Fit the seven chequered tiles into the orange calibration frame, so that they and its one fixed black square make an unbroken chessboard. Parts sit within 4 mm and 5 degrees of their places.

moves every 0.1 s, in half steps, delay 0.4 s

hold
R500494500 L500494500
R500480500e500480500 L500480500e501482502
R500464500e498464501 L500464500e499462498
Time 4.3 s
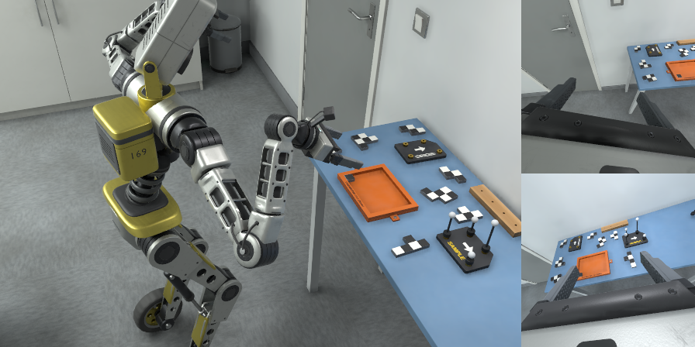C538 R555702523579552531532508405110e496734471 L472694691582552524512526404110e374712691

R500454500e500456500 L500454500e500454500
R500456500e502454499 L500454500e503456500
R500460500e500460500 L500460500e500460500
R500472500e496472501 L500472500e493466498
hold
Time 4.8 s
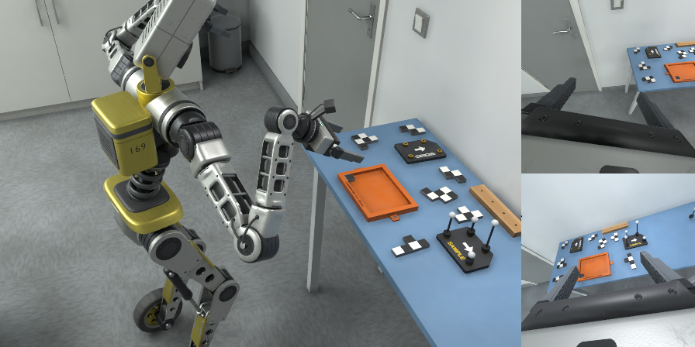C538 R555696523579552531532508405110e496730471 L472688691582551525512527404110e374708691

hold
hold
hold
hold
B500500499
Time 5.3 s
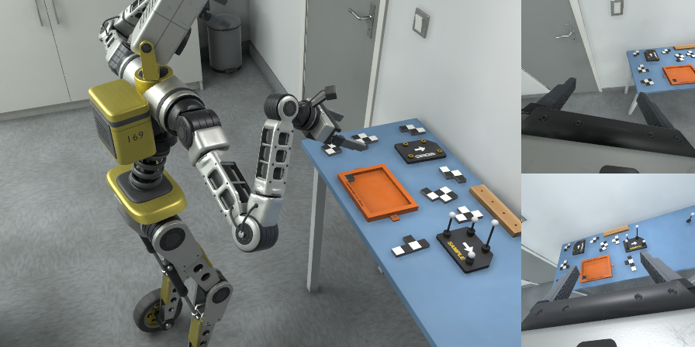C538 R555689523579552531532508406110e496721471 L472681691582552525512527404110e374699691

B502500495
B505500487
B508500479
L503502500 B511500471
R499500498 B514499463
L502500499 B517499456
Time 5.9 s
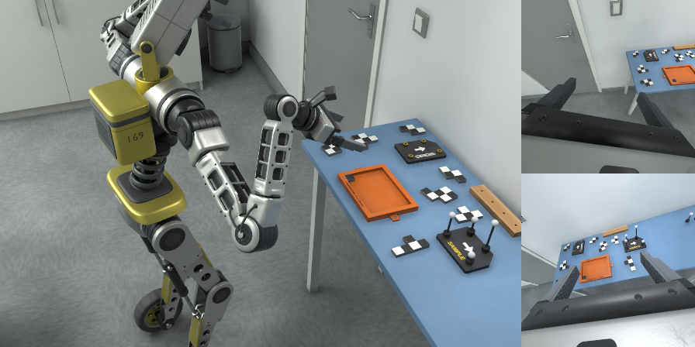C538 R555688522580552530531508405110e496721471 L474681691582551524511527404110e375699691

B520499450
L502500499 B522499444
B524499438
L502500499 B525499433
R500500497 B527498429
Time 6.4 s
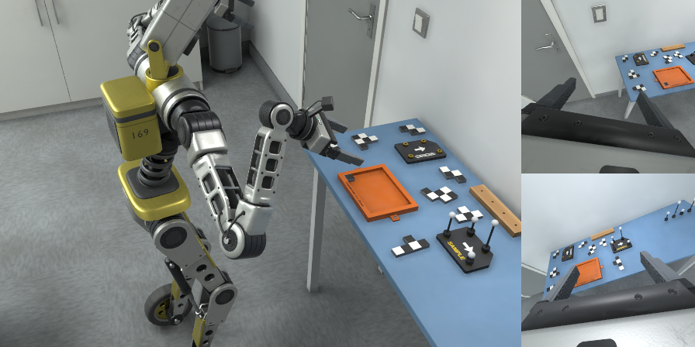C538 R553688507583552519517508402110e489721466 L497681685585551512498527404110e396699699

B528498425
B530498422
B530498421
B531497420
B531497419
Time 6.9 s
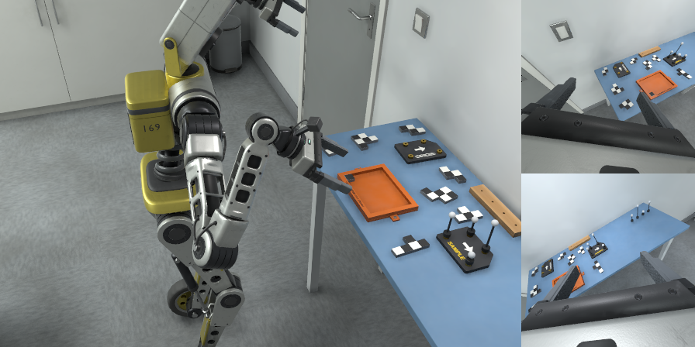C538 R546688482585552497492508401110e474721458 L537681669585552490473526407110e441699707

B531498419
B530498421
B529498423
B528498426
B527498429
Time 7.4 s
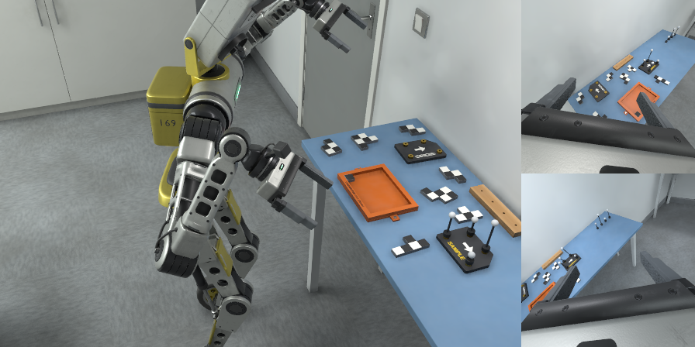C538 R529688454580552471462508408110e453721454 L578681635578552465446526420110e498699701

B525498434
B523499439
B521499445
R501500502 B519499451
B516500457
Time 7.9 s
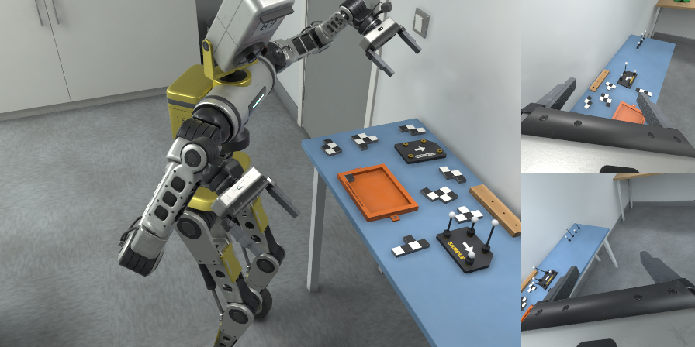C538 R506688435569552450437508423110e433721457 L604681594565552444426526439110e548699680

B514500464
L500500503 B511500472
B508500480
R500500500 B504500488
R501500502 L500498503
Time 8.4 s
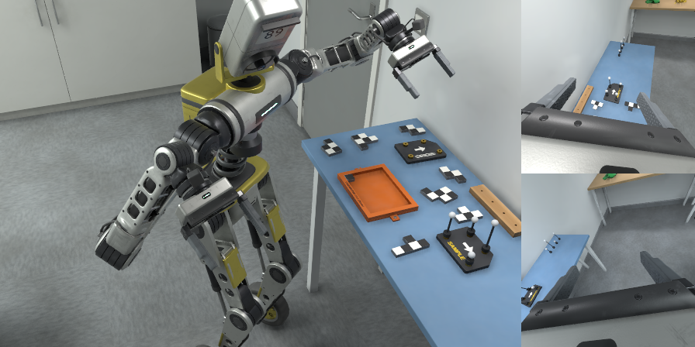C538 R488688426558552437423508436110e420721462 L615681563553552432415527454110e578699657

hold
hold
R502500499
hold
hold
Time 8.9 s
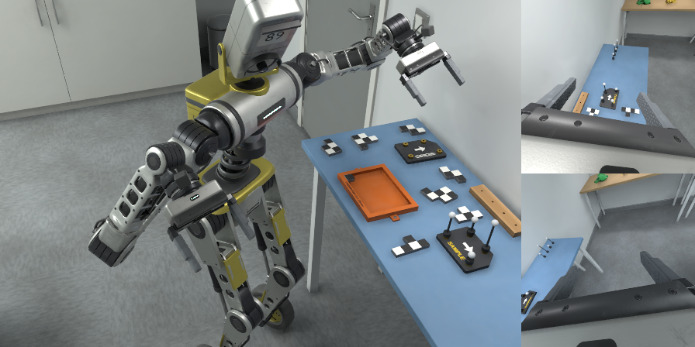C538 R483688424554552434420508440110e416721464 L617681554549552430413527459110e587699648

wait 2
L504506499500498503500
L507514497499494508500
L513524494499490514500e503502495
L518532493498486520500e503498495
L522542492499482524500e507502492
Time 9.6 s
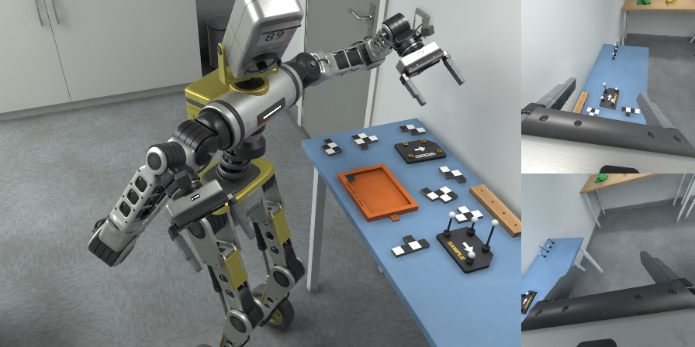C538 R484688424554552434420508440110e416721464 L617681555549552430413526459110e586699648

L524550491499478527500e508506488
L525560490498476530500e509506482
L528570490499472534500e509504485
L528580490502466534500e512504483
L528584493504462533500e512504483
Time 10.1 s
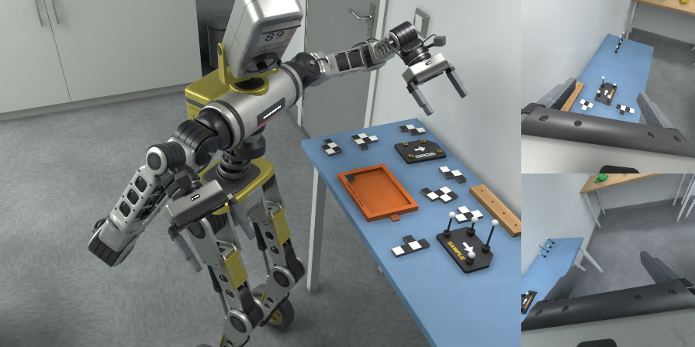C538 R483689424554552434420508440110e416721464 L622690553548559435416510447110e588700647

L526590497504460533500e510504484
L522596502505456532500e511504481
L521600506509454527500e512504477
L519600511510452522500e512502477
L518598519511452520500e511502478
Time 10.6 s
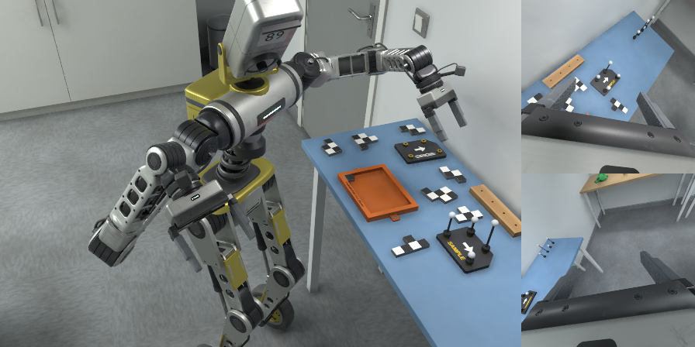C538 R484688424554552434420508440110e416721464 L630711550544574450437486423110e591701642

L517594525511452514500e511498478
L515590531513452507500e511496478
L515582537514452504500e511496478
L515574541513456500500e509496480
L515564541513460494500e509496480
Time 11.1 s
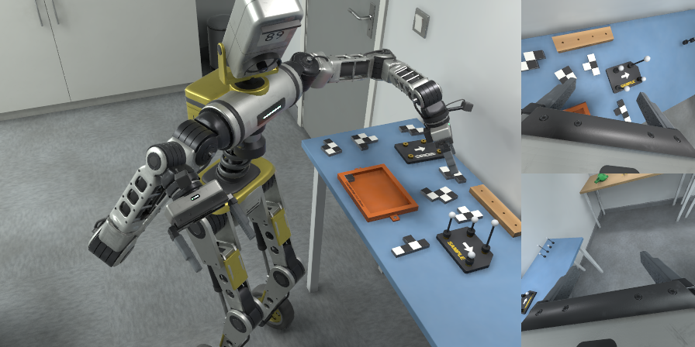C538 R483688424554552434420508440110e416721464 L635739554542588477481484403110e594702636

L515556544512462493500e507496484
L515546544511466491500e507494484
L517536543511472488500e506494488
L516530539510476487500e504496492
L512524534507480489500e504498489
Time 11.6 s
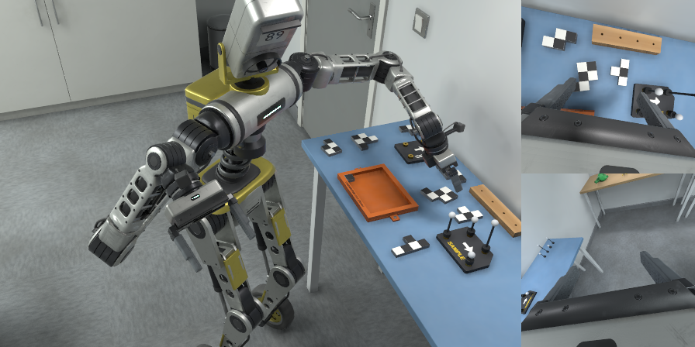C538 R484688424554552434420508440110e416721464 L640760565546589507523496403110e597701630

L510516525505484491500e504496492
L508510519504488492500e504494492
L506506513503494495500
hold
L500502503500498500500
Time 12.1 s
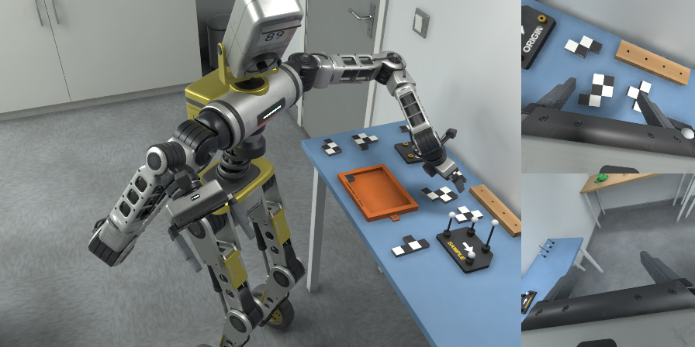C538 R484688424554552434420508440110e416721464 L644769576550582526546500411110e598700627

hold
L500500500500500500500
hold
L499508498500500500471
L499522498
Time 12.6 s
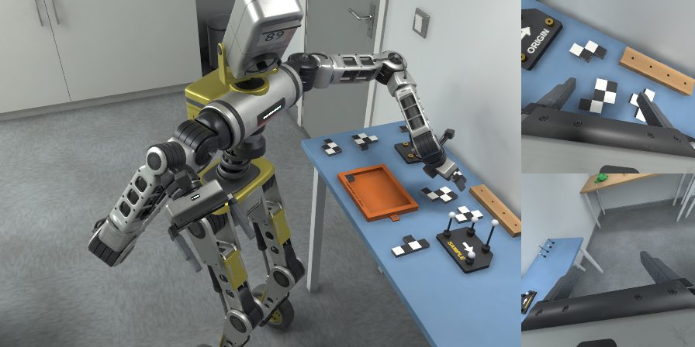C538 R484688424554552434420508440110e416721464 L645770578552580530550500414110e598699626

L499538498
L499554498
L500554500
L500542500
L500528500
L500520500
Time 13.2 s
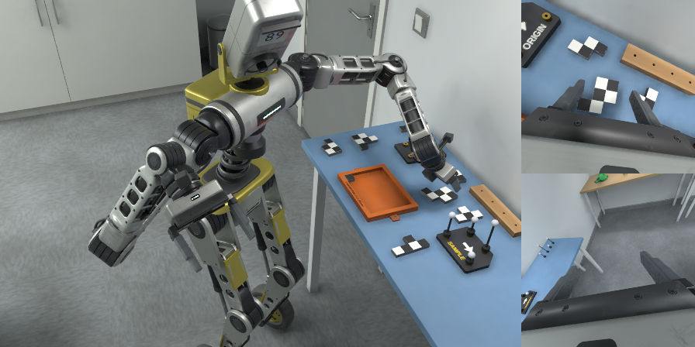C538 R483688424554552434420508440110e416721464 L644774578552580530550500414081e599701625

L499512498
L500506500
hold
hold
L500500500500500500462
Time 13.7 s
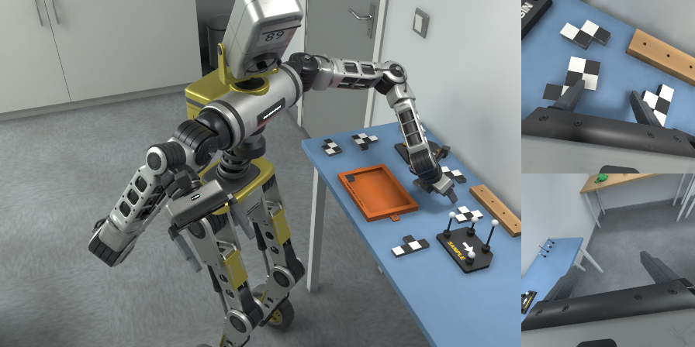C538 R483688424554552434420508440110e416721464 L644785578552580530550500414081e599706622

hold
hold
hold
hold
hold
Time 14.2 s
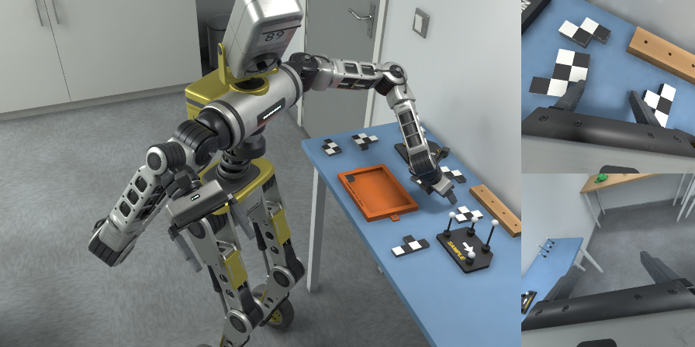C538 R484688424554552434420508440110e416721464 L644786577552580530550500414064e599706621

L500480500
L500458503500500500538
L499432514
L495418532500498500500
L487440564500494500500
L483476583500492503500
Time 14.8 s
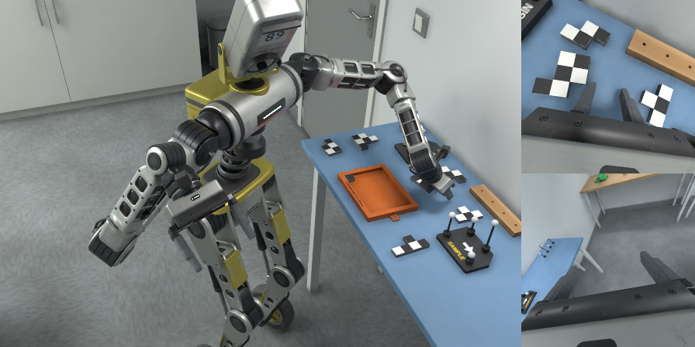C538 R484688424554552434420508440110e416721464 L645783578552580530550500414044e599706622

L486508568500494503500
L491526540e489494522
L495528519
L499520506
hold
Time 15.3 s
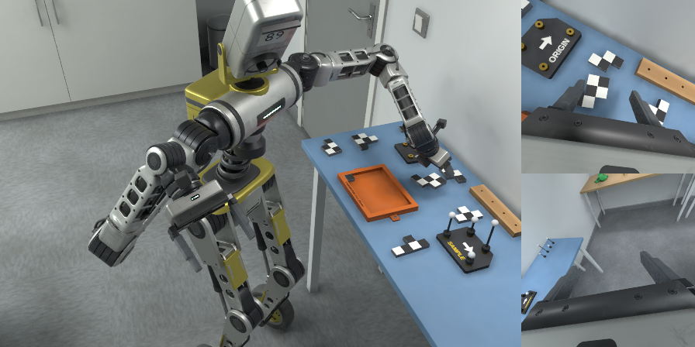C538 R483688424554552434420508440110e416721464 L641769592550581532554500416081e594698637

L500504500
hold
L500500500
hold
hold
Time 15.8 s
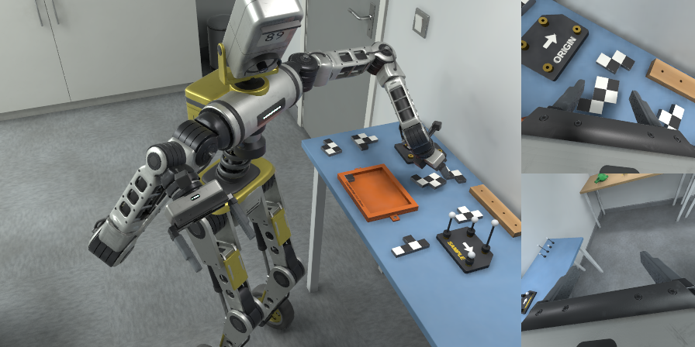C538 R484688424554552434420508440110e416721464 L640774596550581532554500416081e593698639

L500518497
L500536497
L499542498
L500540500
L498532501
L499520498
L500508500
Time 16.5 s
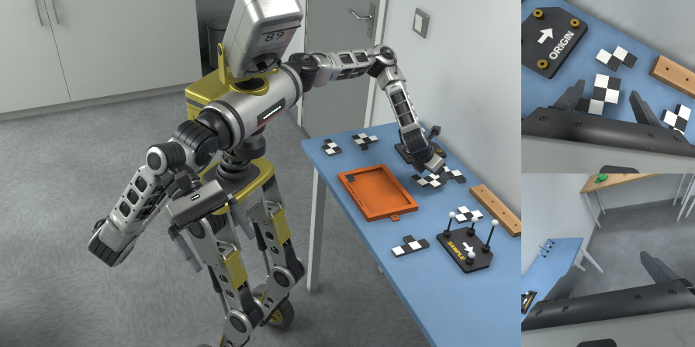C538 R484688424554552434420508440110e416721464 L641779595550581532554500416081e593699638

L500502500
hold
L500500500500498500462
hold
hold
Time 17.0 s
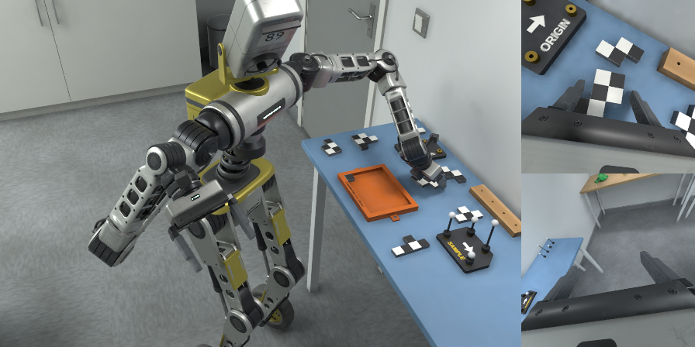C538 R484688424554552434420508440110e416721464 L640786595550581532554500416081e594702635

hold
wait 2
L500480500
L497458497500502500500
L482436487500504500500
L460426473500508500500
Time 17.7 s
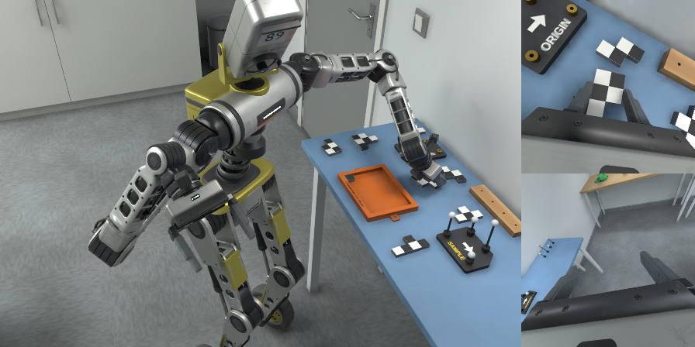C538 R484688424554552434420508440110e416721464 L640786595549581533555500416055e594702635

L434440453500514500500
L412464435500520500500e511496478
L404486429502522499500e520506458
L404500429502520499500e524516444
L409514435501518502500
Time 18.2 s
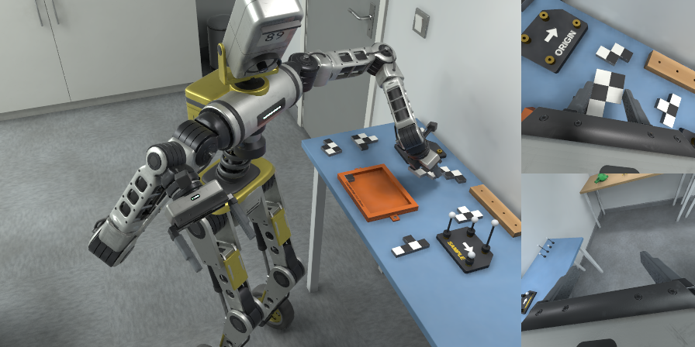C538 R484688424554552434420508440110e416721464 L634771591551581530551500414055e593698639

L423522446501516502500
L452530466498512501500
L480534485
L495530497
L500520500
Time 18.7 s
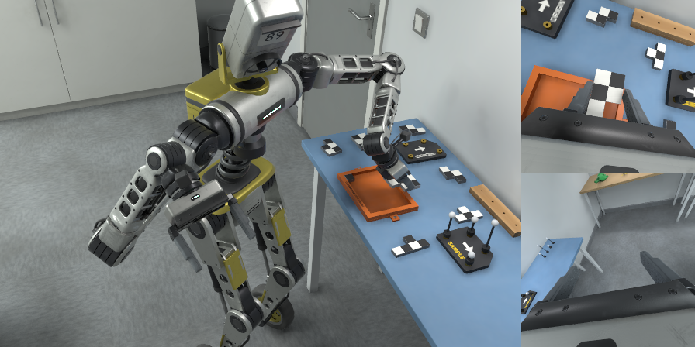C538 R483688424554552434420508440110e416721464 L609770572556580520533500406055e598701628

L500508500
L500502500
hold
hold
hold
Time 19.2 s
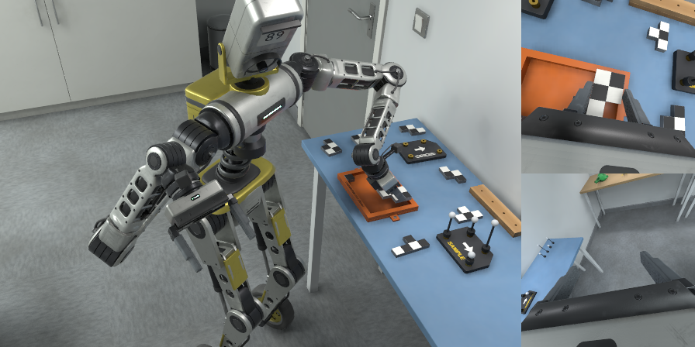C538 R484688424554552434420508440110e416721464 L605777569556581518530500405055e598707622

L500502500
L500506500
L500510500
L500512500501500502500
L500510500
L500508500
L500508500
L500510500
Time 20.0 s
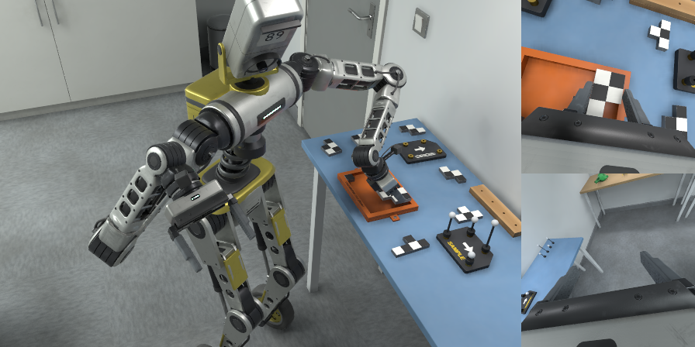C538 R484688424554552434420508440110e416721464 L605778569556581517530500405055e598707622

L500508500
L504506499
L504504499
L502502499
hold
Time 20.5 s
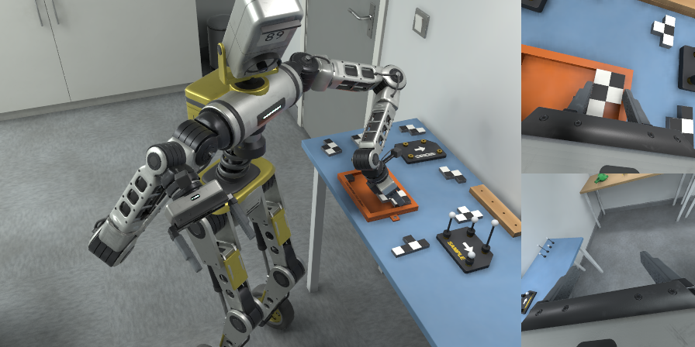C538 R484688424554552434420508440110e416721464 L605781569556581518530501405055e598709621

hold
L500500500502500499510
hold
hold
hold
hold
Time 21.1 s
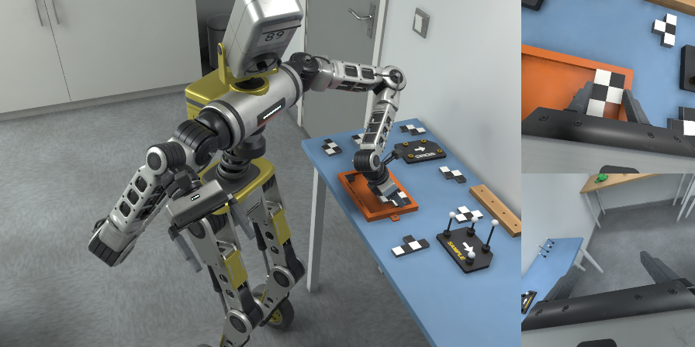C538 R484688424554552434420508440110e416721464 L605782569556581518530500405055e598709621

hold
L500498500
L500496500498500501460
L499494508498500501460
L497496518500500500460
L497502518500500500476
L497506513
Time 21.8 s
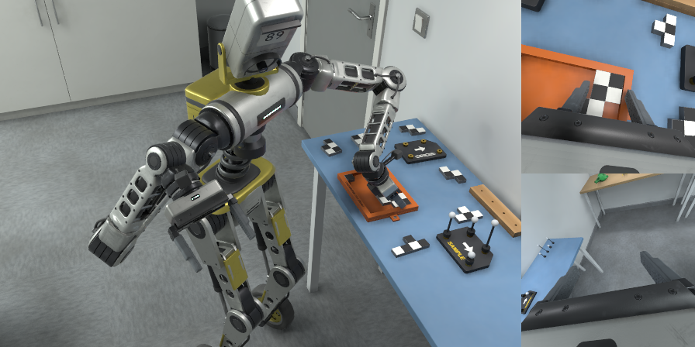C538 R484688424554552434420508440110e416721464 L605782569556581518530501405065e598709620

L498506507
hold
hold
hold
hold
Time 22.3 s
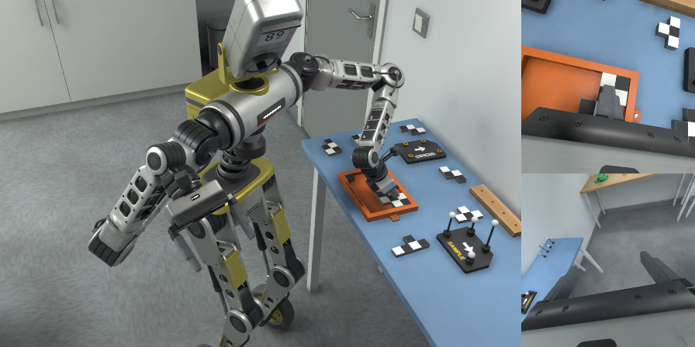C538 R484688424554552434420508440110e416721464 L605782572556581518530500405000e597708624

L500502500
L500504500
hold
L500504500
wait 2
L500506500
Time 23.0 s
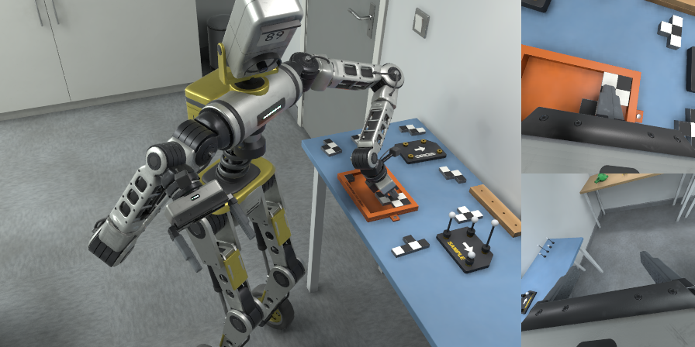C538 R483688424554552434420508440110e416721464 L604783572556581518530500405000e597709624

hold
L500506497
hold
L502506496
hold
L500504497
hold
L500506497
hold
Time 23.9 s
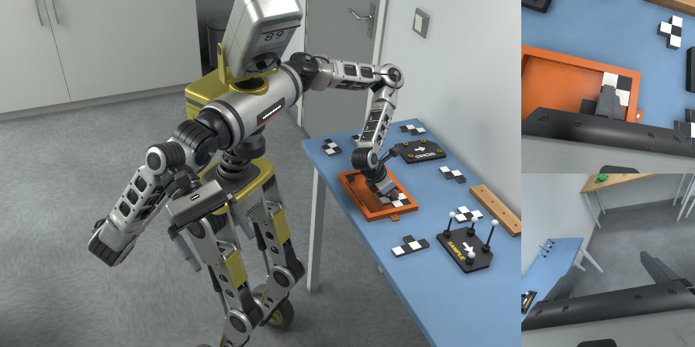C538 R483688424554552434420508440110e416721464 L605783572556581518530501405000e597709624

hold
L502486499
L501466494498500501540
L501444476497500503540
L504432453497498505540
L506444418498496510540
L510466392496496514500
L510486382494496515500e512500403
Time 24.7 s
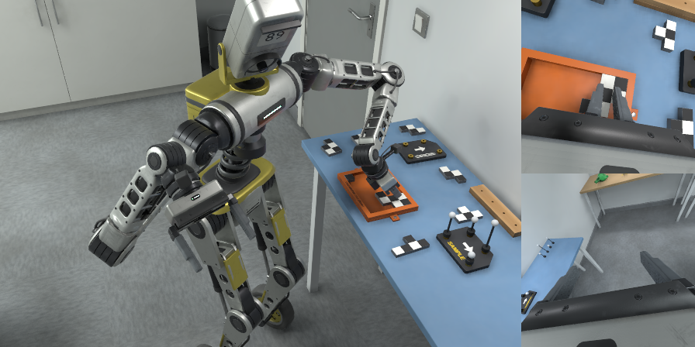C538 R484688424554552434420508440110e416721464 L605778571556581518530500405033e597707624

L508498383494496515500e505500401
L509508390496496514500
L508518401494496512500
L504528432496498508500
L504532463495500504500
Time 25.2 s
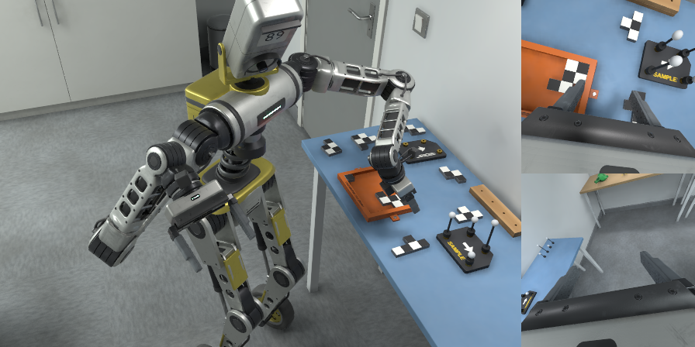C538 R484688424554552434420508440110e416721464 L607767545546588516533500406080e601705607

L503528487
L502520499
L500512500500500500500
hold
hold
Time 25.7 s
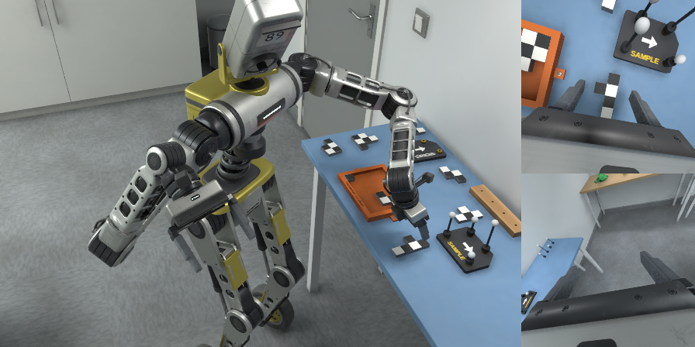C538 R483688424554552434420508440110e416721464 L609773526537592514536500407080e599708588

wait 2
L501516502
L501534502
L498542501
L499538498
L500530500
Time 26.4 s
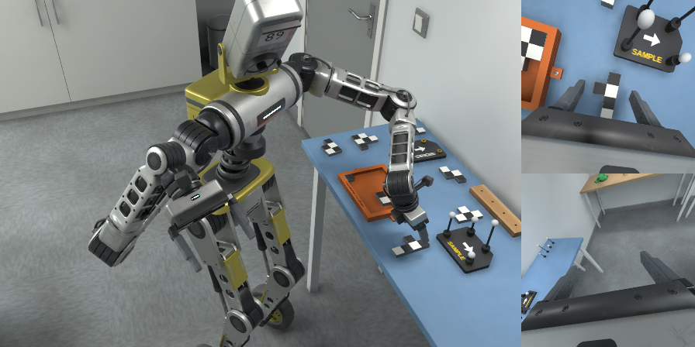C538 R484688424554552434420508440110e416721464 L609775526537592514536499407080e599710588

L500520500
hold
L500502500
L500500500500500500463
hold
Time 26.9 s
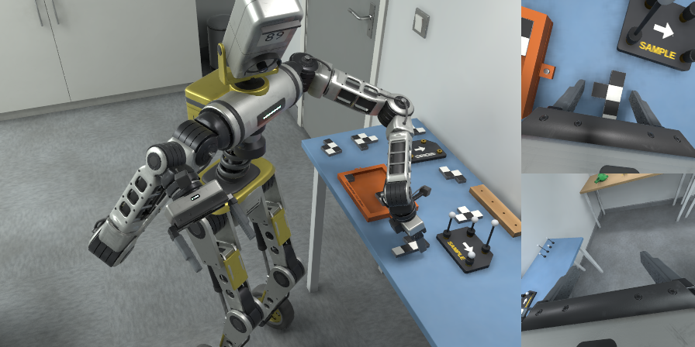C538 R483688424554552434420508440110e416721464 L609785526537592514536500407080e597714587

hold
hold
hold
hold
hold
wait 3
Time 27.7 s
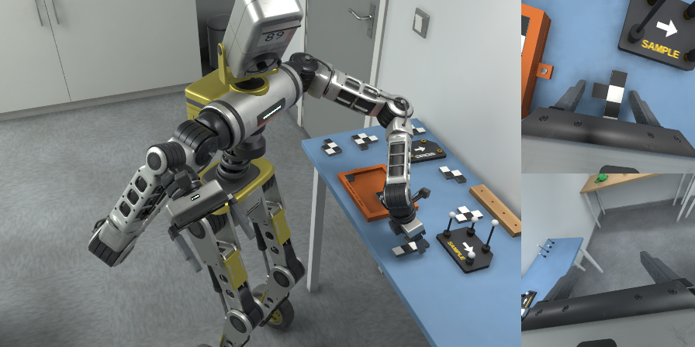C538 R484688424554552434420508440110e416721464 L609786526537592514536500407064e597715587

L500482500
L500462503500504500500
L501444520500514500500
L497434541500528500500
L492446560500544500500
L488464571502556499500e512462604
L483478575502560499500e501464610
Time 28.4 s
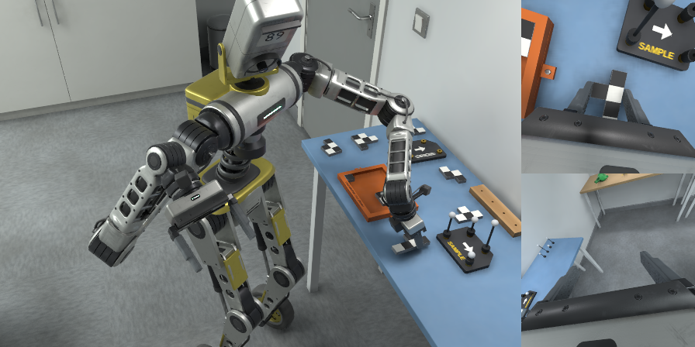C538 R484688424554552434420508440110e416721464 L609782526538592513535500406054e598713588

L478488574500558500500e490468611
L474494570500558500500e478478613
L470498568501560502500e468476610
L467500568501560502500
L465500565500558500500
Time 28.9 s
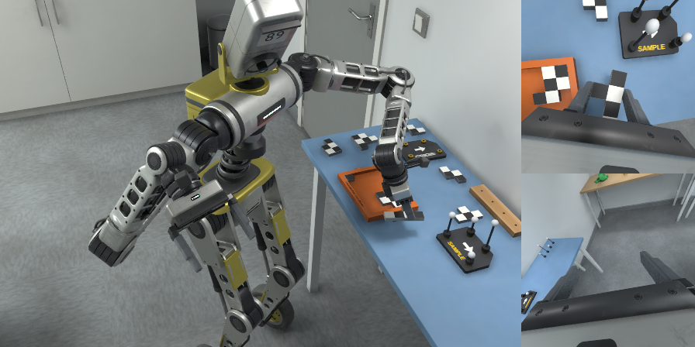C538 R484688424554552434420508440110e416721464 L606769542541591496492500400054e601703612

L459504561500558500500
L455508559500560500500
L454510558500560500500
L453514553500558500500
L458524544500548500500
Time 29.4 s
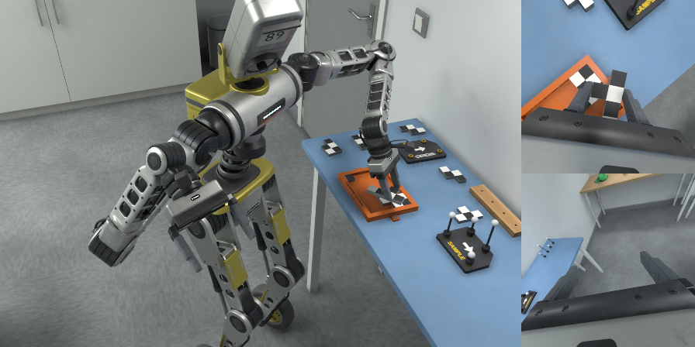C538 R484688424554552434420508440110e416721464 L597769561532591475439500420054e591696643

L468530534500536500500
L484532518503520500500
L494528505
L499522498
L500516500500500500500
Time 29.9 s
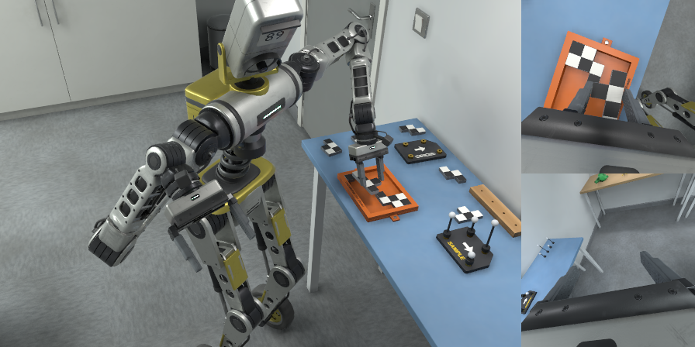C538 R483688424554552434420508440110e416721464 L584772576515591462407500462054e573690662

hold
L500502500
hold
hold
hold
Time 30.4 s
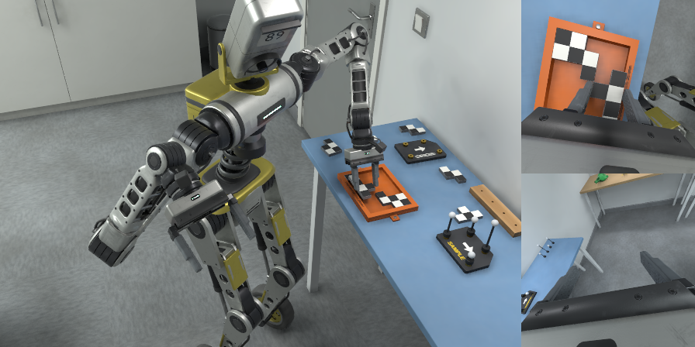C538 R484688424554552434420508440110e416721464 L582779578511592461404500471054e574691661

L501500502
L504504502500496500500
L504506502500494500500
L501506502
L500508500
L500510500
L497508500
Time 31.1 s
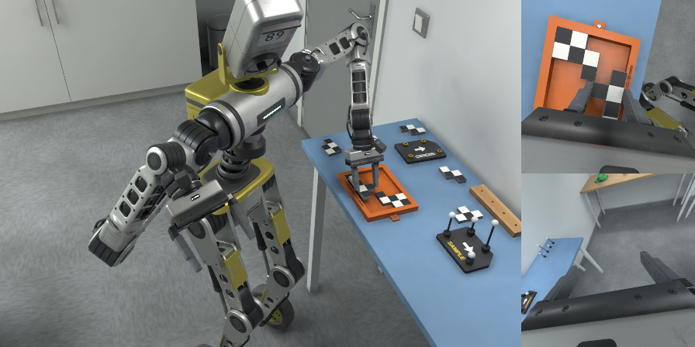C538 R483688424554552434420508440110e416721464 L583780578512592461405500470054e575691661

L494506499500504500500
L494504499
hold
hold
hold
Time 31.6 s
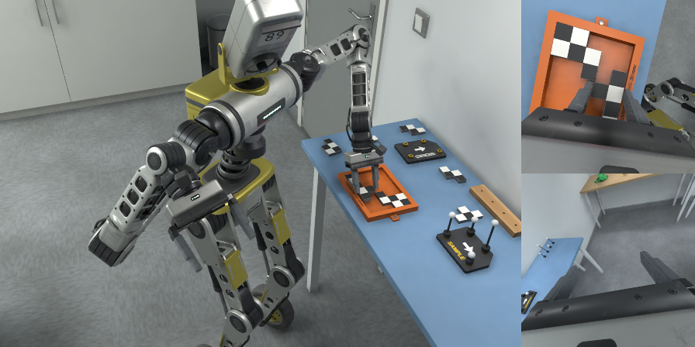C538 R484688424554552434420508440110e416721464 L583782579513592462405500468054e576692660

L500500500500500500510
hold
hold
hold
hold
hold
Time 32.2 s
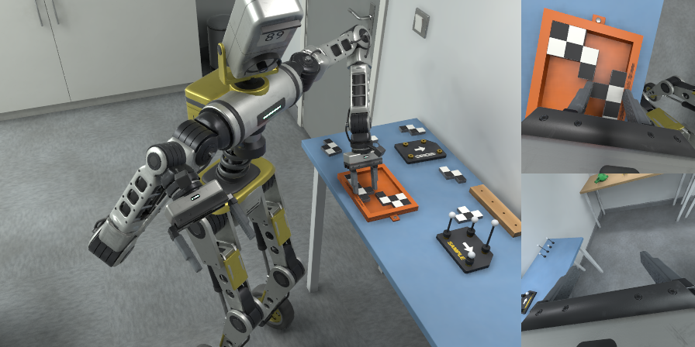C538 R484688424554552434420508440110e416721464 L582783578512592461405500470064e576692660

L500480500
L504460502501496502517
L519444508503480503500
L537436511504462502500
L549446517507450502500
L556464519507442505500
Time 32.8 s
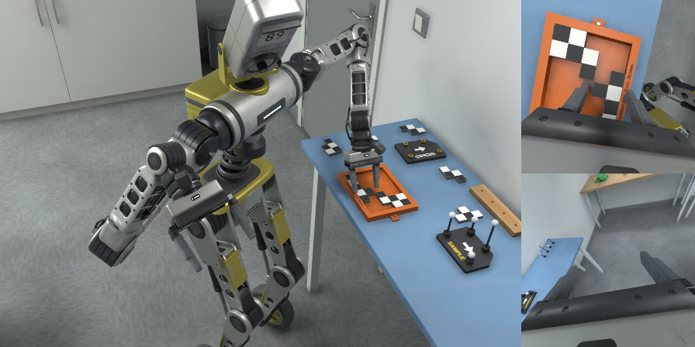C538 R484688424554552434420508440110e416721464 L582780579512592462405500470064e575692660

L559476519507438505500
L558484520507438505500
L555488520505438506500
L555490520505440506500
L555492520503440507500
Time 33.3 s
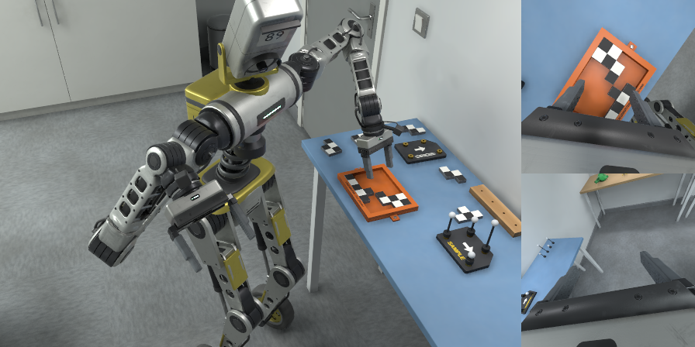C538 R483688424554552434420508440110e416721464 L594766583523594474426499433081e570689664

L555494520503438507500
L553498519502438509500
L552498517501440507500
L551498518501440507500
L551500518499440508500
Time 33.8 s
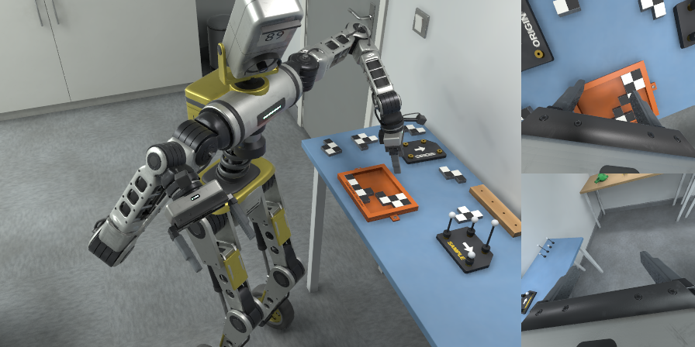C538 R484688424554552434420508440110e416721464 L609763589526596493477499403081e576690660

L552500517498440507500
L552500517498438507500e522498477
L551502518495438507500e522496477
L551504515495440507500e520500476
L551504515494440505500e520502476
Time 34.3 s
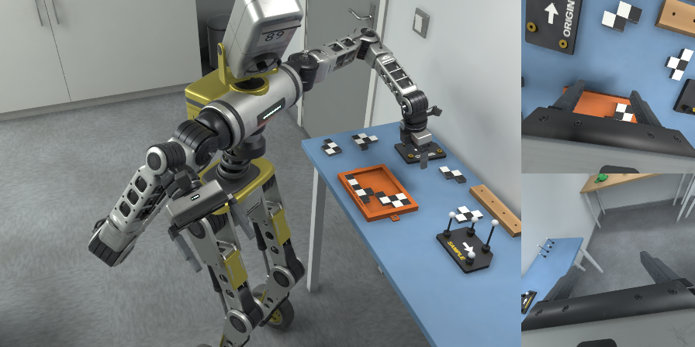C538 R483688424554552434420508440110e416721464 L624763594518598506535500406081e582692654

L551504515494440505500
L553506514493440503500
L551508513494440502500
L551510513494440502500
L553514514493440501500
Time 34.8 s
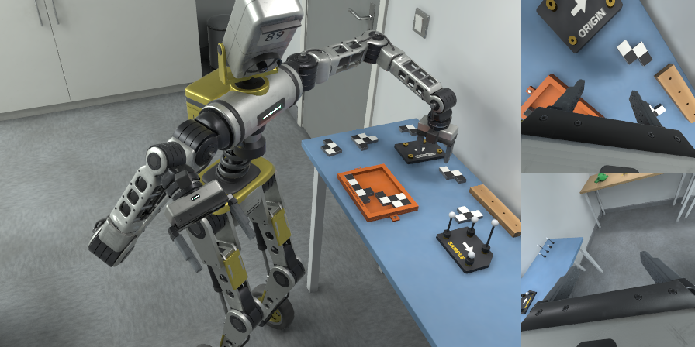C538 R484688424554552434420508440110e416721464 L638764599507599509582500442081e588692647

L553520514492440499500
L548526512492446499500
L535534508494462499500
L519538505497478500500
L510530502499490498500
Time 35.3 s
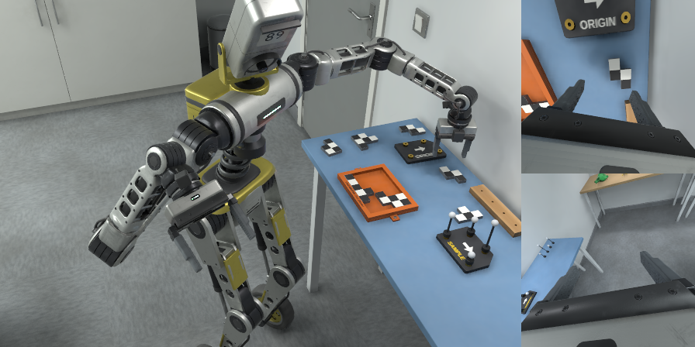C538 R483688424554552434420508440110e416721464 L652767603500600503600500498081e593694639

L503520500
hold
L500502500
hold
hold
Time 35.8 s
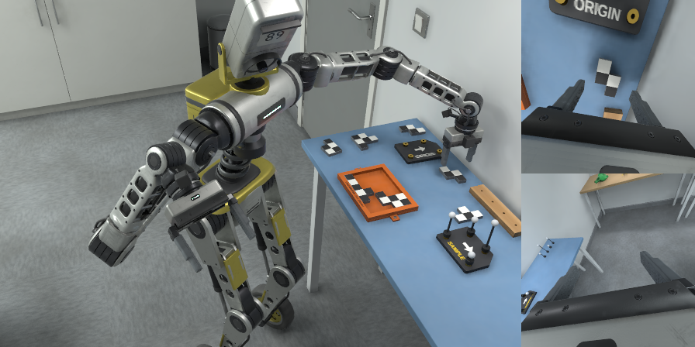C538 R484688424554552434420508440110e416721464 L659775604500600499597500524081e596698632

hold
L500518500
L500536500
L500544500
L500540500
L499530498
L500520500
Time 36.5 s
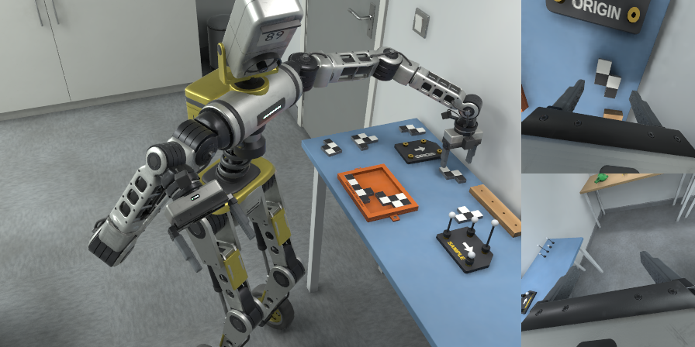C538 R483688424554552434420508440110e416721464 L659777604500600499597500524081e596699632

hold
L500502500
L500500500500500500462
hold
hold
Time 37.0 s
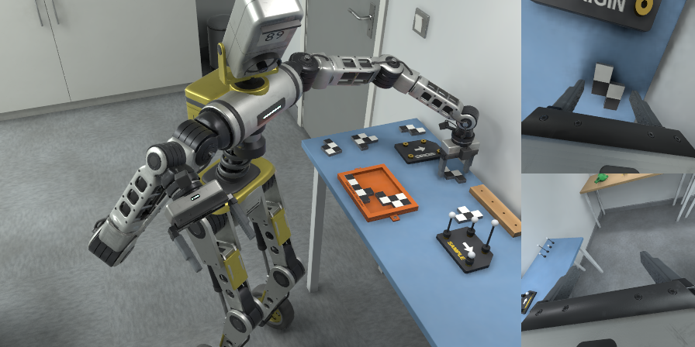C538 R484688424554552434420508440110e416721464 L659787604500600499597500524081e597704628

hold
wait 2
L500480500
L497458500500504500500
L485440497500520500500
L469432494500538500500
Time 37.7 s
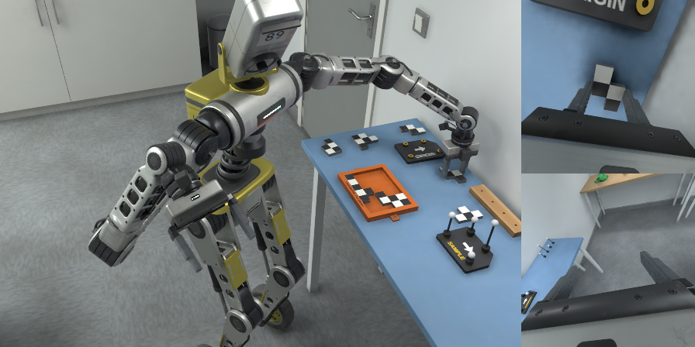C538 R484688424554552434420508440110e416721464 L659787604500600499597500524055e597704628

L457444491500552500500
L450462492500560500500
L448476490501562502500
L448482490501562502500
L448486490501562502500
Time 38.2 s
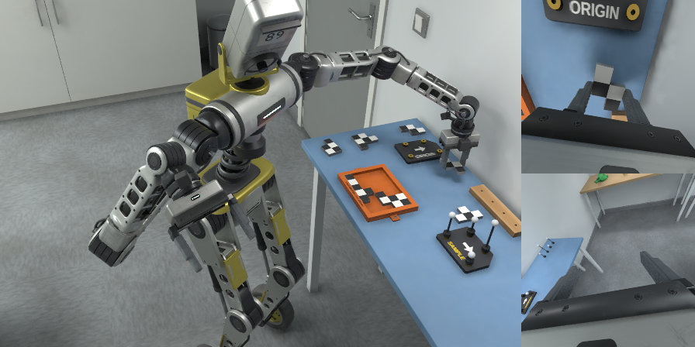C538 R484688424554552434420508440110e416721464 L656775603501600500600500508055e595698636

L448490490498562501500
L447492489498562501500
L448494490500562500500
L450496489500562500500
L450498489500562503500
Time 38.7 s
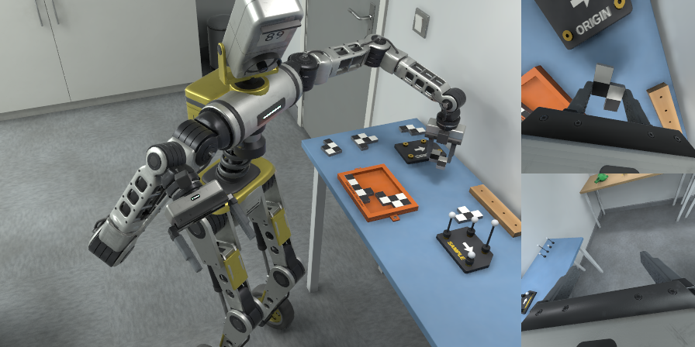C538 R484688424554552434420508440110e416721464 L641768601500600500587500451055e589694646

L448498490501562502500
L448500490500562500500
L448500490500562500500
L448502490500562500500
L448502490498562501500
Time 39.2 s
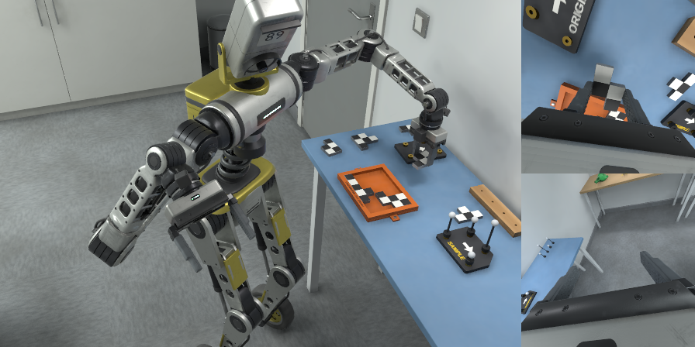C538 R483688424554552434420508440110e416721464 L627766597500600500544500410055e584692652

L448502490500562503500
L448504490501562502500
L448504490500562500500
L448506490500562500500
L448508490500562500500
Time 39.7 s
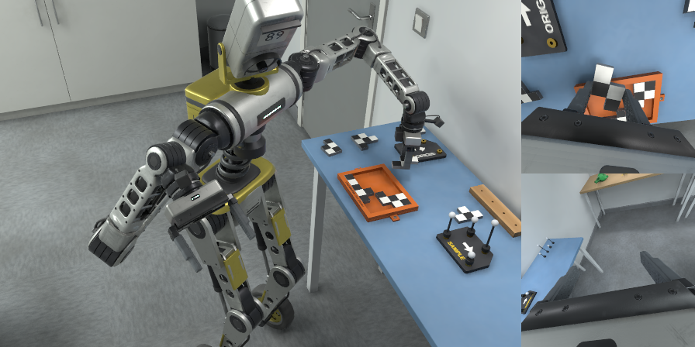C538 R484688424554552434420508440110e416721464 L613767595500600500485500401055e580691656

L450512489500560500500
L450516492500560500500
L451524491500558503500
L457532491500552503500
L472536494500534500500
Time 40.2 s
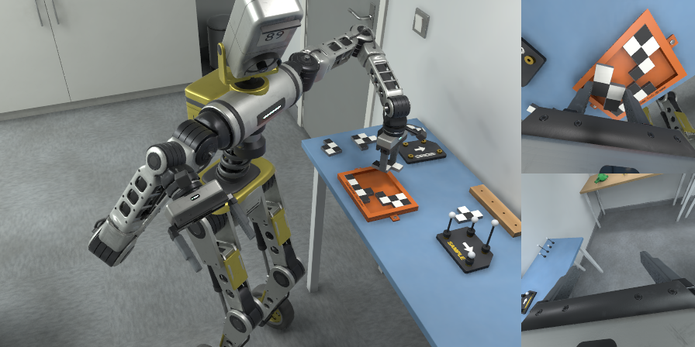C538 R483688424554552434420508440110e416721464 L598768592500600500431500428055e579691657

L487536497500514500500
L497530500500504500500
L500520500e509500492
L500510500
hold
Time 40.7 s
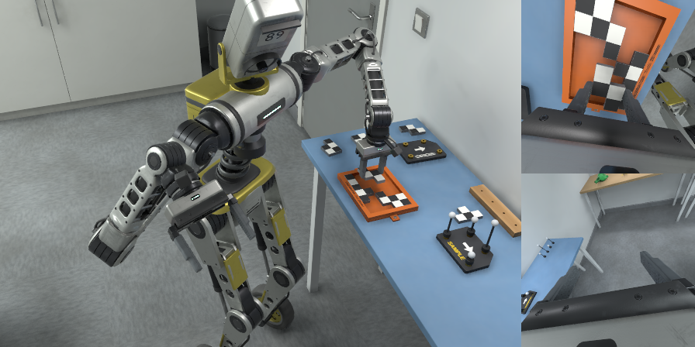C538 R484688424554552434420508440110e416721464 L587775589500600501405500468055e581693655

hold
hold
hold
L500500500
L500504500
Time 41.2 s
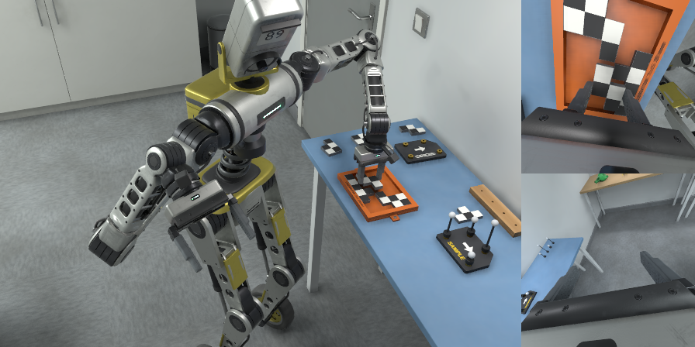C538 R484688424554552434420508440110e416721464 L586780589500600501405500470055e582694654

L500506497
L500508497
L500508500
L498510501
L499508498
L499506496
L499504496
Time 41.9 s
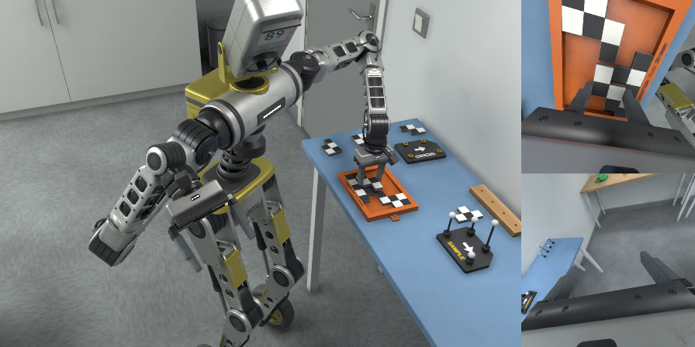C538 R484688424554552434420508440110e416721464 L586782589500600501405500470055e583695653

hold
hold
L500500500500500500510
hold
hold
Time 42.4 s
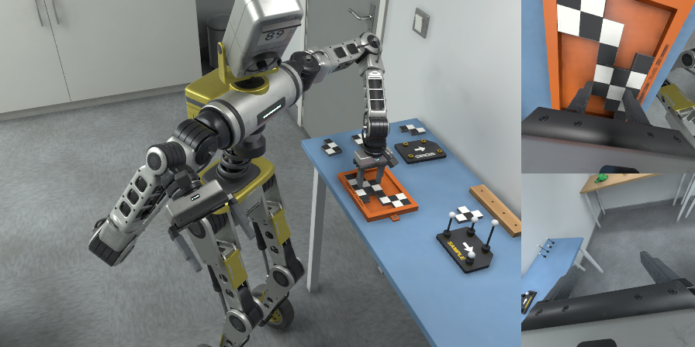C538 R484688424554552434420508440110e416721464 L586784588500600501405500470055e584695652

hold
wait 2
L500482500
L503460497500502500516
L522442490500516500500
L548434479500530500500
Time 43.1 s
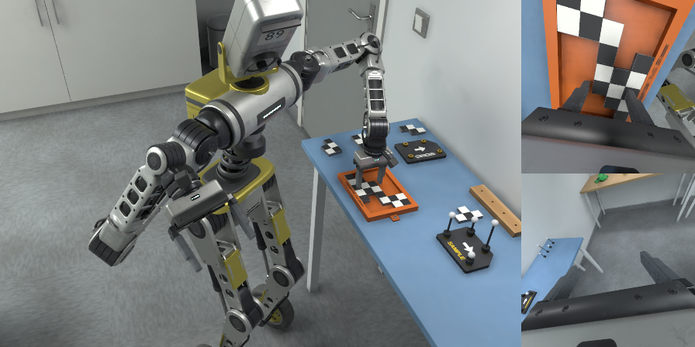C538 R484688424554552434420508440110e416721464 L586784588500600501405500470065e584696652

L570444466500546500500
L584462458500556500500
L591478457500560500500e539496453
L593486456500562500500
L594490455500562500500
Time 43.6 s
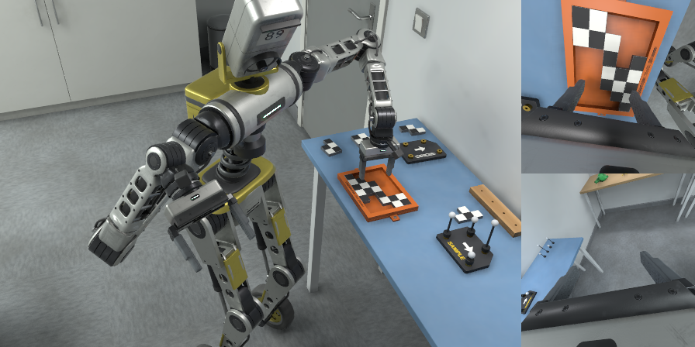C538 R483688424554552434420508440110e416721464 L591772586500600500402500482081e583693653

L593498456500562500500
L593500456499562498500
L593502456499562498500
L593506456499562498500
L591510457500562497500
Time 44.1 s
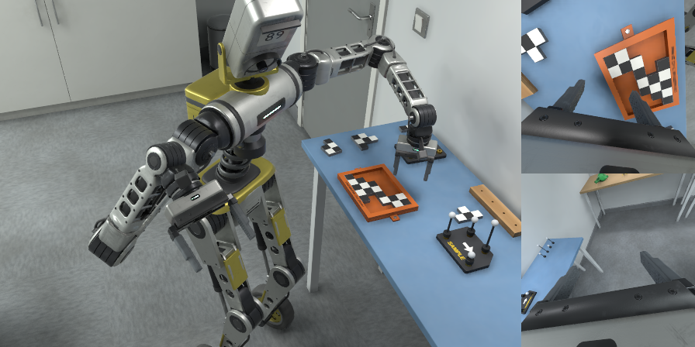C538 R483688424554552434420508440110e416721464 L616765574499600501407499537081e593693640

L588518460500560497500
L581524463499554498500
L558532474499538498500
L531536485500522497500
L513532494500510497500
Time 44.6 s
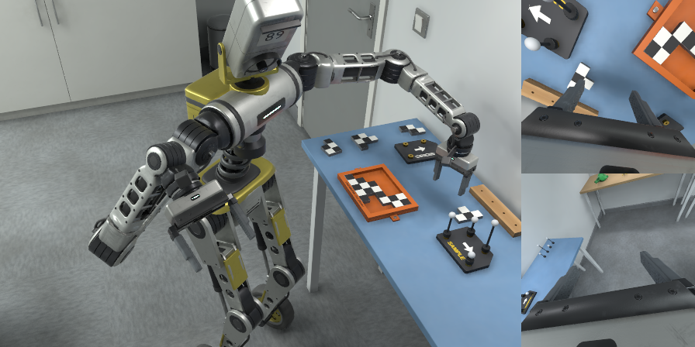C538 R484688424554552434420508440110e416721464 L642766562499600500444500583081e601696619

L504524499
L501512502
hold
hold
hold
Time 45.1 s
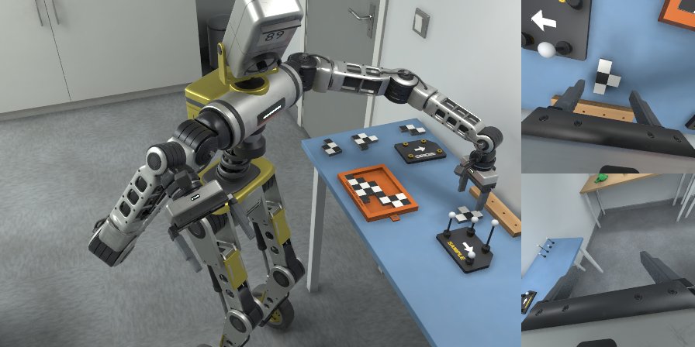C538 R484688424554552434420508440110e416721464 L656774556500600499472500596081e602701601

hold
L500520500
L500538500
L499544498501502502500
L500540500
L500530500
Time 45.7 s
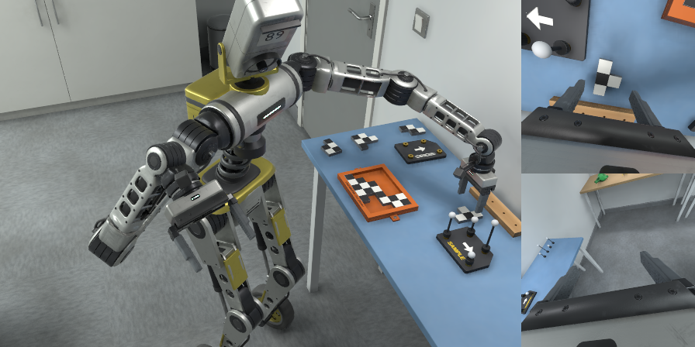C538 R483688424554552434420508440110e416721464 L656776556500600499472501596081e602702601

L500520500
L499510498
L500504500
hold
L500500500500500500463
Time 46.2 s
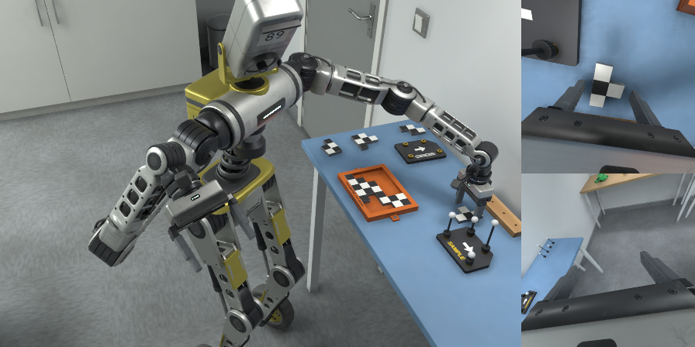C538 R484688424554552434420508440110e416721464 L656786556500600500473500596081e601708596

hold
hold
hold
hold
hold
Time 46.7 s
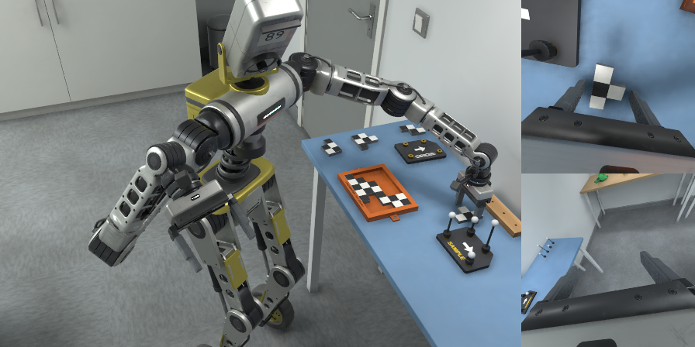C538 R484688424554552434420508440110e416721464 L656787556500600500473500596064e600708595

L500480500
L498460501500496500500
L486442508500480500500
L471434518500464500500
L462444526500450500500e503458574
L455460531498442501500
L453474531498438501500
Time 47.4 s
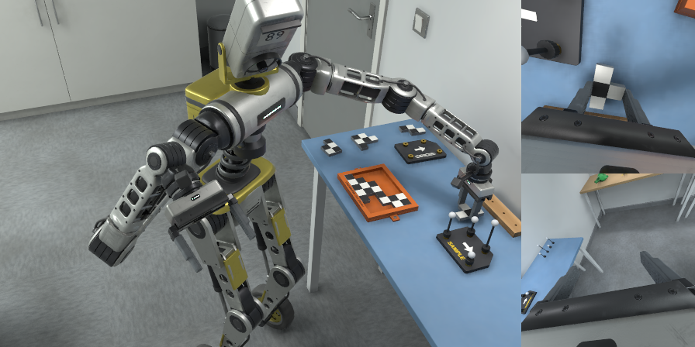C538 R484688424554552434420508440110e416721464 L656783556500600500472500596054e601706598

L454482529501438502500
L454486529501438502500
L453488531498438501500
L453492531498438501500
L454494529501438502500
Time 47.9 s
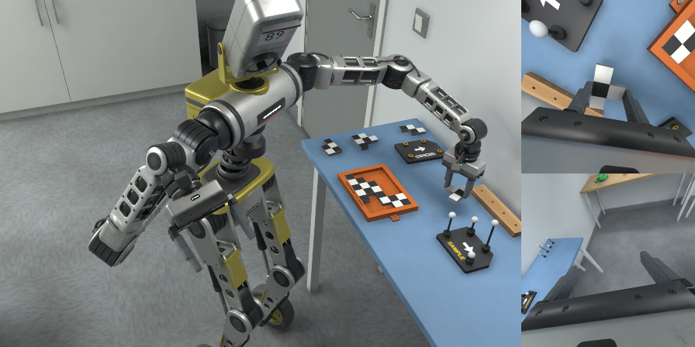C538 R484688424554552434420508440110e416721464 L645770563501600499431501572054e601697618

L454496529501438502500
L454496529500438500500
L455498531500438500500
L454500529498438501500
L454500529498438501500
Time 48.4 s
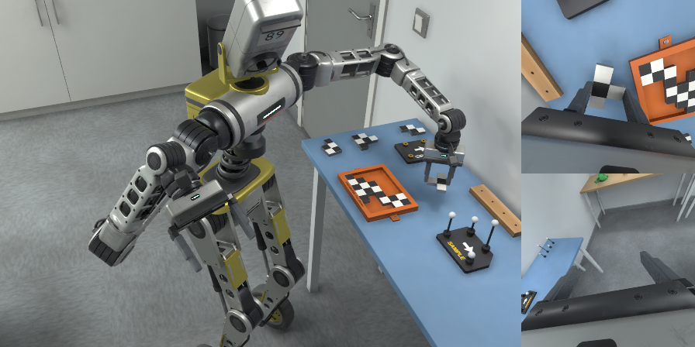C538 R484688424554552434420508440110e416721464 L632767571500600500402500521054e597695632

L453500531501438502500
L453502531501438502500
L454502529500440500500
L454502529500440500500
L453504531500438500500
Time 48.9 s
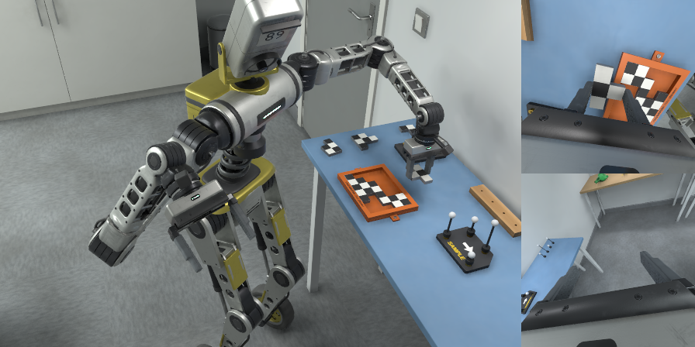C538 R484688424554552434420508440110e416721464 L619766579500600499407500463054e591694643

L455506531500438500500
L454506529500438503500
L454508529500438503500
L454510529500438500500
L454514529500438500500
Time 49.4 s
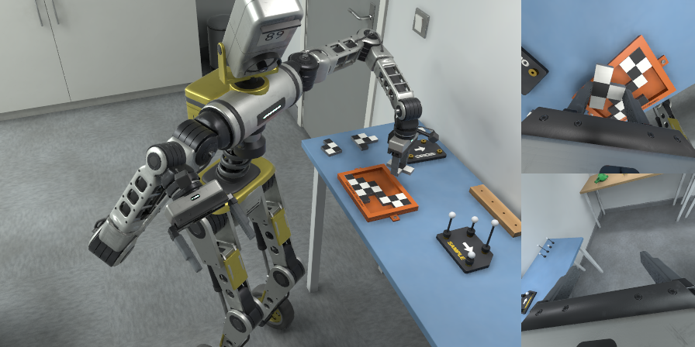C538 R484688424554552434420508440110e416721464 L606767587501600500444500417054e583692653

L454520529500442500500e472494523
L463528525500450500500e478500518
L472534520501460502500
L483532511501478502500
L494528505
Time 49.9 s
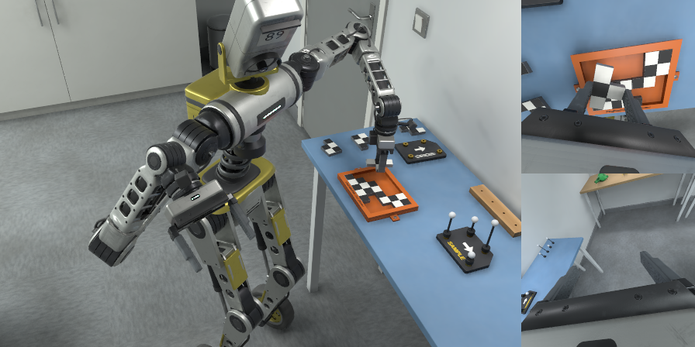C538 R483688424554552434420508440110e416721464 L593770595500600499500499400054e575689661

L500522500
L500518500
hold
L500502500
hold
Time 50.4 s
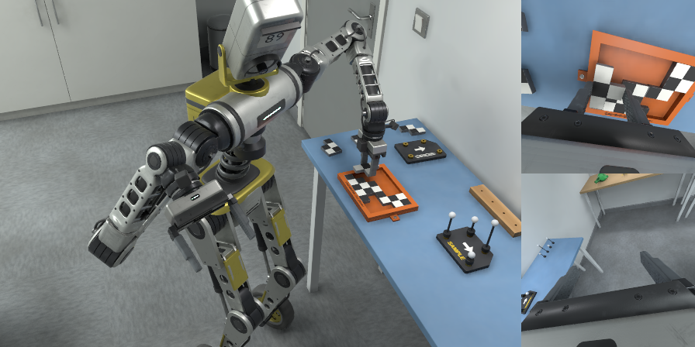C538 R483688424554552434420508440110e416721463 L587778600500600500529500404054e573690662

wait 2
L502500499499500498500
L502504499
L502506499
L502506499
L500508500
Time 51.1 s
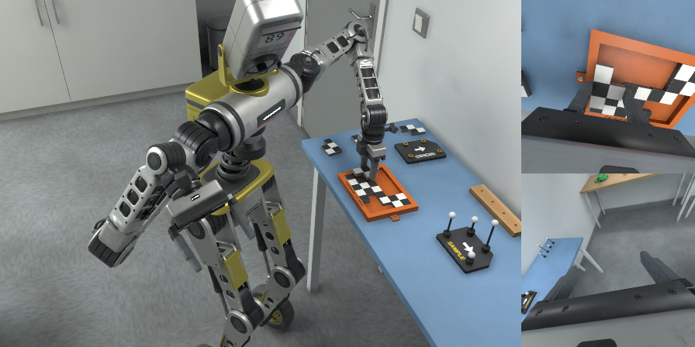C538 R484688424554552434420508440110e416721463 L587780600500600500529500404054e574691661

L500510500
L498508501500498500500
L496506501
hold
L499500498
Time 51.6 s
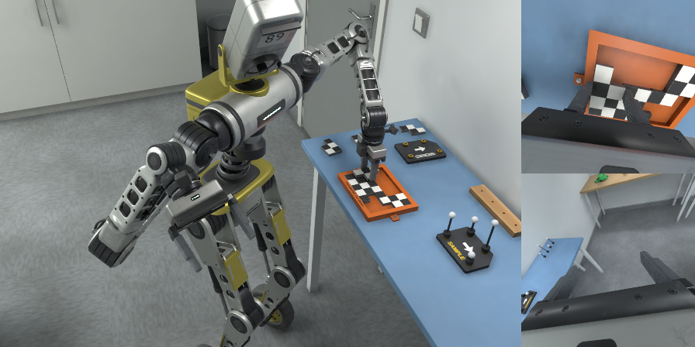C538 R484688424554552434420508440110e416721463 L587782599501600500529499404054e574691661

L499500498
hold
hold
L500500500500500500510
hold
hold
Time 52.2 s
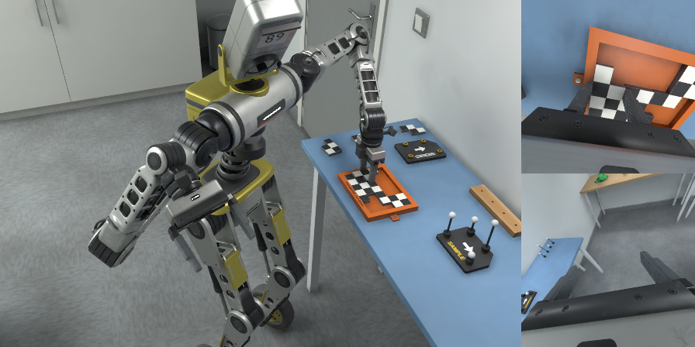C538 R484688424554552434420508440110e416721463 L586784599501600500530499405054e575691661

hold
hold
hold
L500480500
L500458500
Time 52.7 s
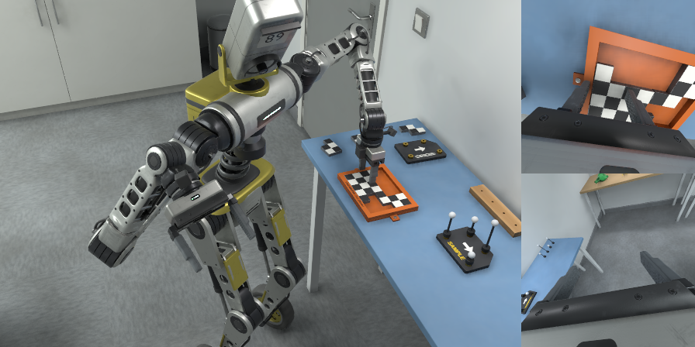C538 R484688424554552434420508440110e416721463 L586784599501600500530499405064e575691660

L500430500
L500406500
L500390500
L500388500
L500406500
L498430501
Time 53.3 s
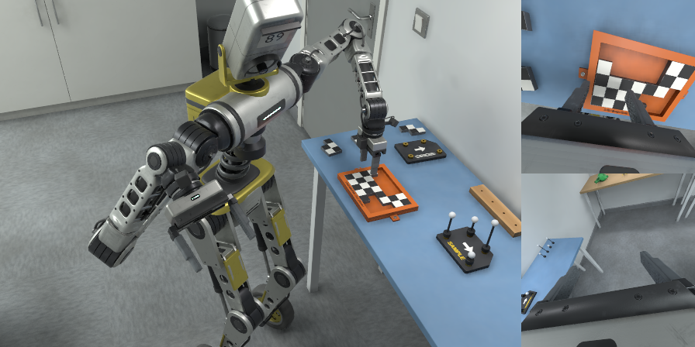C538 R484688424554552434420508440110e416721463 L586772599501600499530499405064e571689663

L500462500
L500488500
hold
hold
B500500499
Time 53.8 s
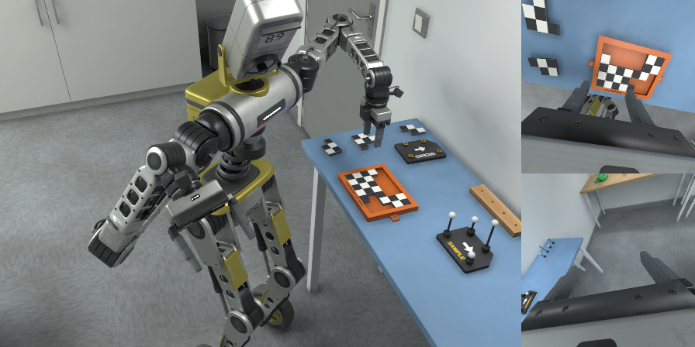C538 R483688424554552434420508440110e416721463 L586747599501600499530499405064e563686668

B498500492
B494500478
L499500498 B490500463
R496500501 L499498498 B487501450
B485501440
R498500501 L502500499 B483501433
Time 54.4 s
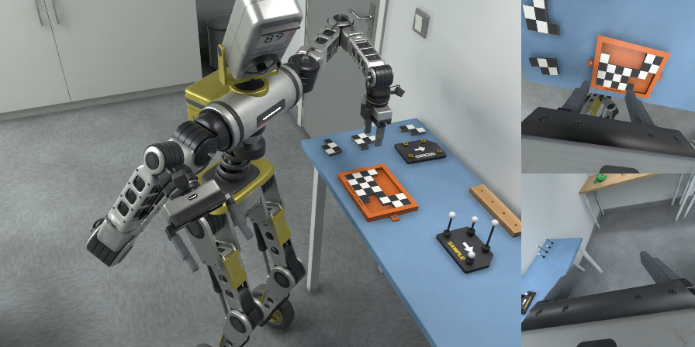C538 R481689424553552433419508442110e415721464 L586746598501600500528499404064e564686667

B482501431
B483501432
B484501436
B486501444
B489501456
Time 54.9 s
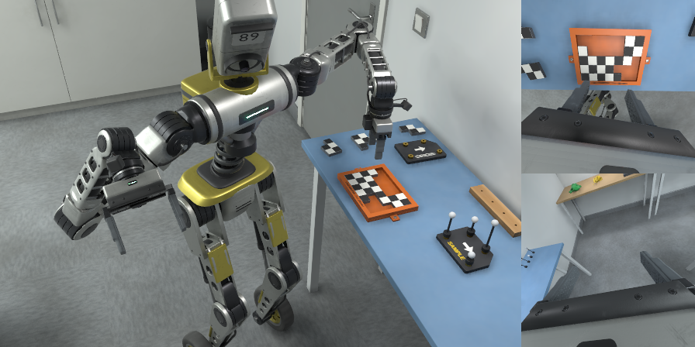C538 R444689434537552423408508461110e391721485 L585746580501600499507499400064e578686654

B492500470
R503500497 L501502502 B496500485
R503500497 Le498506504 B495500496
L501500502 B485500501
B471500501
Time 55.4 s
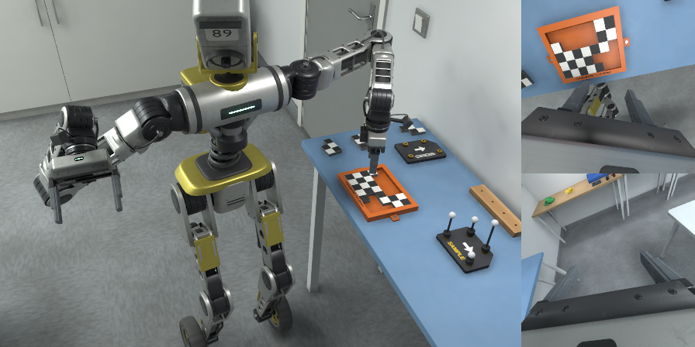C538 R411688452521552417402508481110e369721514 L580746564501600499485499401064e589686637

B457500501
B448500501
B443500501
B443500501
B447500501
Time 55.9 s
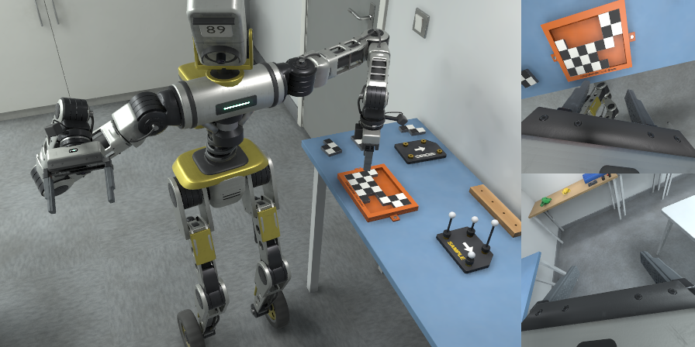C538 R406689460519553417402508482110e364721524 L576746571500600499484499401064e587687641

B456500501
B468500500
B481500500
B494500502
B501500510
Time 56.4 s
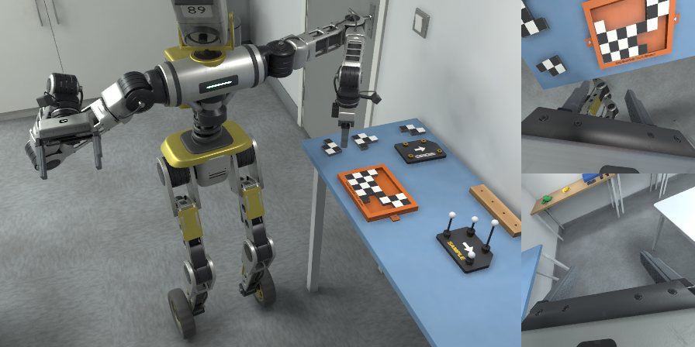C538 R393688488520552417402508482110e351721550 L563746600501600499484499401064e574687669

B502500522
R502500499 B500500535
L500500503 B499500546
B499500556
R502500499 B500500564
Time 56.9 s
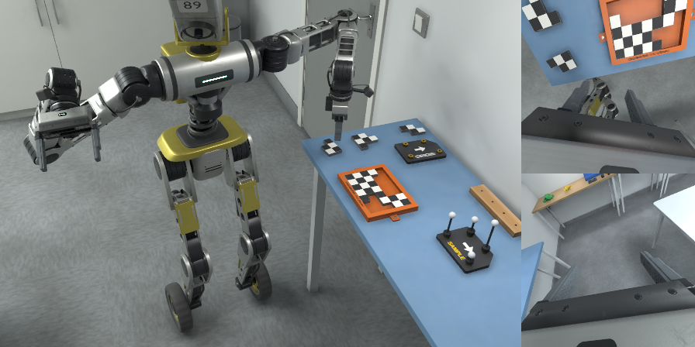C538 R393689492521552418402508480110e348721558 L561746608501600499487499401064e569687679

R503500500 B500500569
L500500503 B500500573
L500500503500498500500 B500500574
B500500573
B500500570
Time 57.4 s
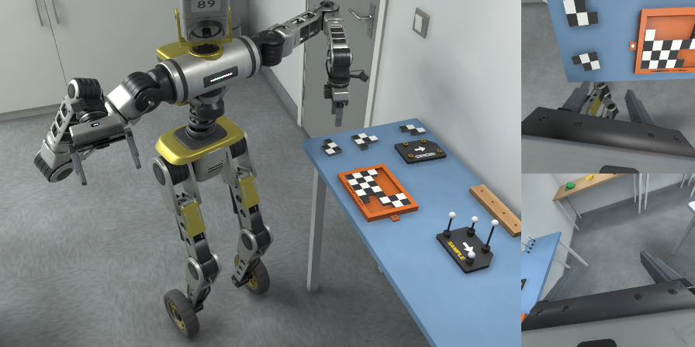C538 R421688482538552424409508460110e362721539 L561746630501600499507499400064e556687699

B500500564
B500500556
B500500546
L500500497 B500500535
R497500500 B500500523
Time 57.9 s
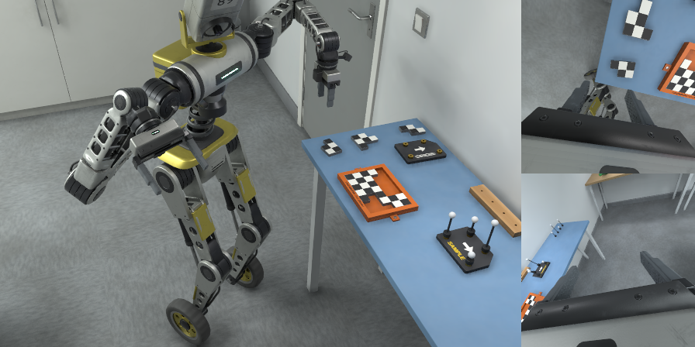C538 R461688479557552437423508437110e388721516 L554746659501600499535499406064e530687725

L502500499500502500500 B500500511
R497500500
hold
hold
hold
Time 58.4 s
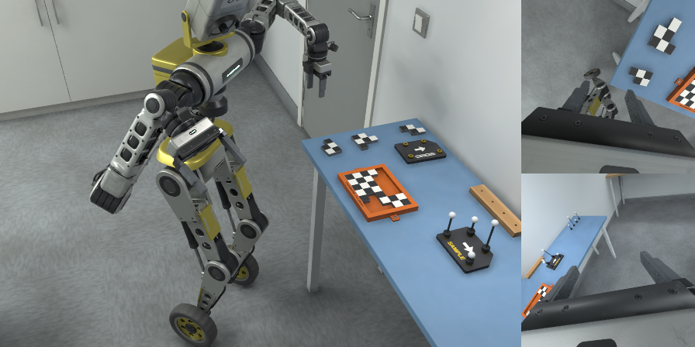C538 R480688481566552446433508426110e406721507 L548746673501600500548499412064e512687736

L518502501502502496500
L540506501504504492500
L564512503506504488500
L587514502509506482500
L607516501511508478500
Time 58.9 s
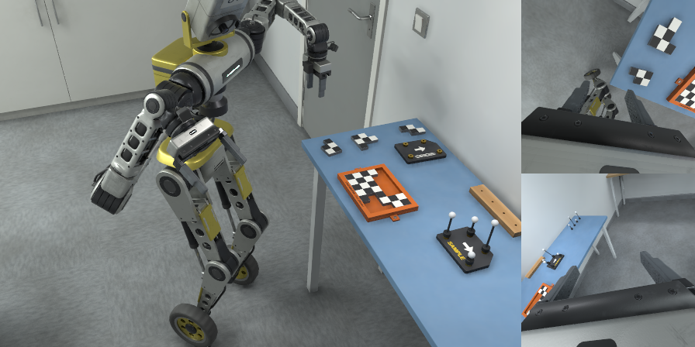C538 R480688481566552446433508426110e406721507 L548746673501600500547499412064e512687736

L619518501511510476517
L622522502513510474500
L624522500511510473500
L624522498510510474500
L624522498509510472500
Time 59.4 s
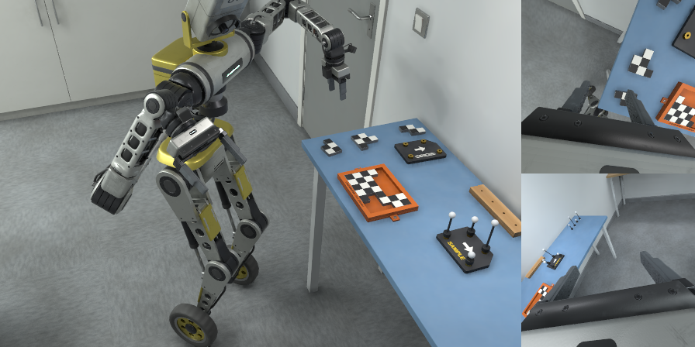C538 R480688481566552446433508426110e406721507 L571750674517598507542499409064e523689732

L623524496509510472500
L623526496509510472500e544516459
L621530494509510472500
L617530493507510471500
L605538493506508475500
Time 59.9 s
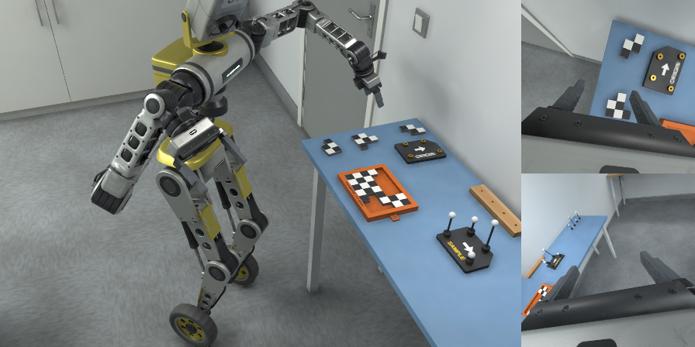C538 R480688481566552446433508426110e406721507 L605757674540590514533500406081e537694723

L587542494505506481500
L553542496504504486500
L524538498501504492500
L508530501
L501520502
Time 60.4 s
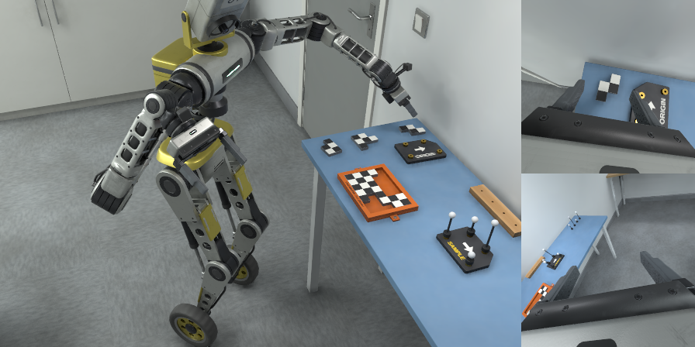C538 R480688481566552446433508426110e406721506 L637766672561578516525500403081e549701709

L499510498
hold
hold
hold
hold
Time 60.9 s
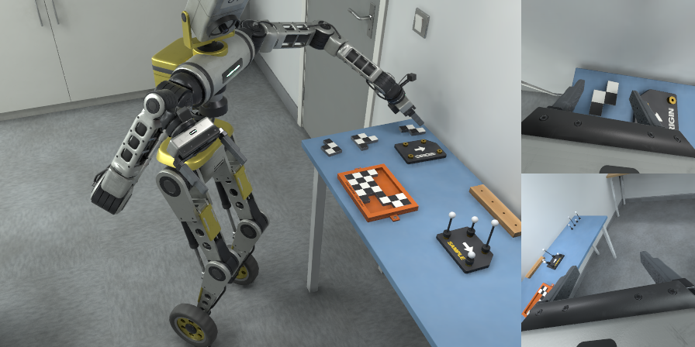C538 R480688481566552446433508426110e406721506 L642774672565574515523500403081e552706704

L500518500
L500536500
L500542500
L501538502
L500530500
L500520500
L499510498
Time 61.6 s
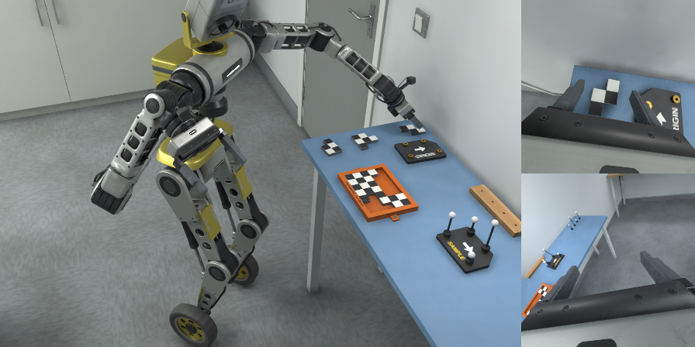C538 R480688481566552446433508426110e406721506 L642778672565574515523500403081e552708702

hold
hold
L501500502500500500462
hold
hold
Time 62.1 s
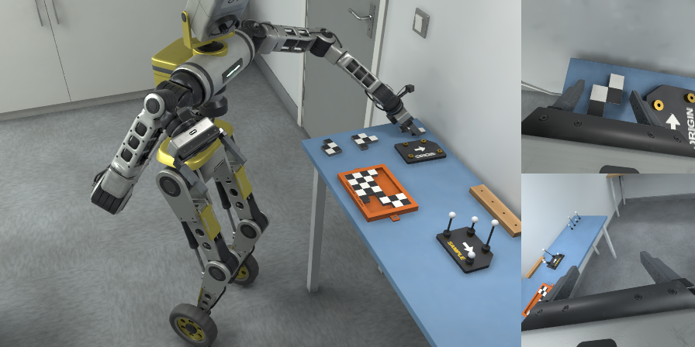C538 R480688481566552446433508426110e406721506 L642785672565574515523500403081e553711700

hold
hold
hold
L500482500
L499464496
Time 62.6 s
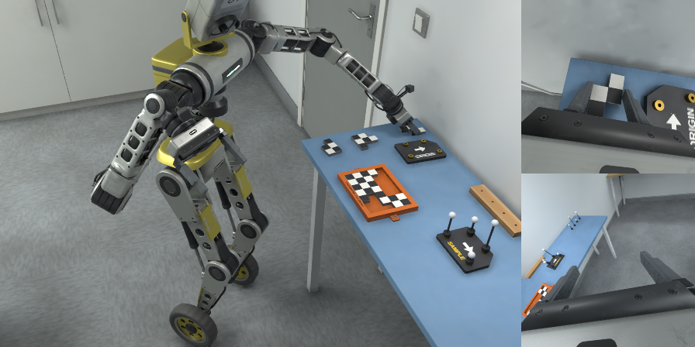C538 R480688481566552446433508426110e406721506 L642785672565574515523500403054e553711700

L489444480500510500500
L479434461500522500500e493462529
L463442432500538500500
L451458408500552500500
L447474399500558500500
L444484396500558500500
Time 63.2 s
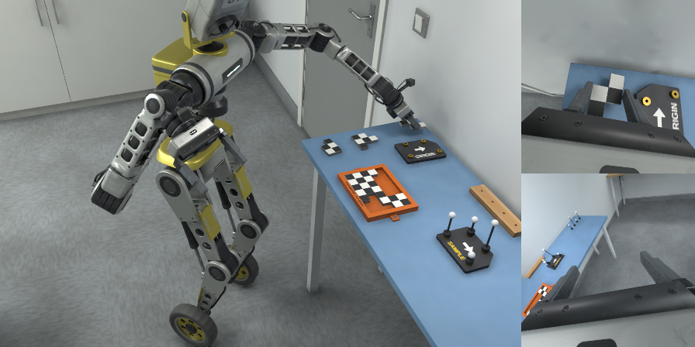C538 R480688481566552446433508426110e406721506 L640776669566574511517500402054e552708703

L443492397500558500500
L441496398498558501500e508494491
L440498400498558501500e513492484
L438500401500558500500e513496482
L438506401500558500500e517500473
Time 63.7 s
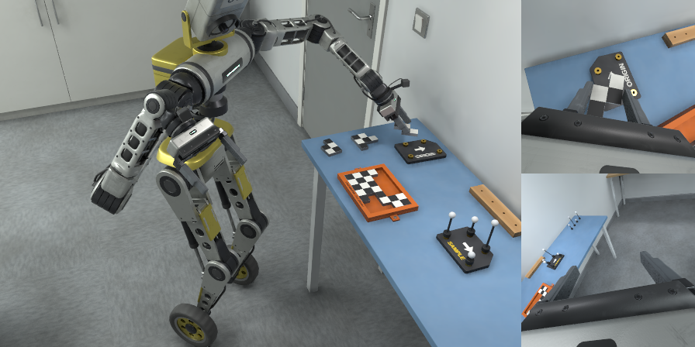C538 R480688481566552446433508426110e406721507 L626767643564574479468500405054e550703708

L439508403500556500500e524500460
L440512407500554500500e523502458
L443518417500550500500e522506454
L457526437500540500500e517512458
L472532459500526500500e510516468
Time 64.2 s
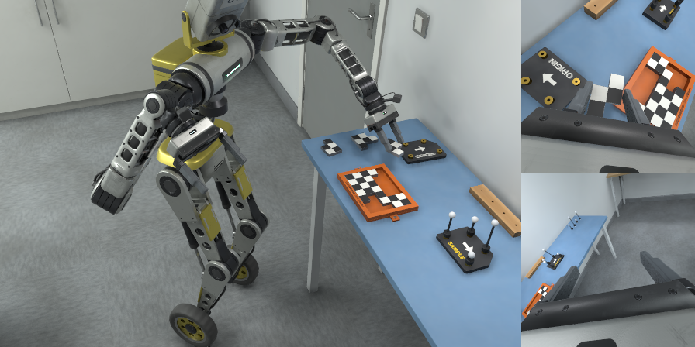C538 R480688481566552446433508426110e406721507 L610768615542574448423500437054e553702704

L484532480500514500500e505514481
L495524494
L500520500
L501516502
L500508500
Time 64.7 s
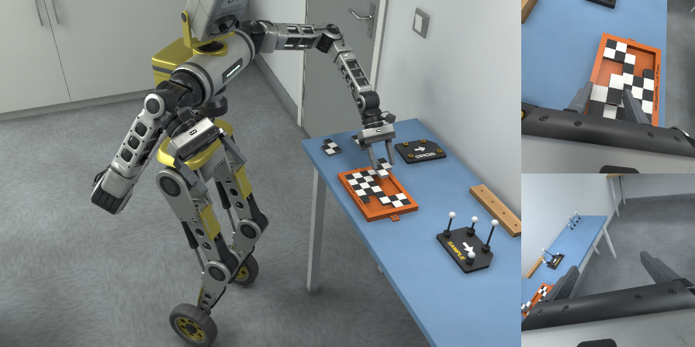C538 R480689481566552446433508426110e406721507 L598774597521574437405500468054e558704692

hold
hold
hold
hold
L500502500
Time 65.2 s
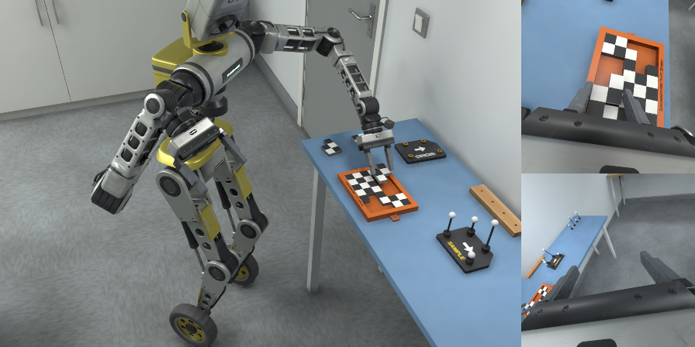C538 R480688481566552446433508426110e406721507 L598778597521574436405500469054e559706690

L500504500
L500506500
L500508500
L500508500
L500510500
L500508503500502500500
L498506504
L500504503
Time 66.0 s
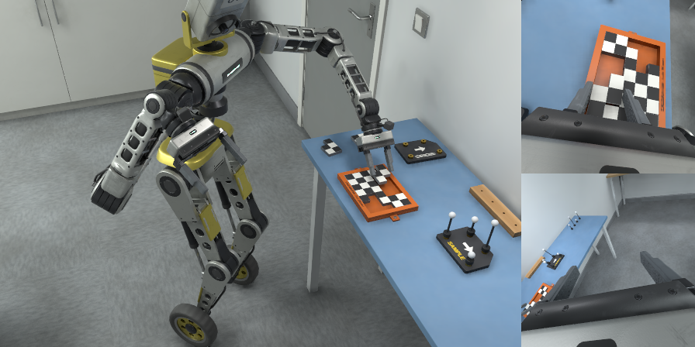C538 R480688481566552446433508426110e406721507 L598780597520574436405500469054e559707690

hold
hold
hold
L498500501500500500510
hold
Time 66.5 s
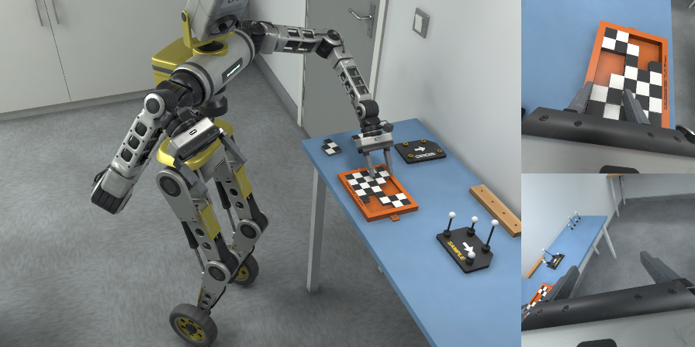C538 R480688481566552446433508426110e406721507 L598782597520574436405500470054e558708690

hold
hold
hold
hold
L500482500
L498464501500498500517
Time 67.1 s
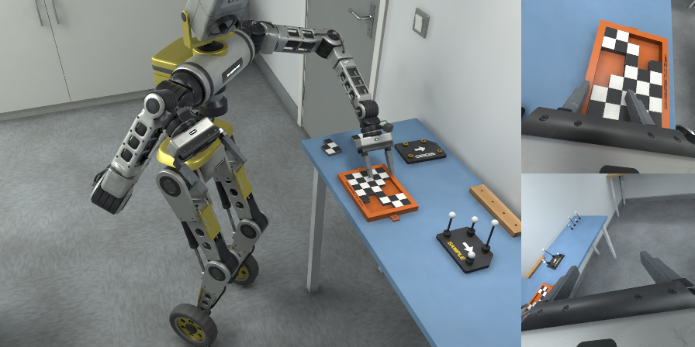C538 R480688481566552446433508426110e406721507 L598782597520574436405500470064e558708690

L490446510501486502500
L478438520501472502500e487480541
L471446531501460502500e478498549
L466464540501448502500e476514540
L464476545503442500500e480516529
L462484546501440502500e487514516
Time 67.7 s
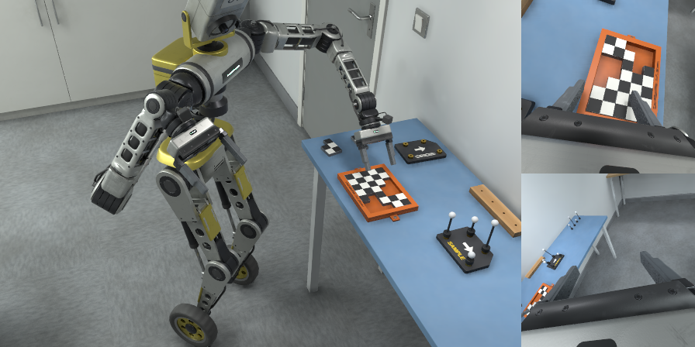C538 R480689481566552446433508426110e406721507 L596773599524575438407500463081e558704693

L461490547501440502500
L459496551501440502500
L459498551501442502500e503514487
L457502552503442503500e508514481
L456506554501440504500e508518475
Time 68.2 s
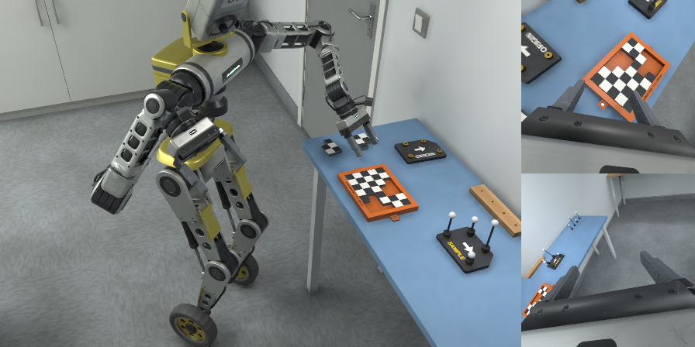C538 R480688481566552446433508426110e406721507 L586764611550576459437500422081e552706703

L454508555501440504500e506526472
L454510555503440503500
L452512555501442504500e503526472
L453518553501444504500e507512474
L456526551501446504500e508506475
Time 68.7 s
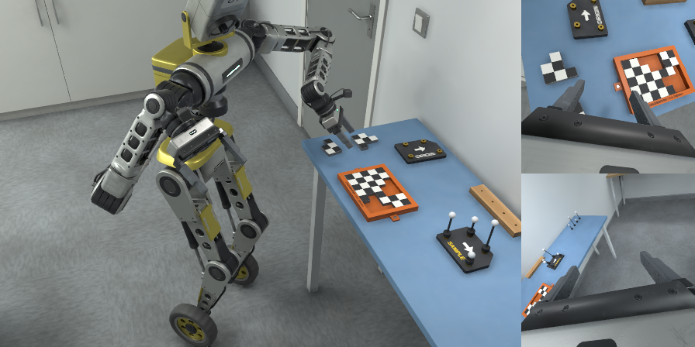C538 R480688481566552446433508426110e406721507 L574764625563577492488499401081e553711700

L469532538503460503500e508504481
L482536522503478503500e507500484
L490532510501490502500e507498489
L497522503e504496492
L500512500e502496496
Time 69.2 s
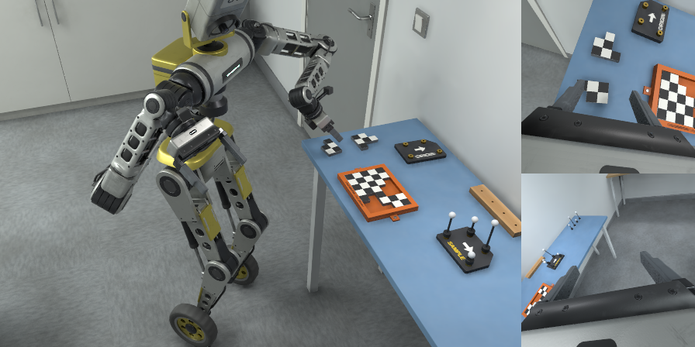C538 R480688481566552446433508426110e406721507 L562768639557579524540499408081e554716694

hold
hold
hold
hold
L500518500e503498495
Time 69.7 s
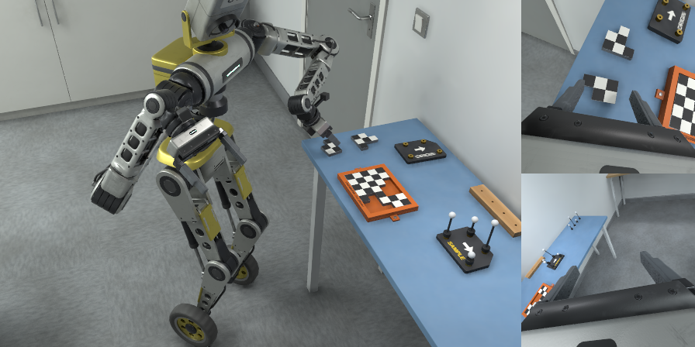C538 R480688481566552446433508426110e406721507 L560774641555579528546500411081e555715692

L500536500e506498488
L500542500e503506487
L499540498
L497530500
L500520500
hold
L500502500
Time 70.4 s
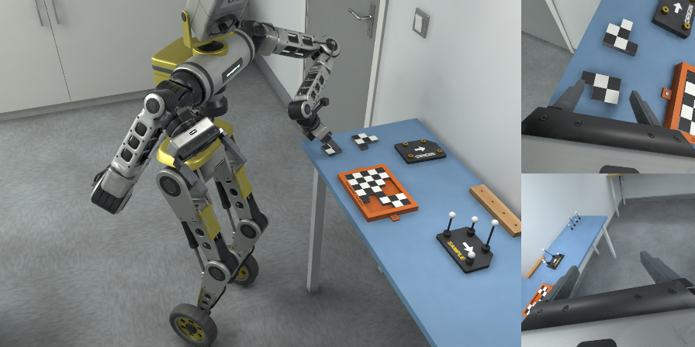C538 R480689481566552446433508426110e406721507 L560781641555579528546500411081e556715690

L500500500498500501462
hold
hold
hold
hold
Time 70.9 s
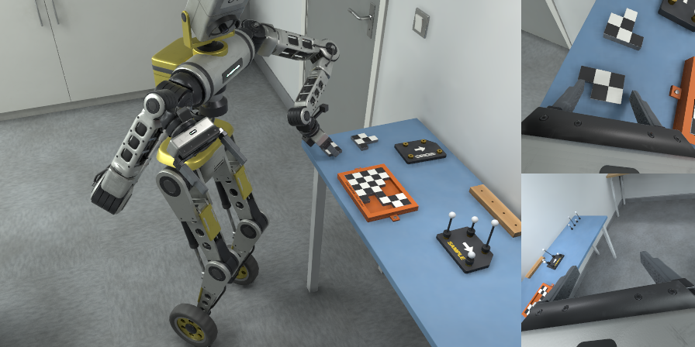C538 R480688481566552446433508426110e406721507 L560785641554579528546500411081e556718689

hold
L500484500
L502464496
L512446483
L524436466503502500500e525458474
L541442439501506502500e533446445
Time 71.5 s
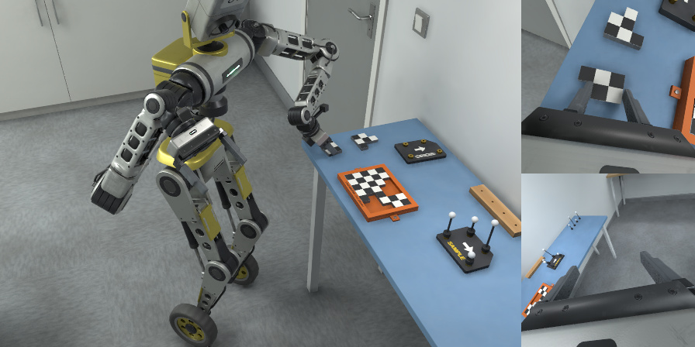C538 R480688481566552446433508426110e406721507 L560785641554580528546500411054e555718689

L557458415500506500500e532450431
L564474404499508498500e521468421
L565484402499508498500
L564492404500508500500
L563500406500508500500
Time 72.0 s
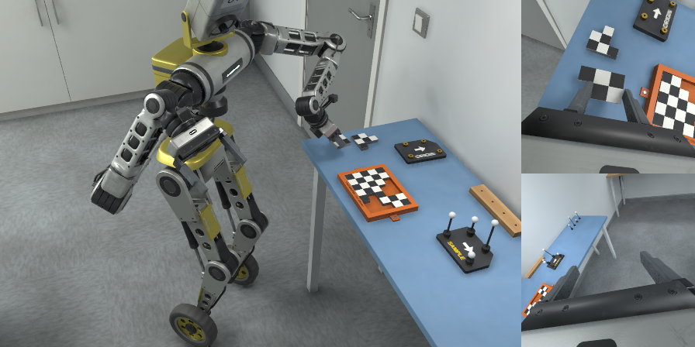C538 R480688481566552446433508426110e406721507 L567771631554580526543500410054e560709684

L563504403499510498500
L565506402497510500500
L562512409497508500500
L556518419499508498500
L541526439
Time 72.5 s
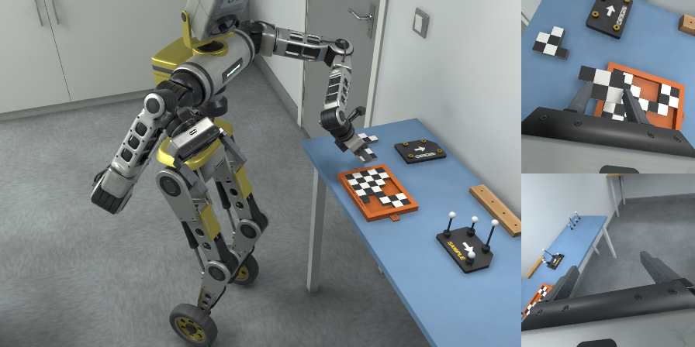C538 R480688481566552446433508426110e406721507 L585768605556580523537501407054e564704663

L524532460499504498500
L513532482
L505526496
L500522500
L500518500
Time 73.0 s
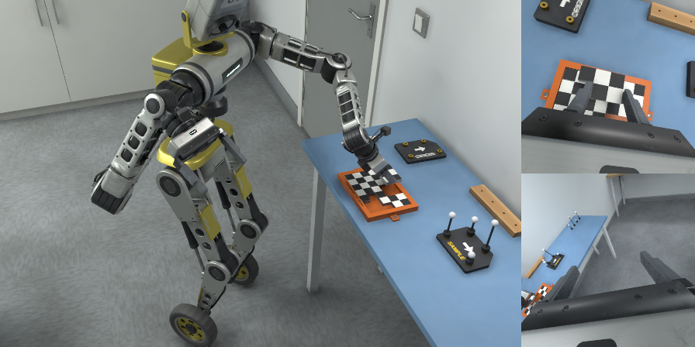C538 R480689481566552446433508426110e406721507 L600773583557580519532500405054e560707642

hold
hold
L498500501
hold
hold
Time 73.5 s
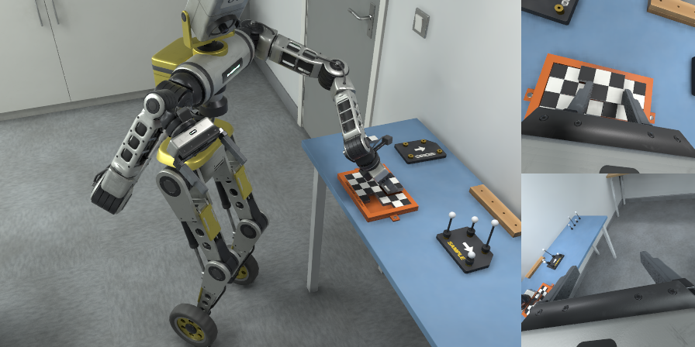C538 R480688481566552446433508426110e406721507 L601779582558580518531500405054e558711639

hold
L500504500
L498506501
L497508500
L500508500
L502508499
L500510500500502500500
L500508500
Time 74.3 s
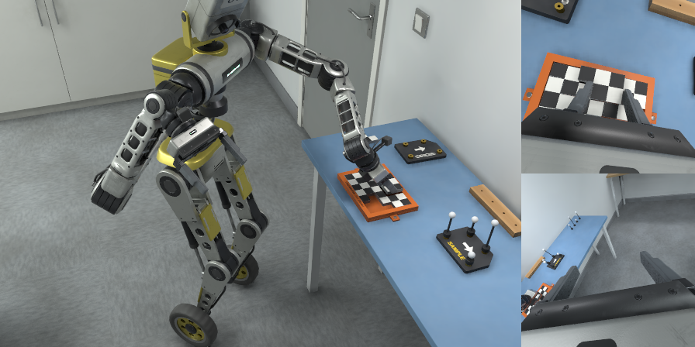C538 R480688481566552446433508426110e406721507 L601779582558580518531500405054e558711639

L500504500
hold
hold
L500500500
hold
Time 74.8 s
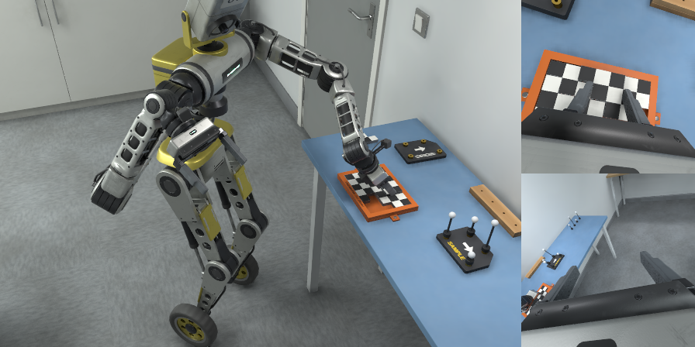C538 R480688481566552446433508426110e406721507 L601782582558580518530500405054e557713639

L500500500500500500510
hold
hold
hold
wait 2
L500482500
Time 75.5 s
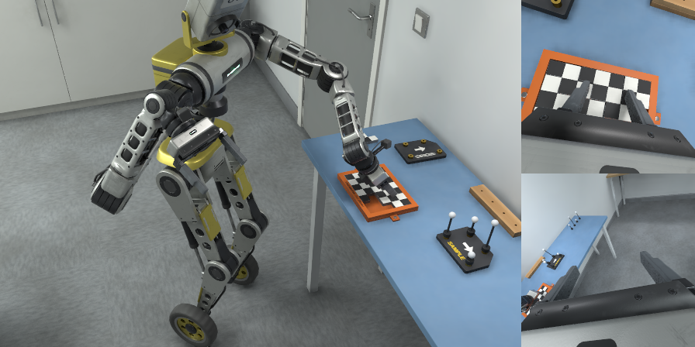C538 R480688481566552446433508426110e406721507 L601782582558580518530500405064e557713638

L500462503500504500540
L500444523500514500540e529456549
L501436546500528500540e538448585
L501444571502542499516
L500462590500554497500
L498478597500558500500
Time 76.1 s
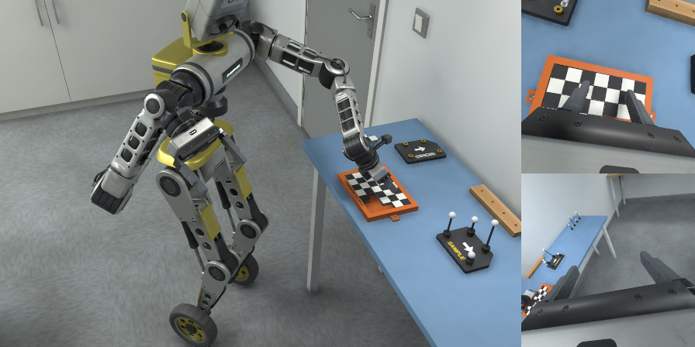C538 R480689481566552446433508426110e406721507 L601776583558580516527500404078e558711640

L497486598500560500500
L495492596502560499500
L493498596502560499500e447474641
L491502594500558500500e433474631
L492502592497556500500e428478612
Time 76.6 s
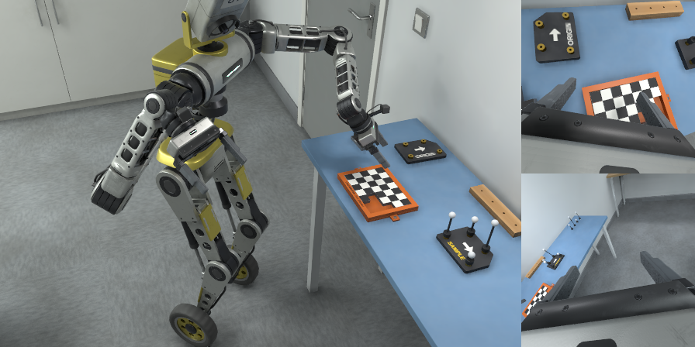C538 R480688481566552446433508426110e406721506 L600765604561579488482500402110e564699674

L495504576499548498500e440482579
L495504558499536498500
L495504551500532500500
L496506552500530500500
L496510549500530500500
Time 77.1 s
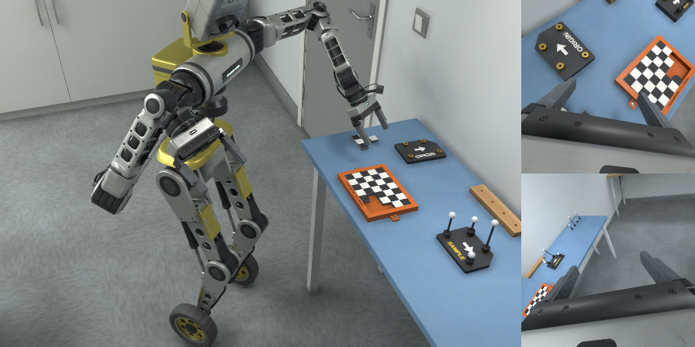C538 R480688481566552446433508426110e406721507 L598764631546578458433500426109e548692712

L495514548500530500500
L495516548499532498500
L496520542499528498500
L495528529499518498500e494510502
L499530514500510500500e502510496
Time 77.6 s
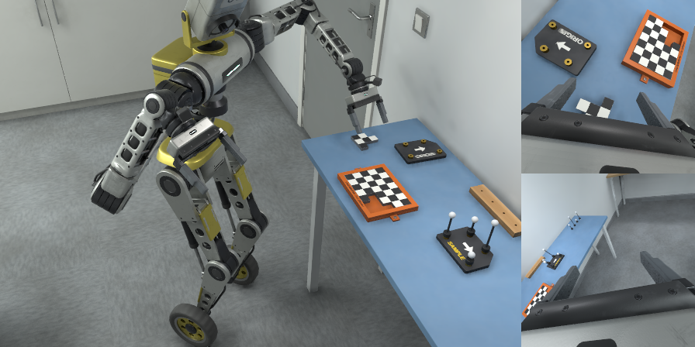C538 R480688481566552446433508426110e406721507 L597766645532577445414499449109e537691723

L499524506
L499514498
hold
L500502500
hold
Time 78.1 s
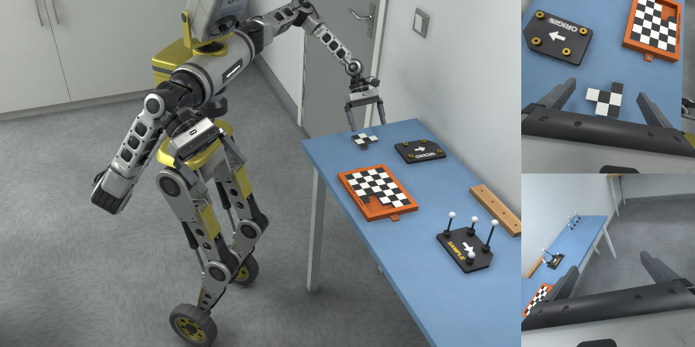C538 R480688481566552446433508426110e406721506 L596773653522577440406500465109e535693725

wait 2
L500518500
L500536500
L500542500
L501540502
L500530500
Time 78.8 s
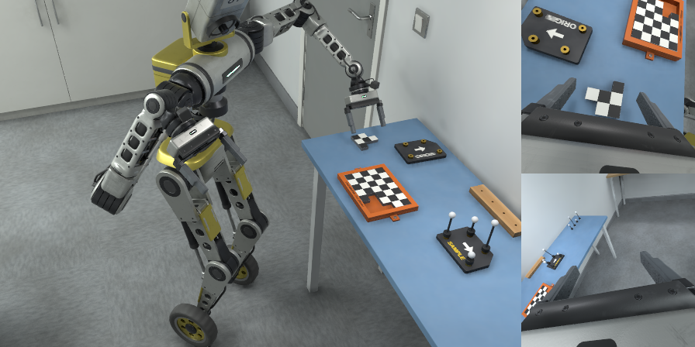C538 R480688481566552446433508426110e406721506 L596774653522577440406500465109e535693724

L498520501
L500510500
hold
L500500500
L498500501500500500461
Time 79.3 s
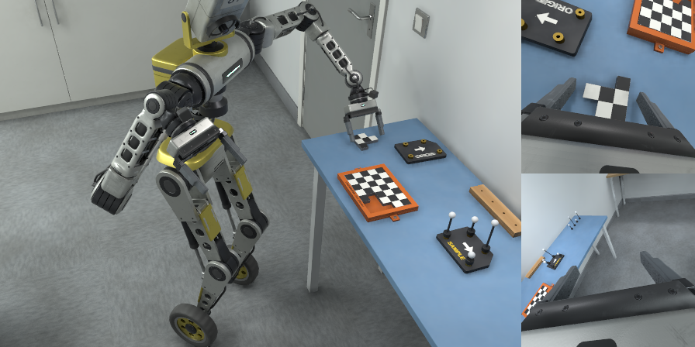C538 R480688481566552446433508426110e406721506 L596784653522577440406500465109e539696721

hold
L500500500
hold
hold
hold
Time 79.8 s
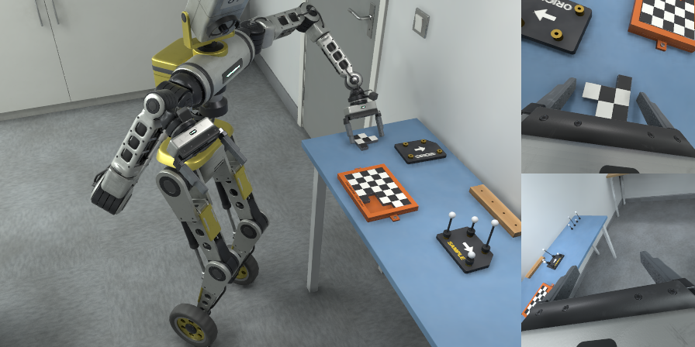C538 R480688481566552446433508426110e406721506 L595785653522577440406500465106e540697720

L500482500
L500462497
L499446480500492500500
L500440462500482500500
L499450454500476500500
L498470453500476500500
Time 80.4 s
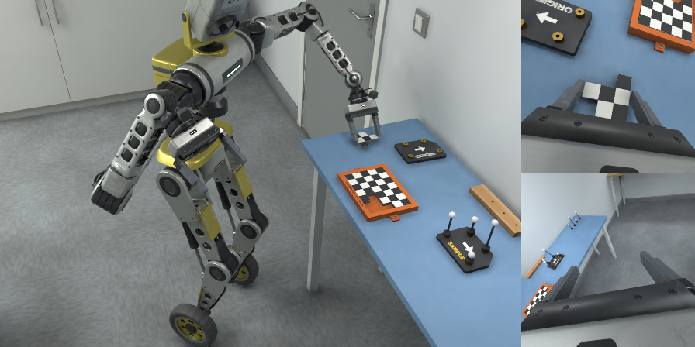C538 R480688481566552446433508426110e406721506 L596783653523577440406500465082e539696721

L498482453500476500500
L498484453500476500500
L499484452500476500500
L499488444500472500500
L498490434498466501500
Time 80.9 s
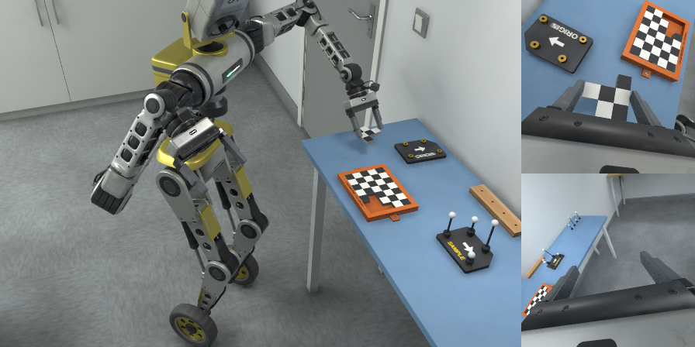C538 R480688481566552446433508426110e406721506 L595771642533577445414500449082e538692722

L499490429498462501500
L497492417500456500500
L496494400499448498500
L495498389499442498500
L492500388500440500500
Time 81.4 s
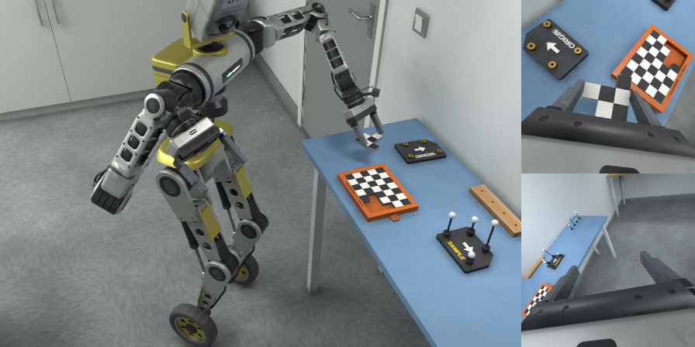C538 R480688481566552446433508426110e406721506 L595767626546577456431500428082e547693714

L490504389500442500500e527528327
L489506388500442500500
L488510389500444500500
L485516396500448500500
L486522416500456500500
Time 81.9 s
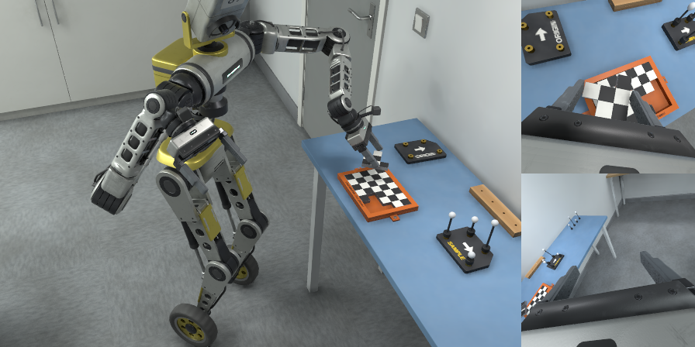C538 R480688481566552446433508426110e406721506 L594767598562577485476500403082e563702680

L489530439499468498500
L495532463499482498500
L500530484
L503526497
L501522502
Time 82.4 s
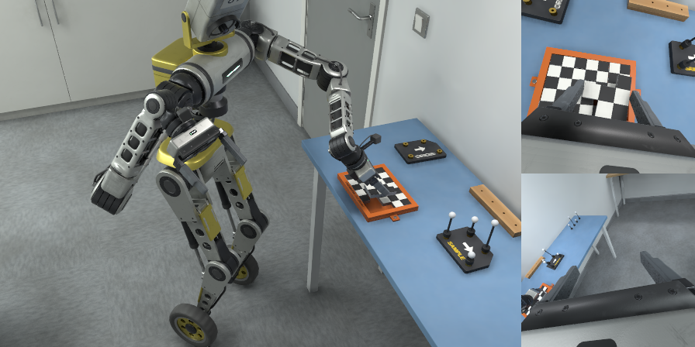C538 R480689481566552446433508426110e406721506 L591771571562577516525501403082e556710635

L500512500
hold
hold
L500500500
hold
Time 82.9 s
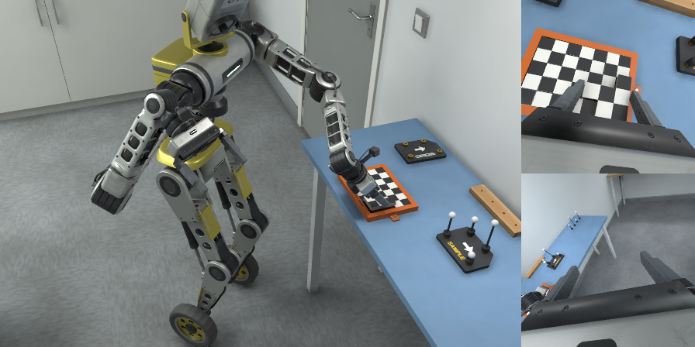C538 R480688481566552446433508426110e406721506 L591778568561577519529500404082e550715626

hold
L500502500500498500500
L500504500498498501500
L500506500
L500508500
L500508500
L500510500
L500510500
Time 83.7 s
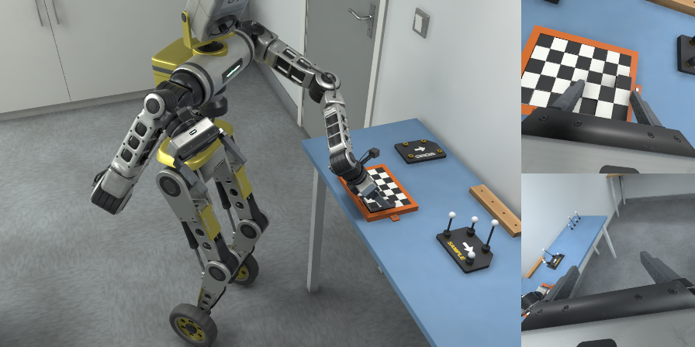C538 R480688481566552446433508426110e406721506 L591779568561577519530500405082e549715626

L500506500
L500502500
hold
hold
L500500500500498500510
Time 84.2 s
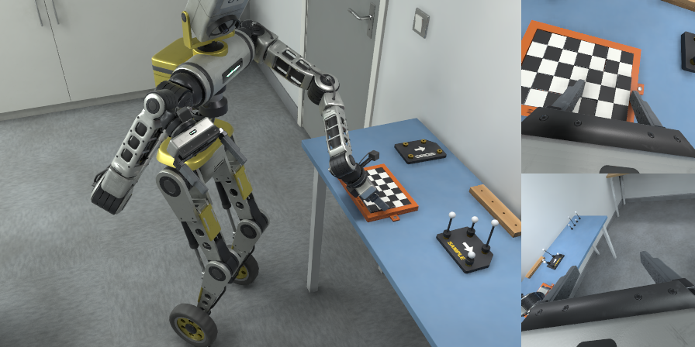C538 R480688481566552446433508426110e406721506 L591782568561577519530500405082e549716625

hold
hold
hold
hold
hold
L500482500
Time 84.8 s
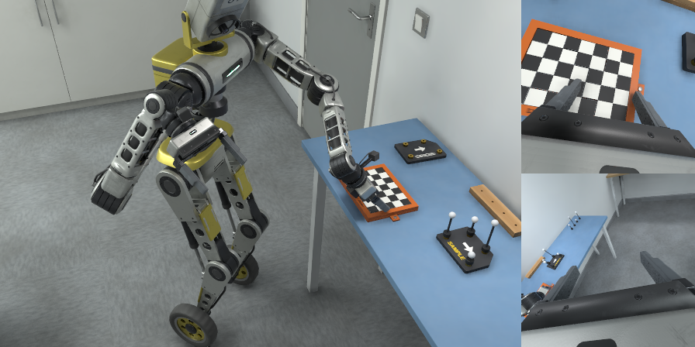C538 R480688481566552446433508426110e406721506 L591782568561577519531500405092e548717625

L500460500500502500518
L500436503
L495420507
L489414514
L479418522
L471440531
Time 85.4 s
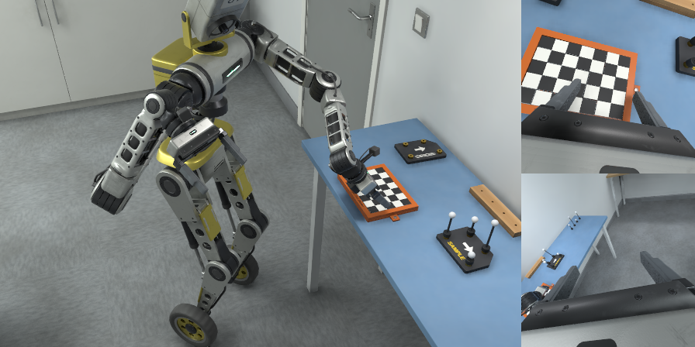C538 R480688481566552446433508426110e406721506 L591776568561577519530499405108e550715626

L468464534e519472526
L476484527e514474520
L484496518e508482509
L492502509
hold
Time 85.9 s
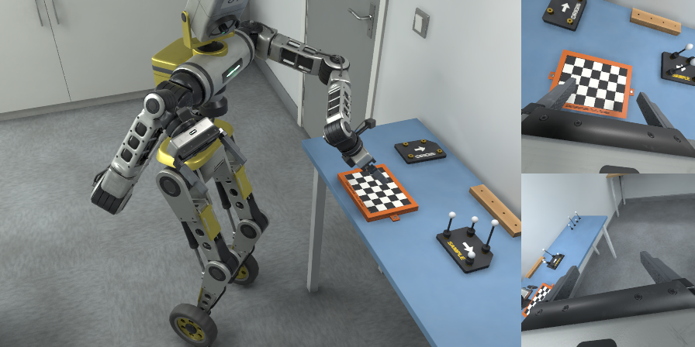C538 R480688481566552446433508426110e406721506 L585756573561577518530499404110e557705634

hold
L500500500
hold
hold
hold
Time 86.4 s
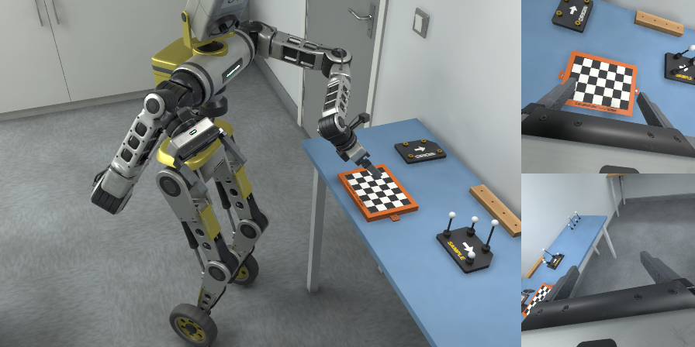C538 R480688481566552446433508426110e406721507 L582755577561577519530499405110e559701637

hold
hold
hold
hold
hold
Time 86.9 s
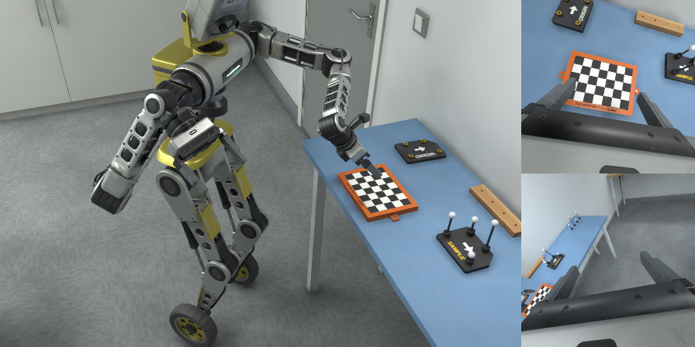C538 R480688481566552446433508426110e406721507 L582755577561577519530500405110e559701637

done
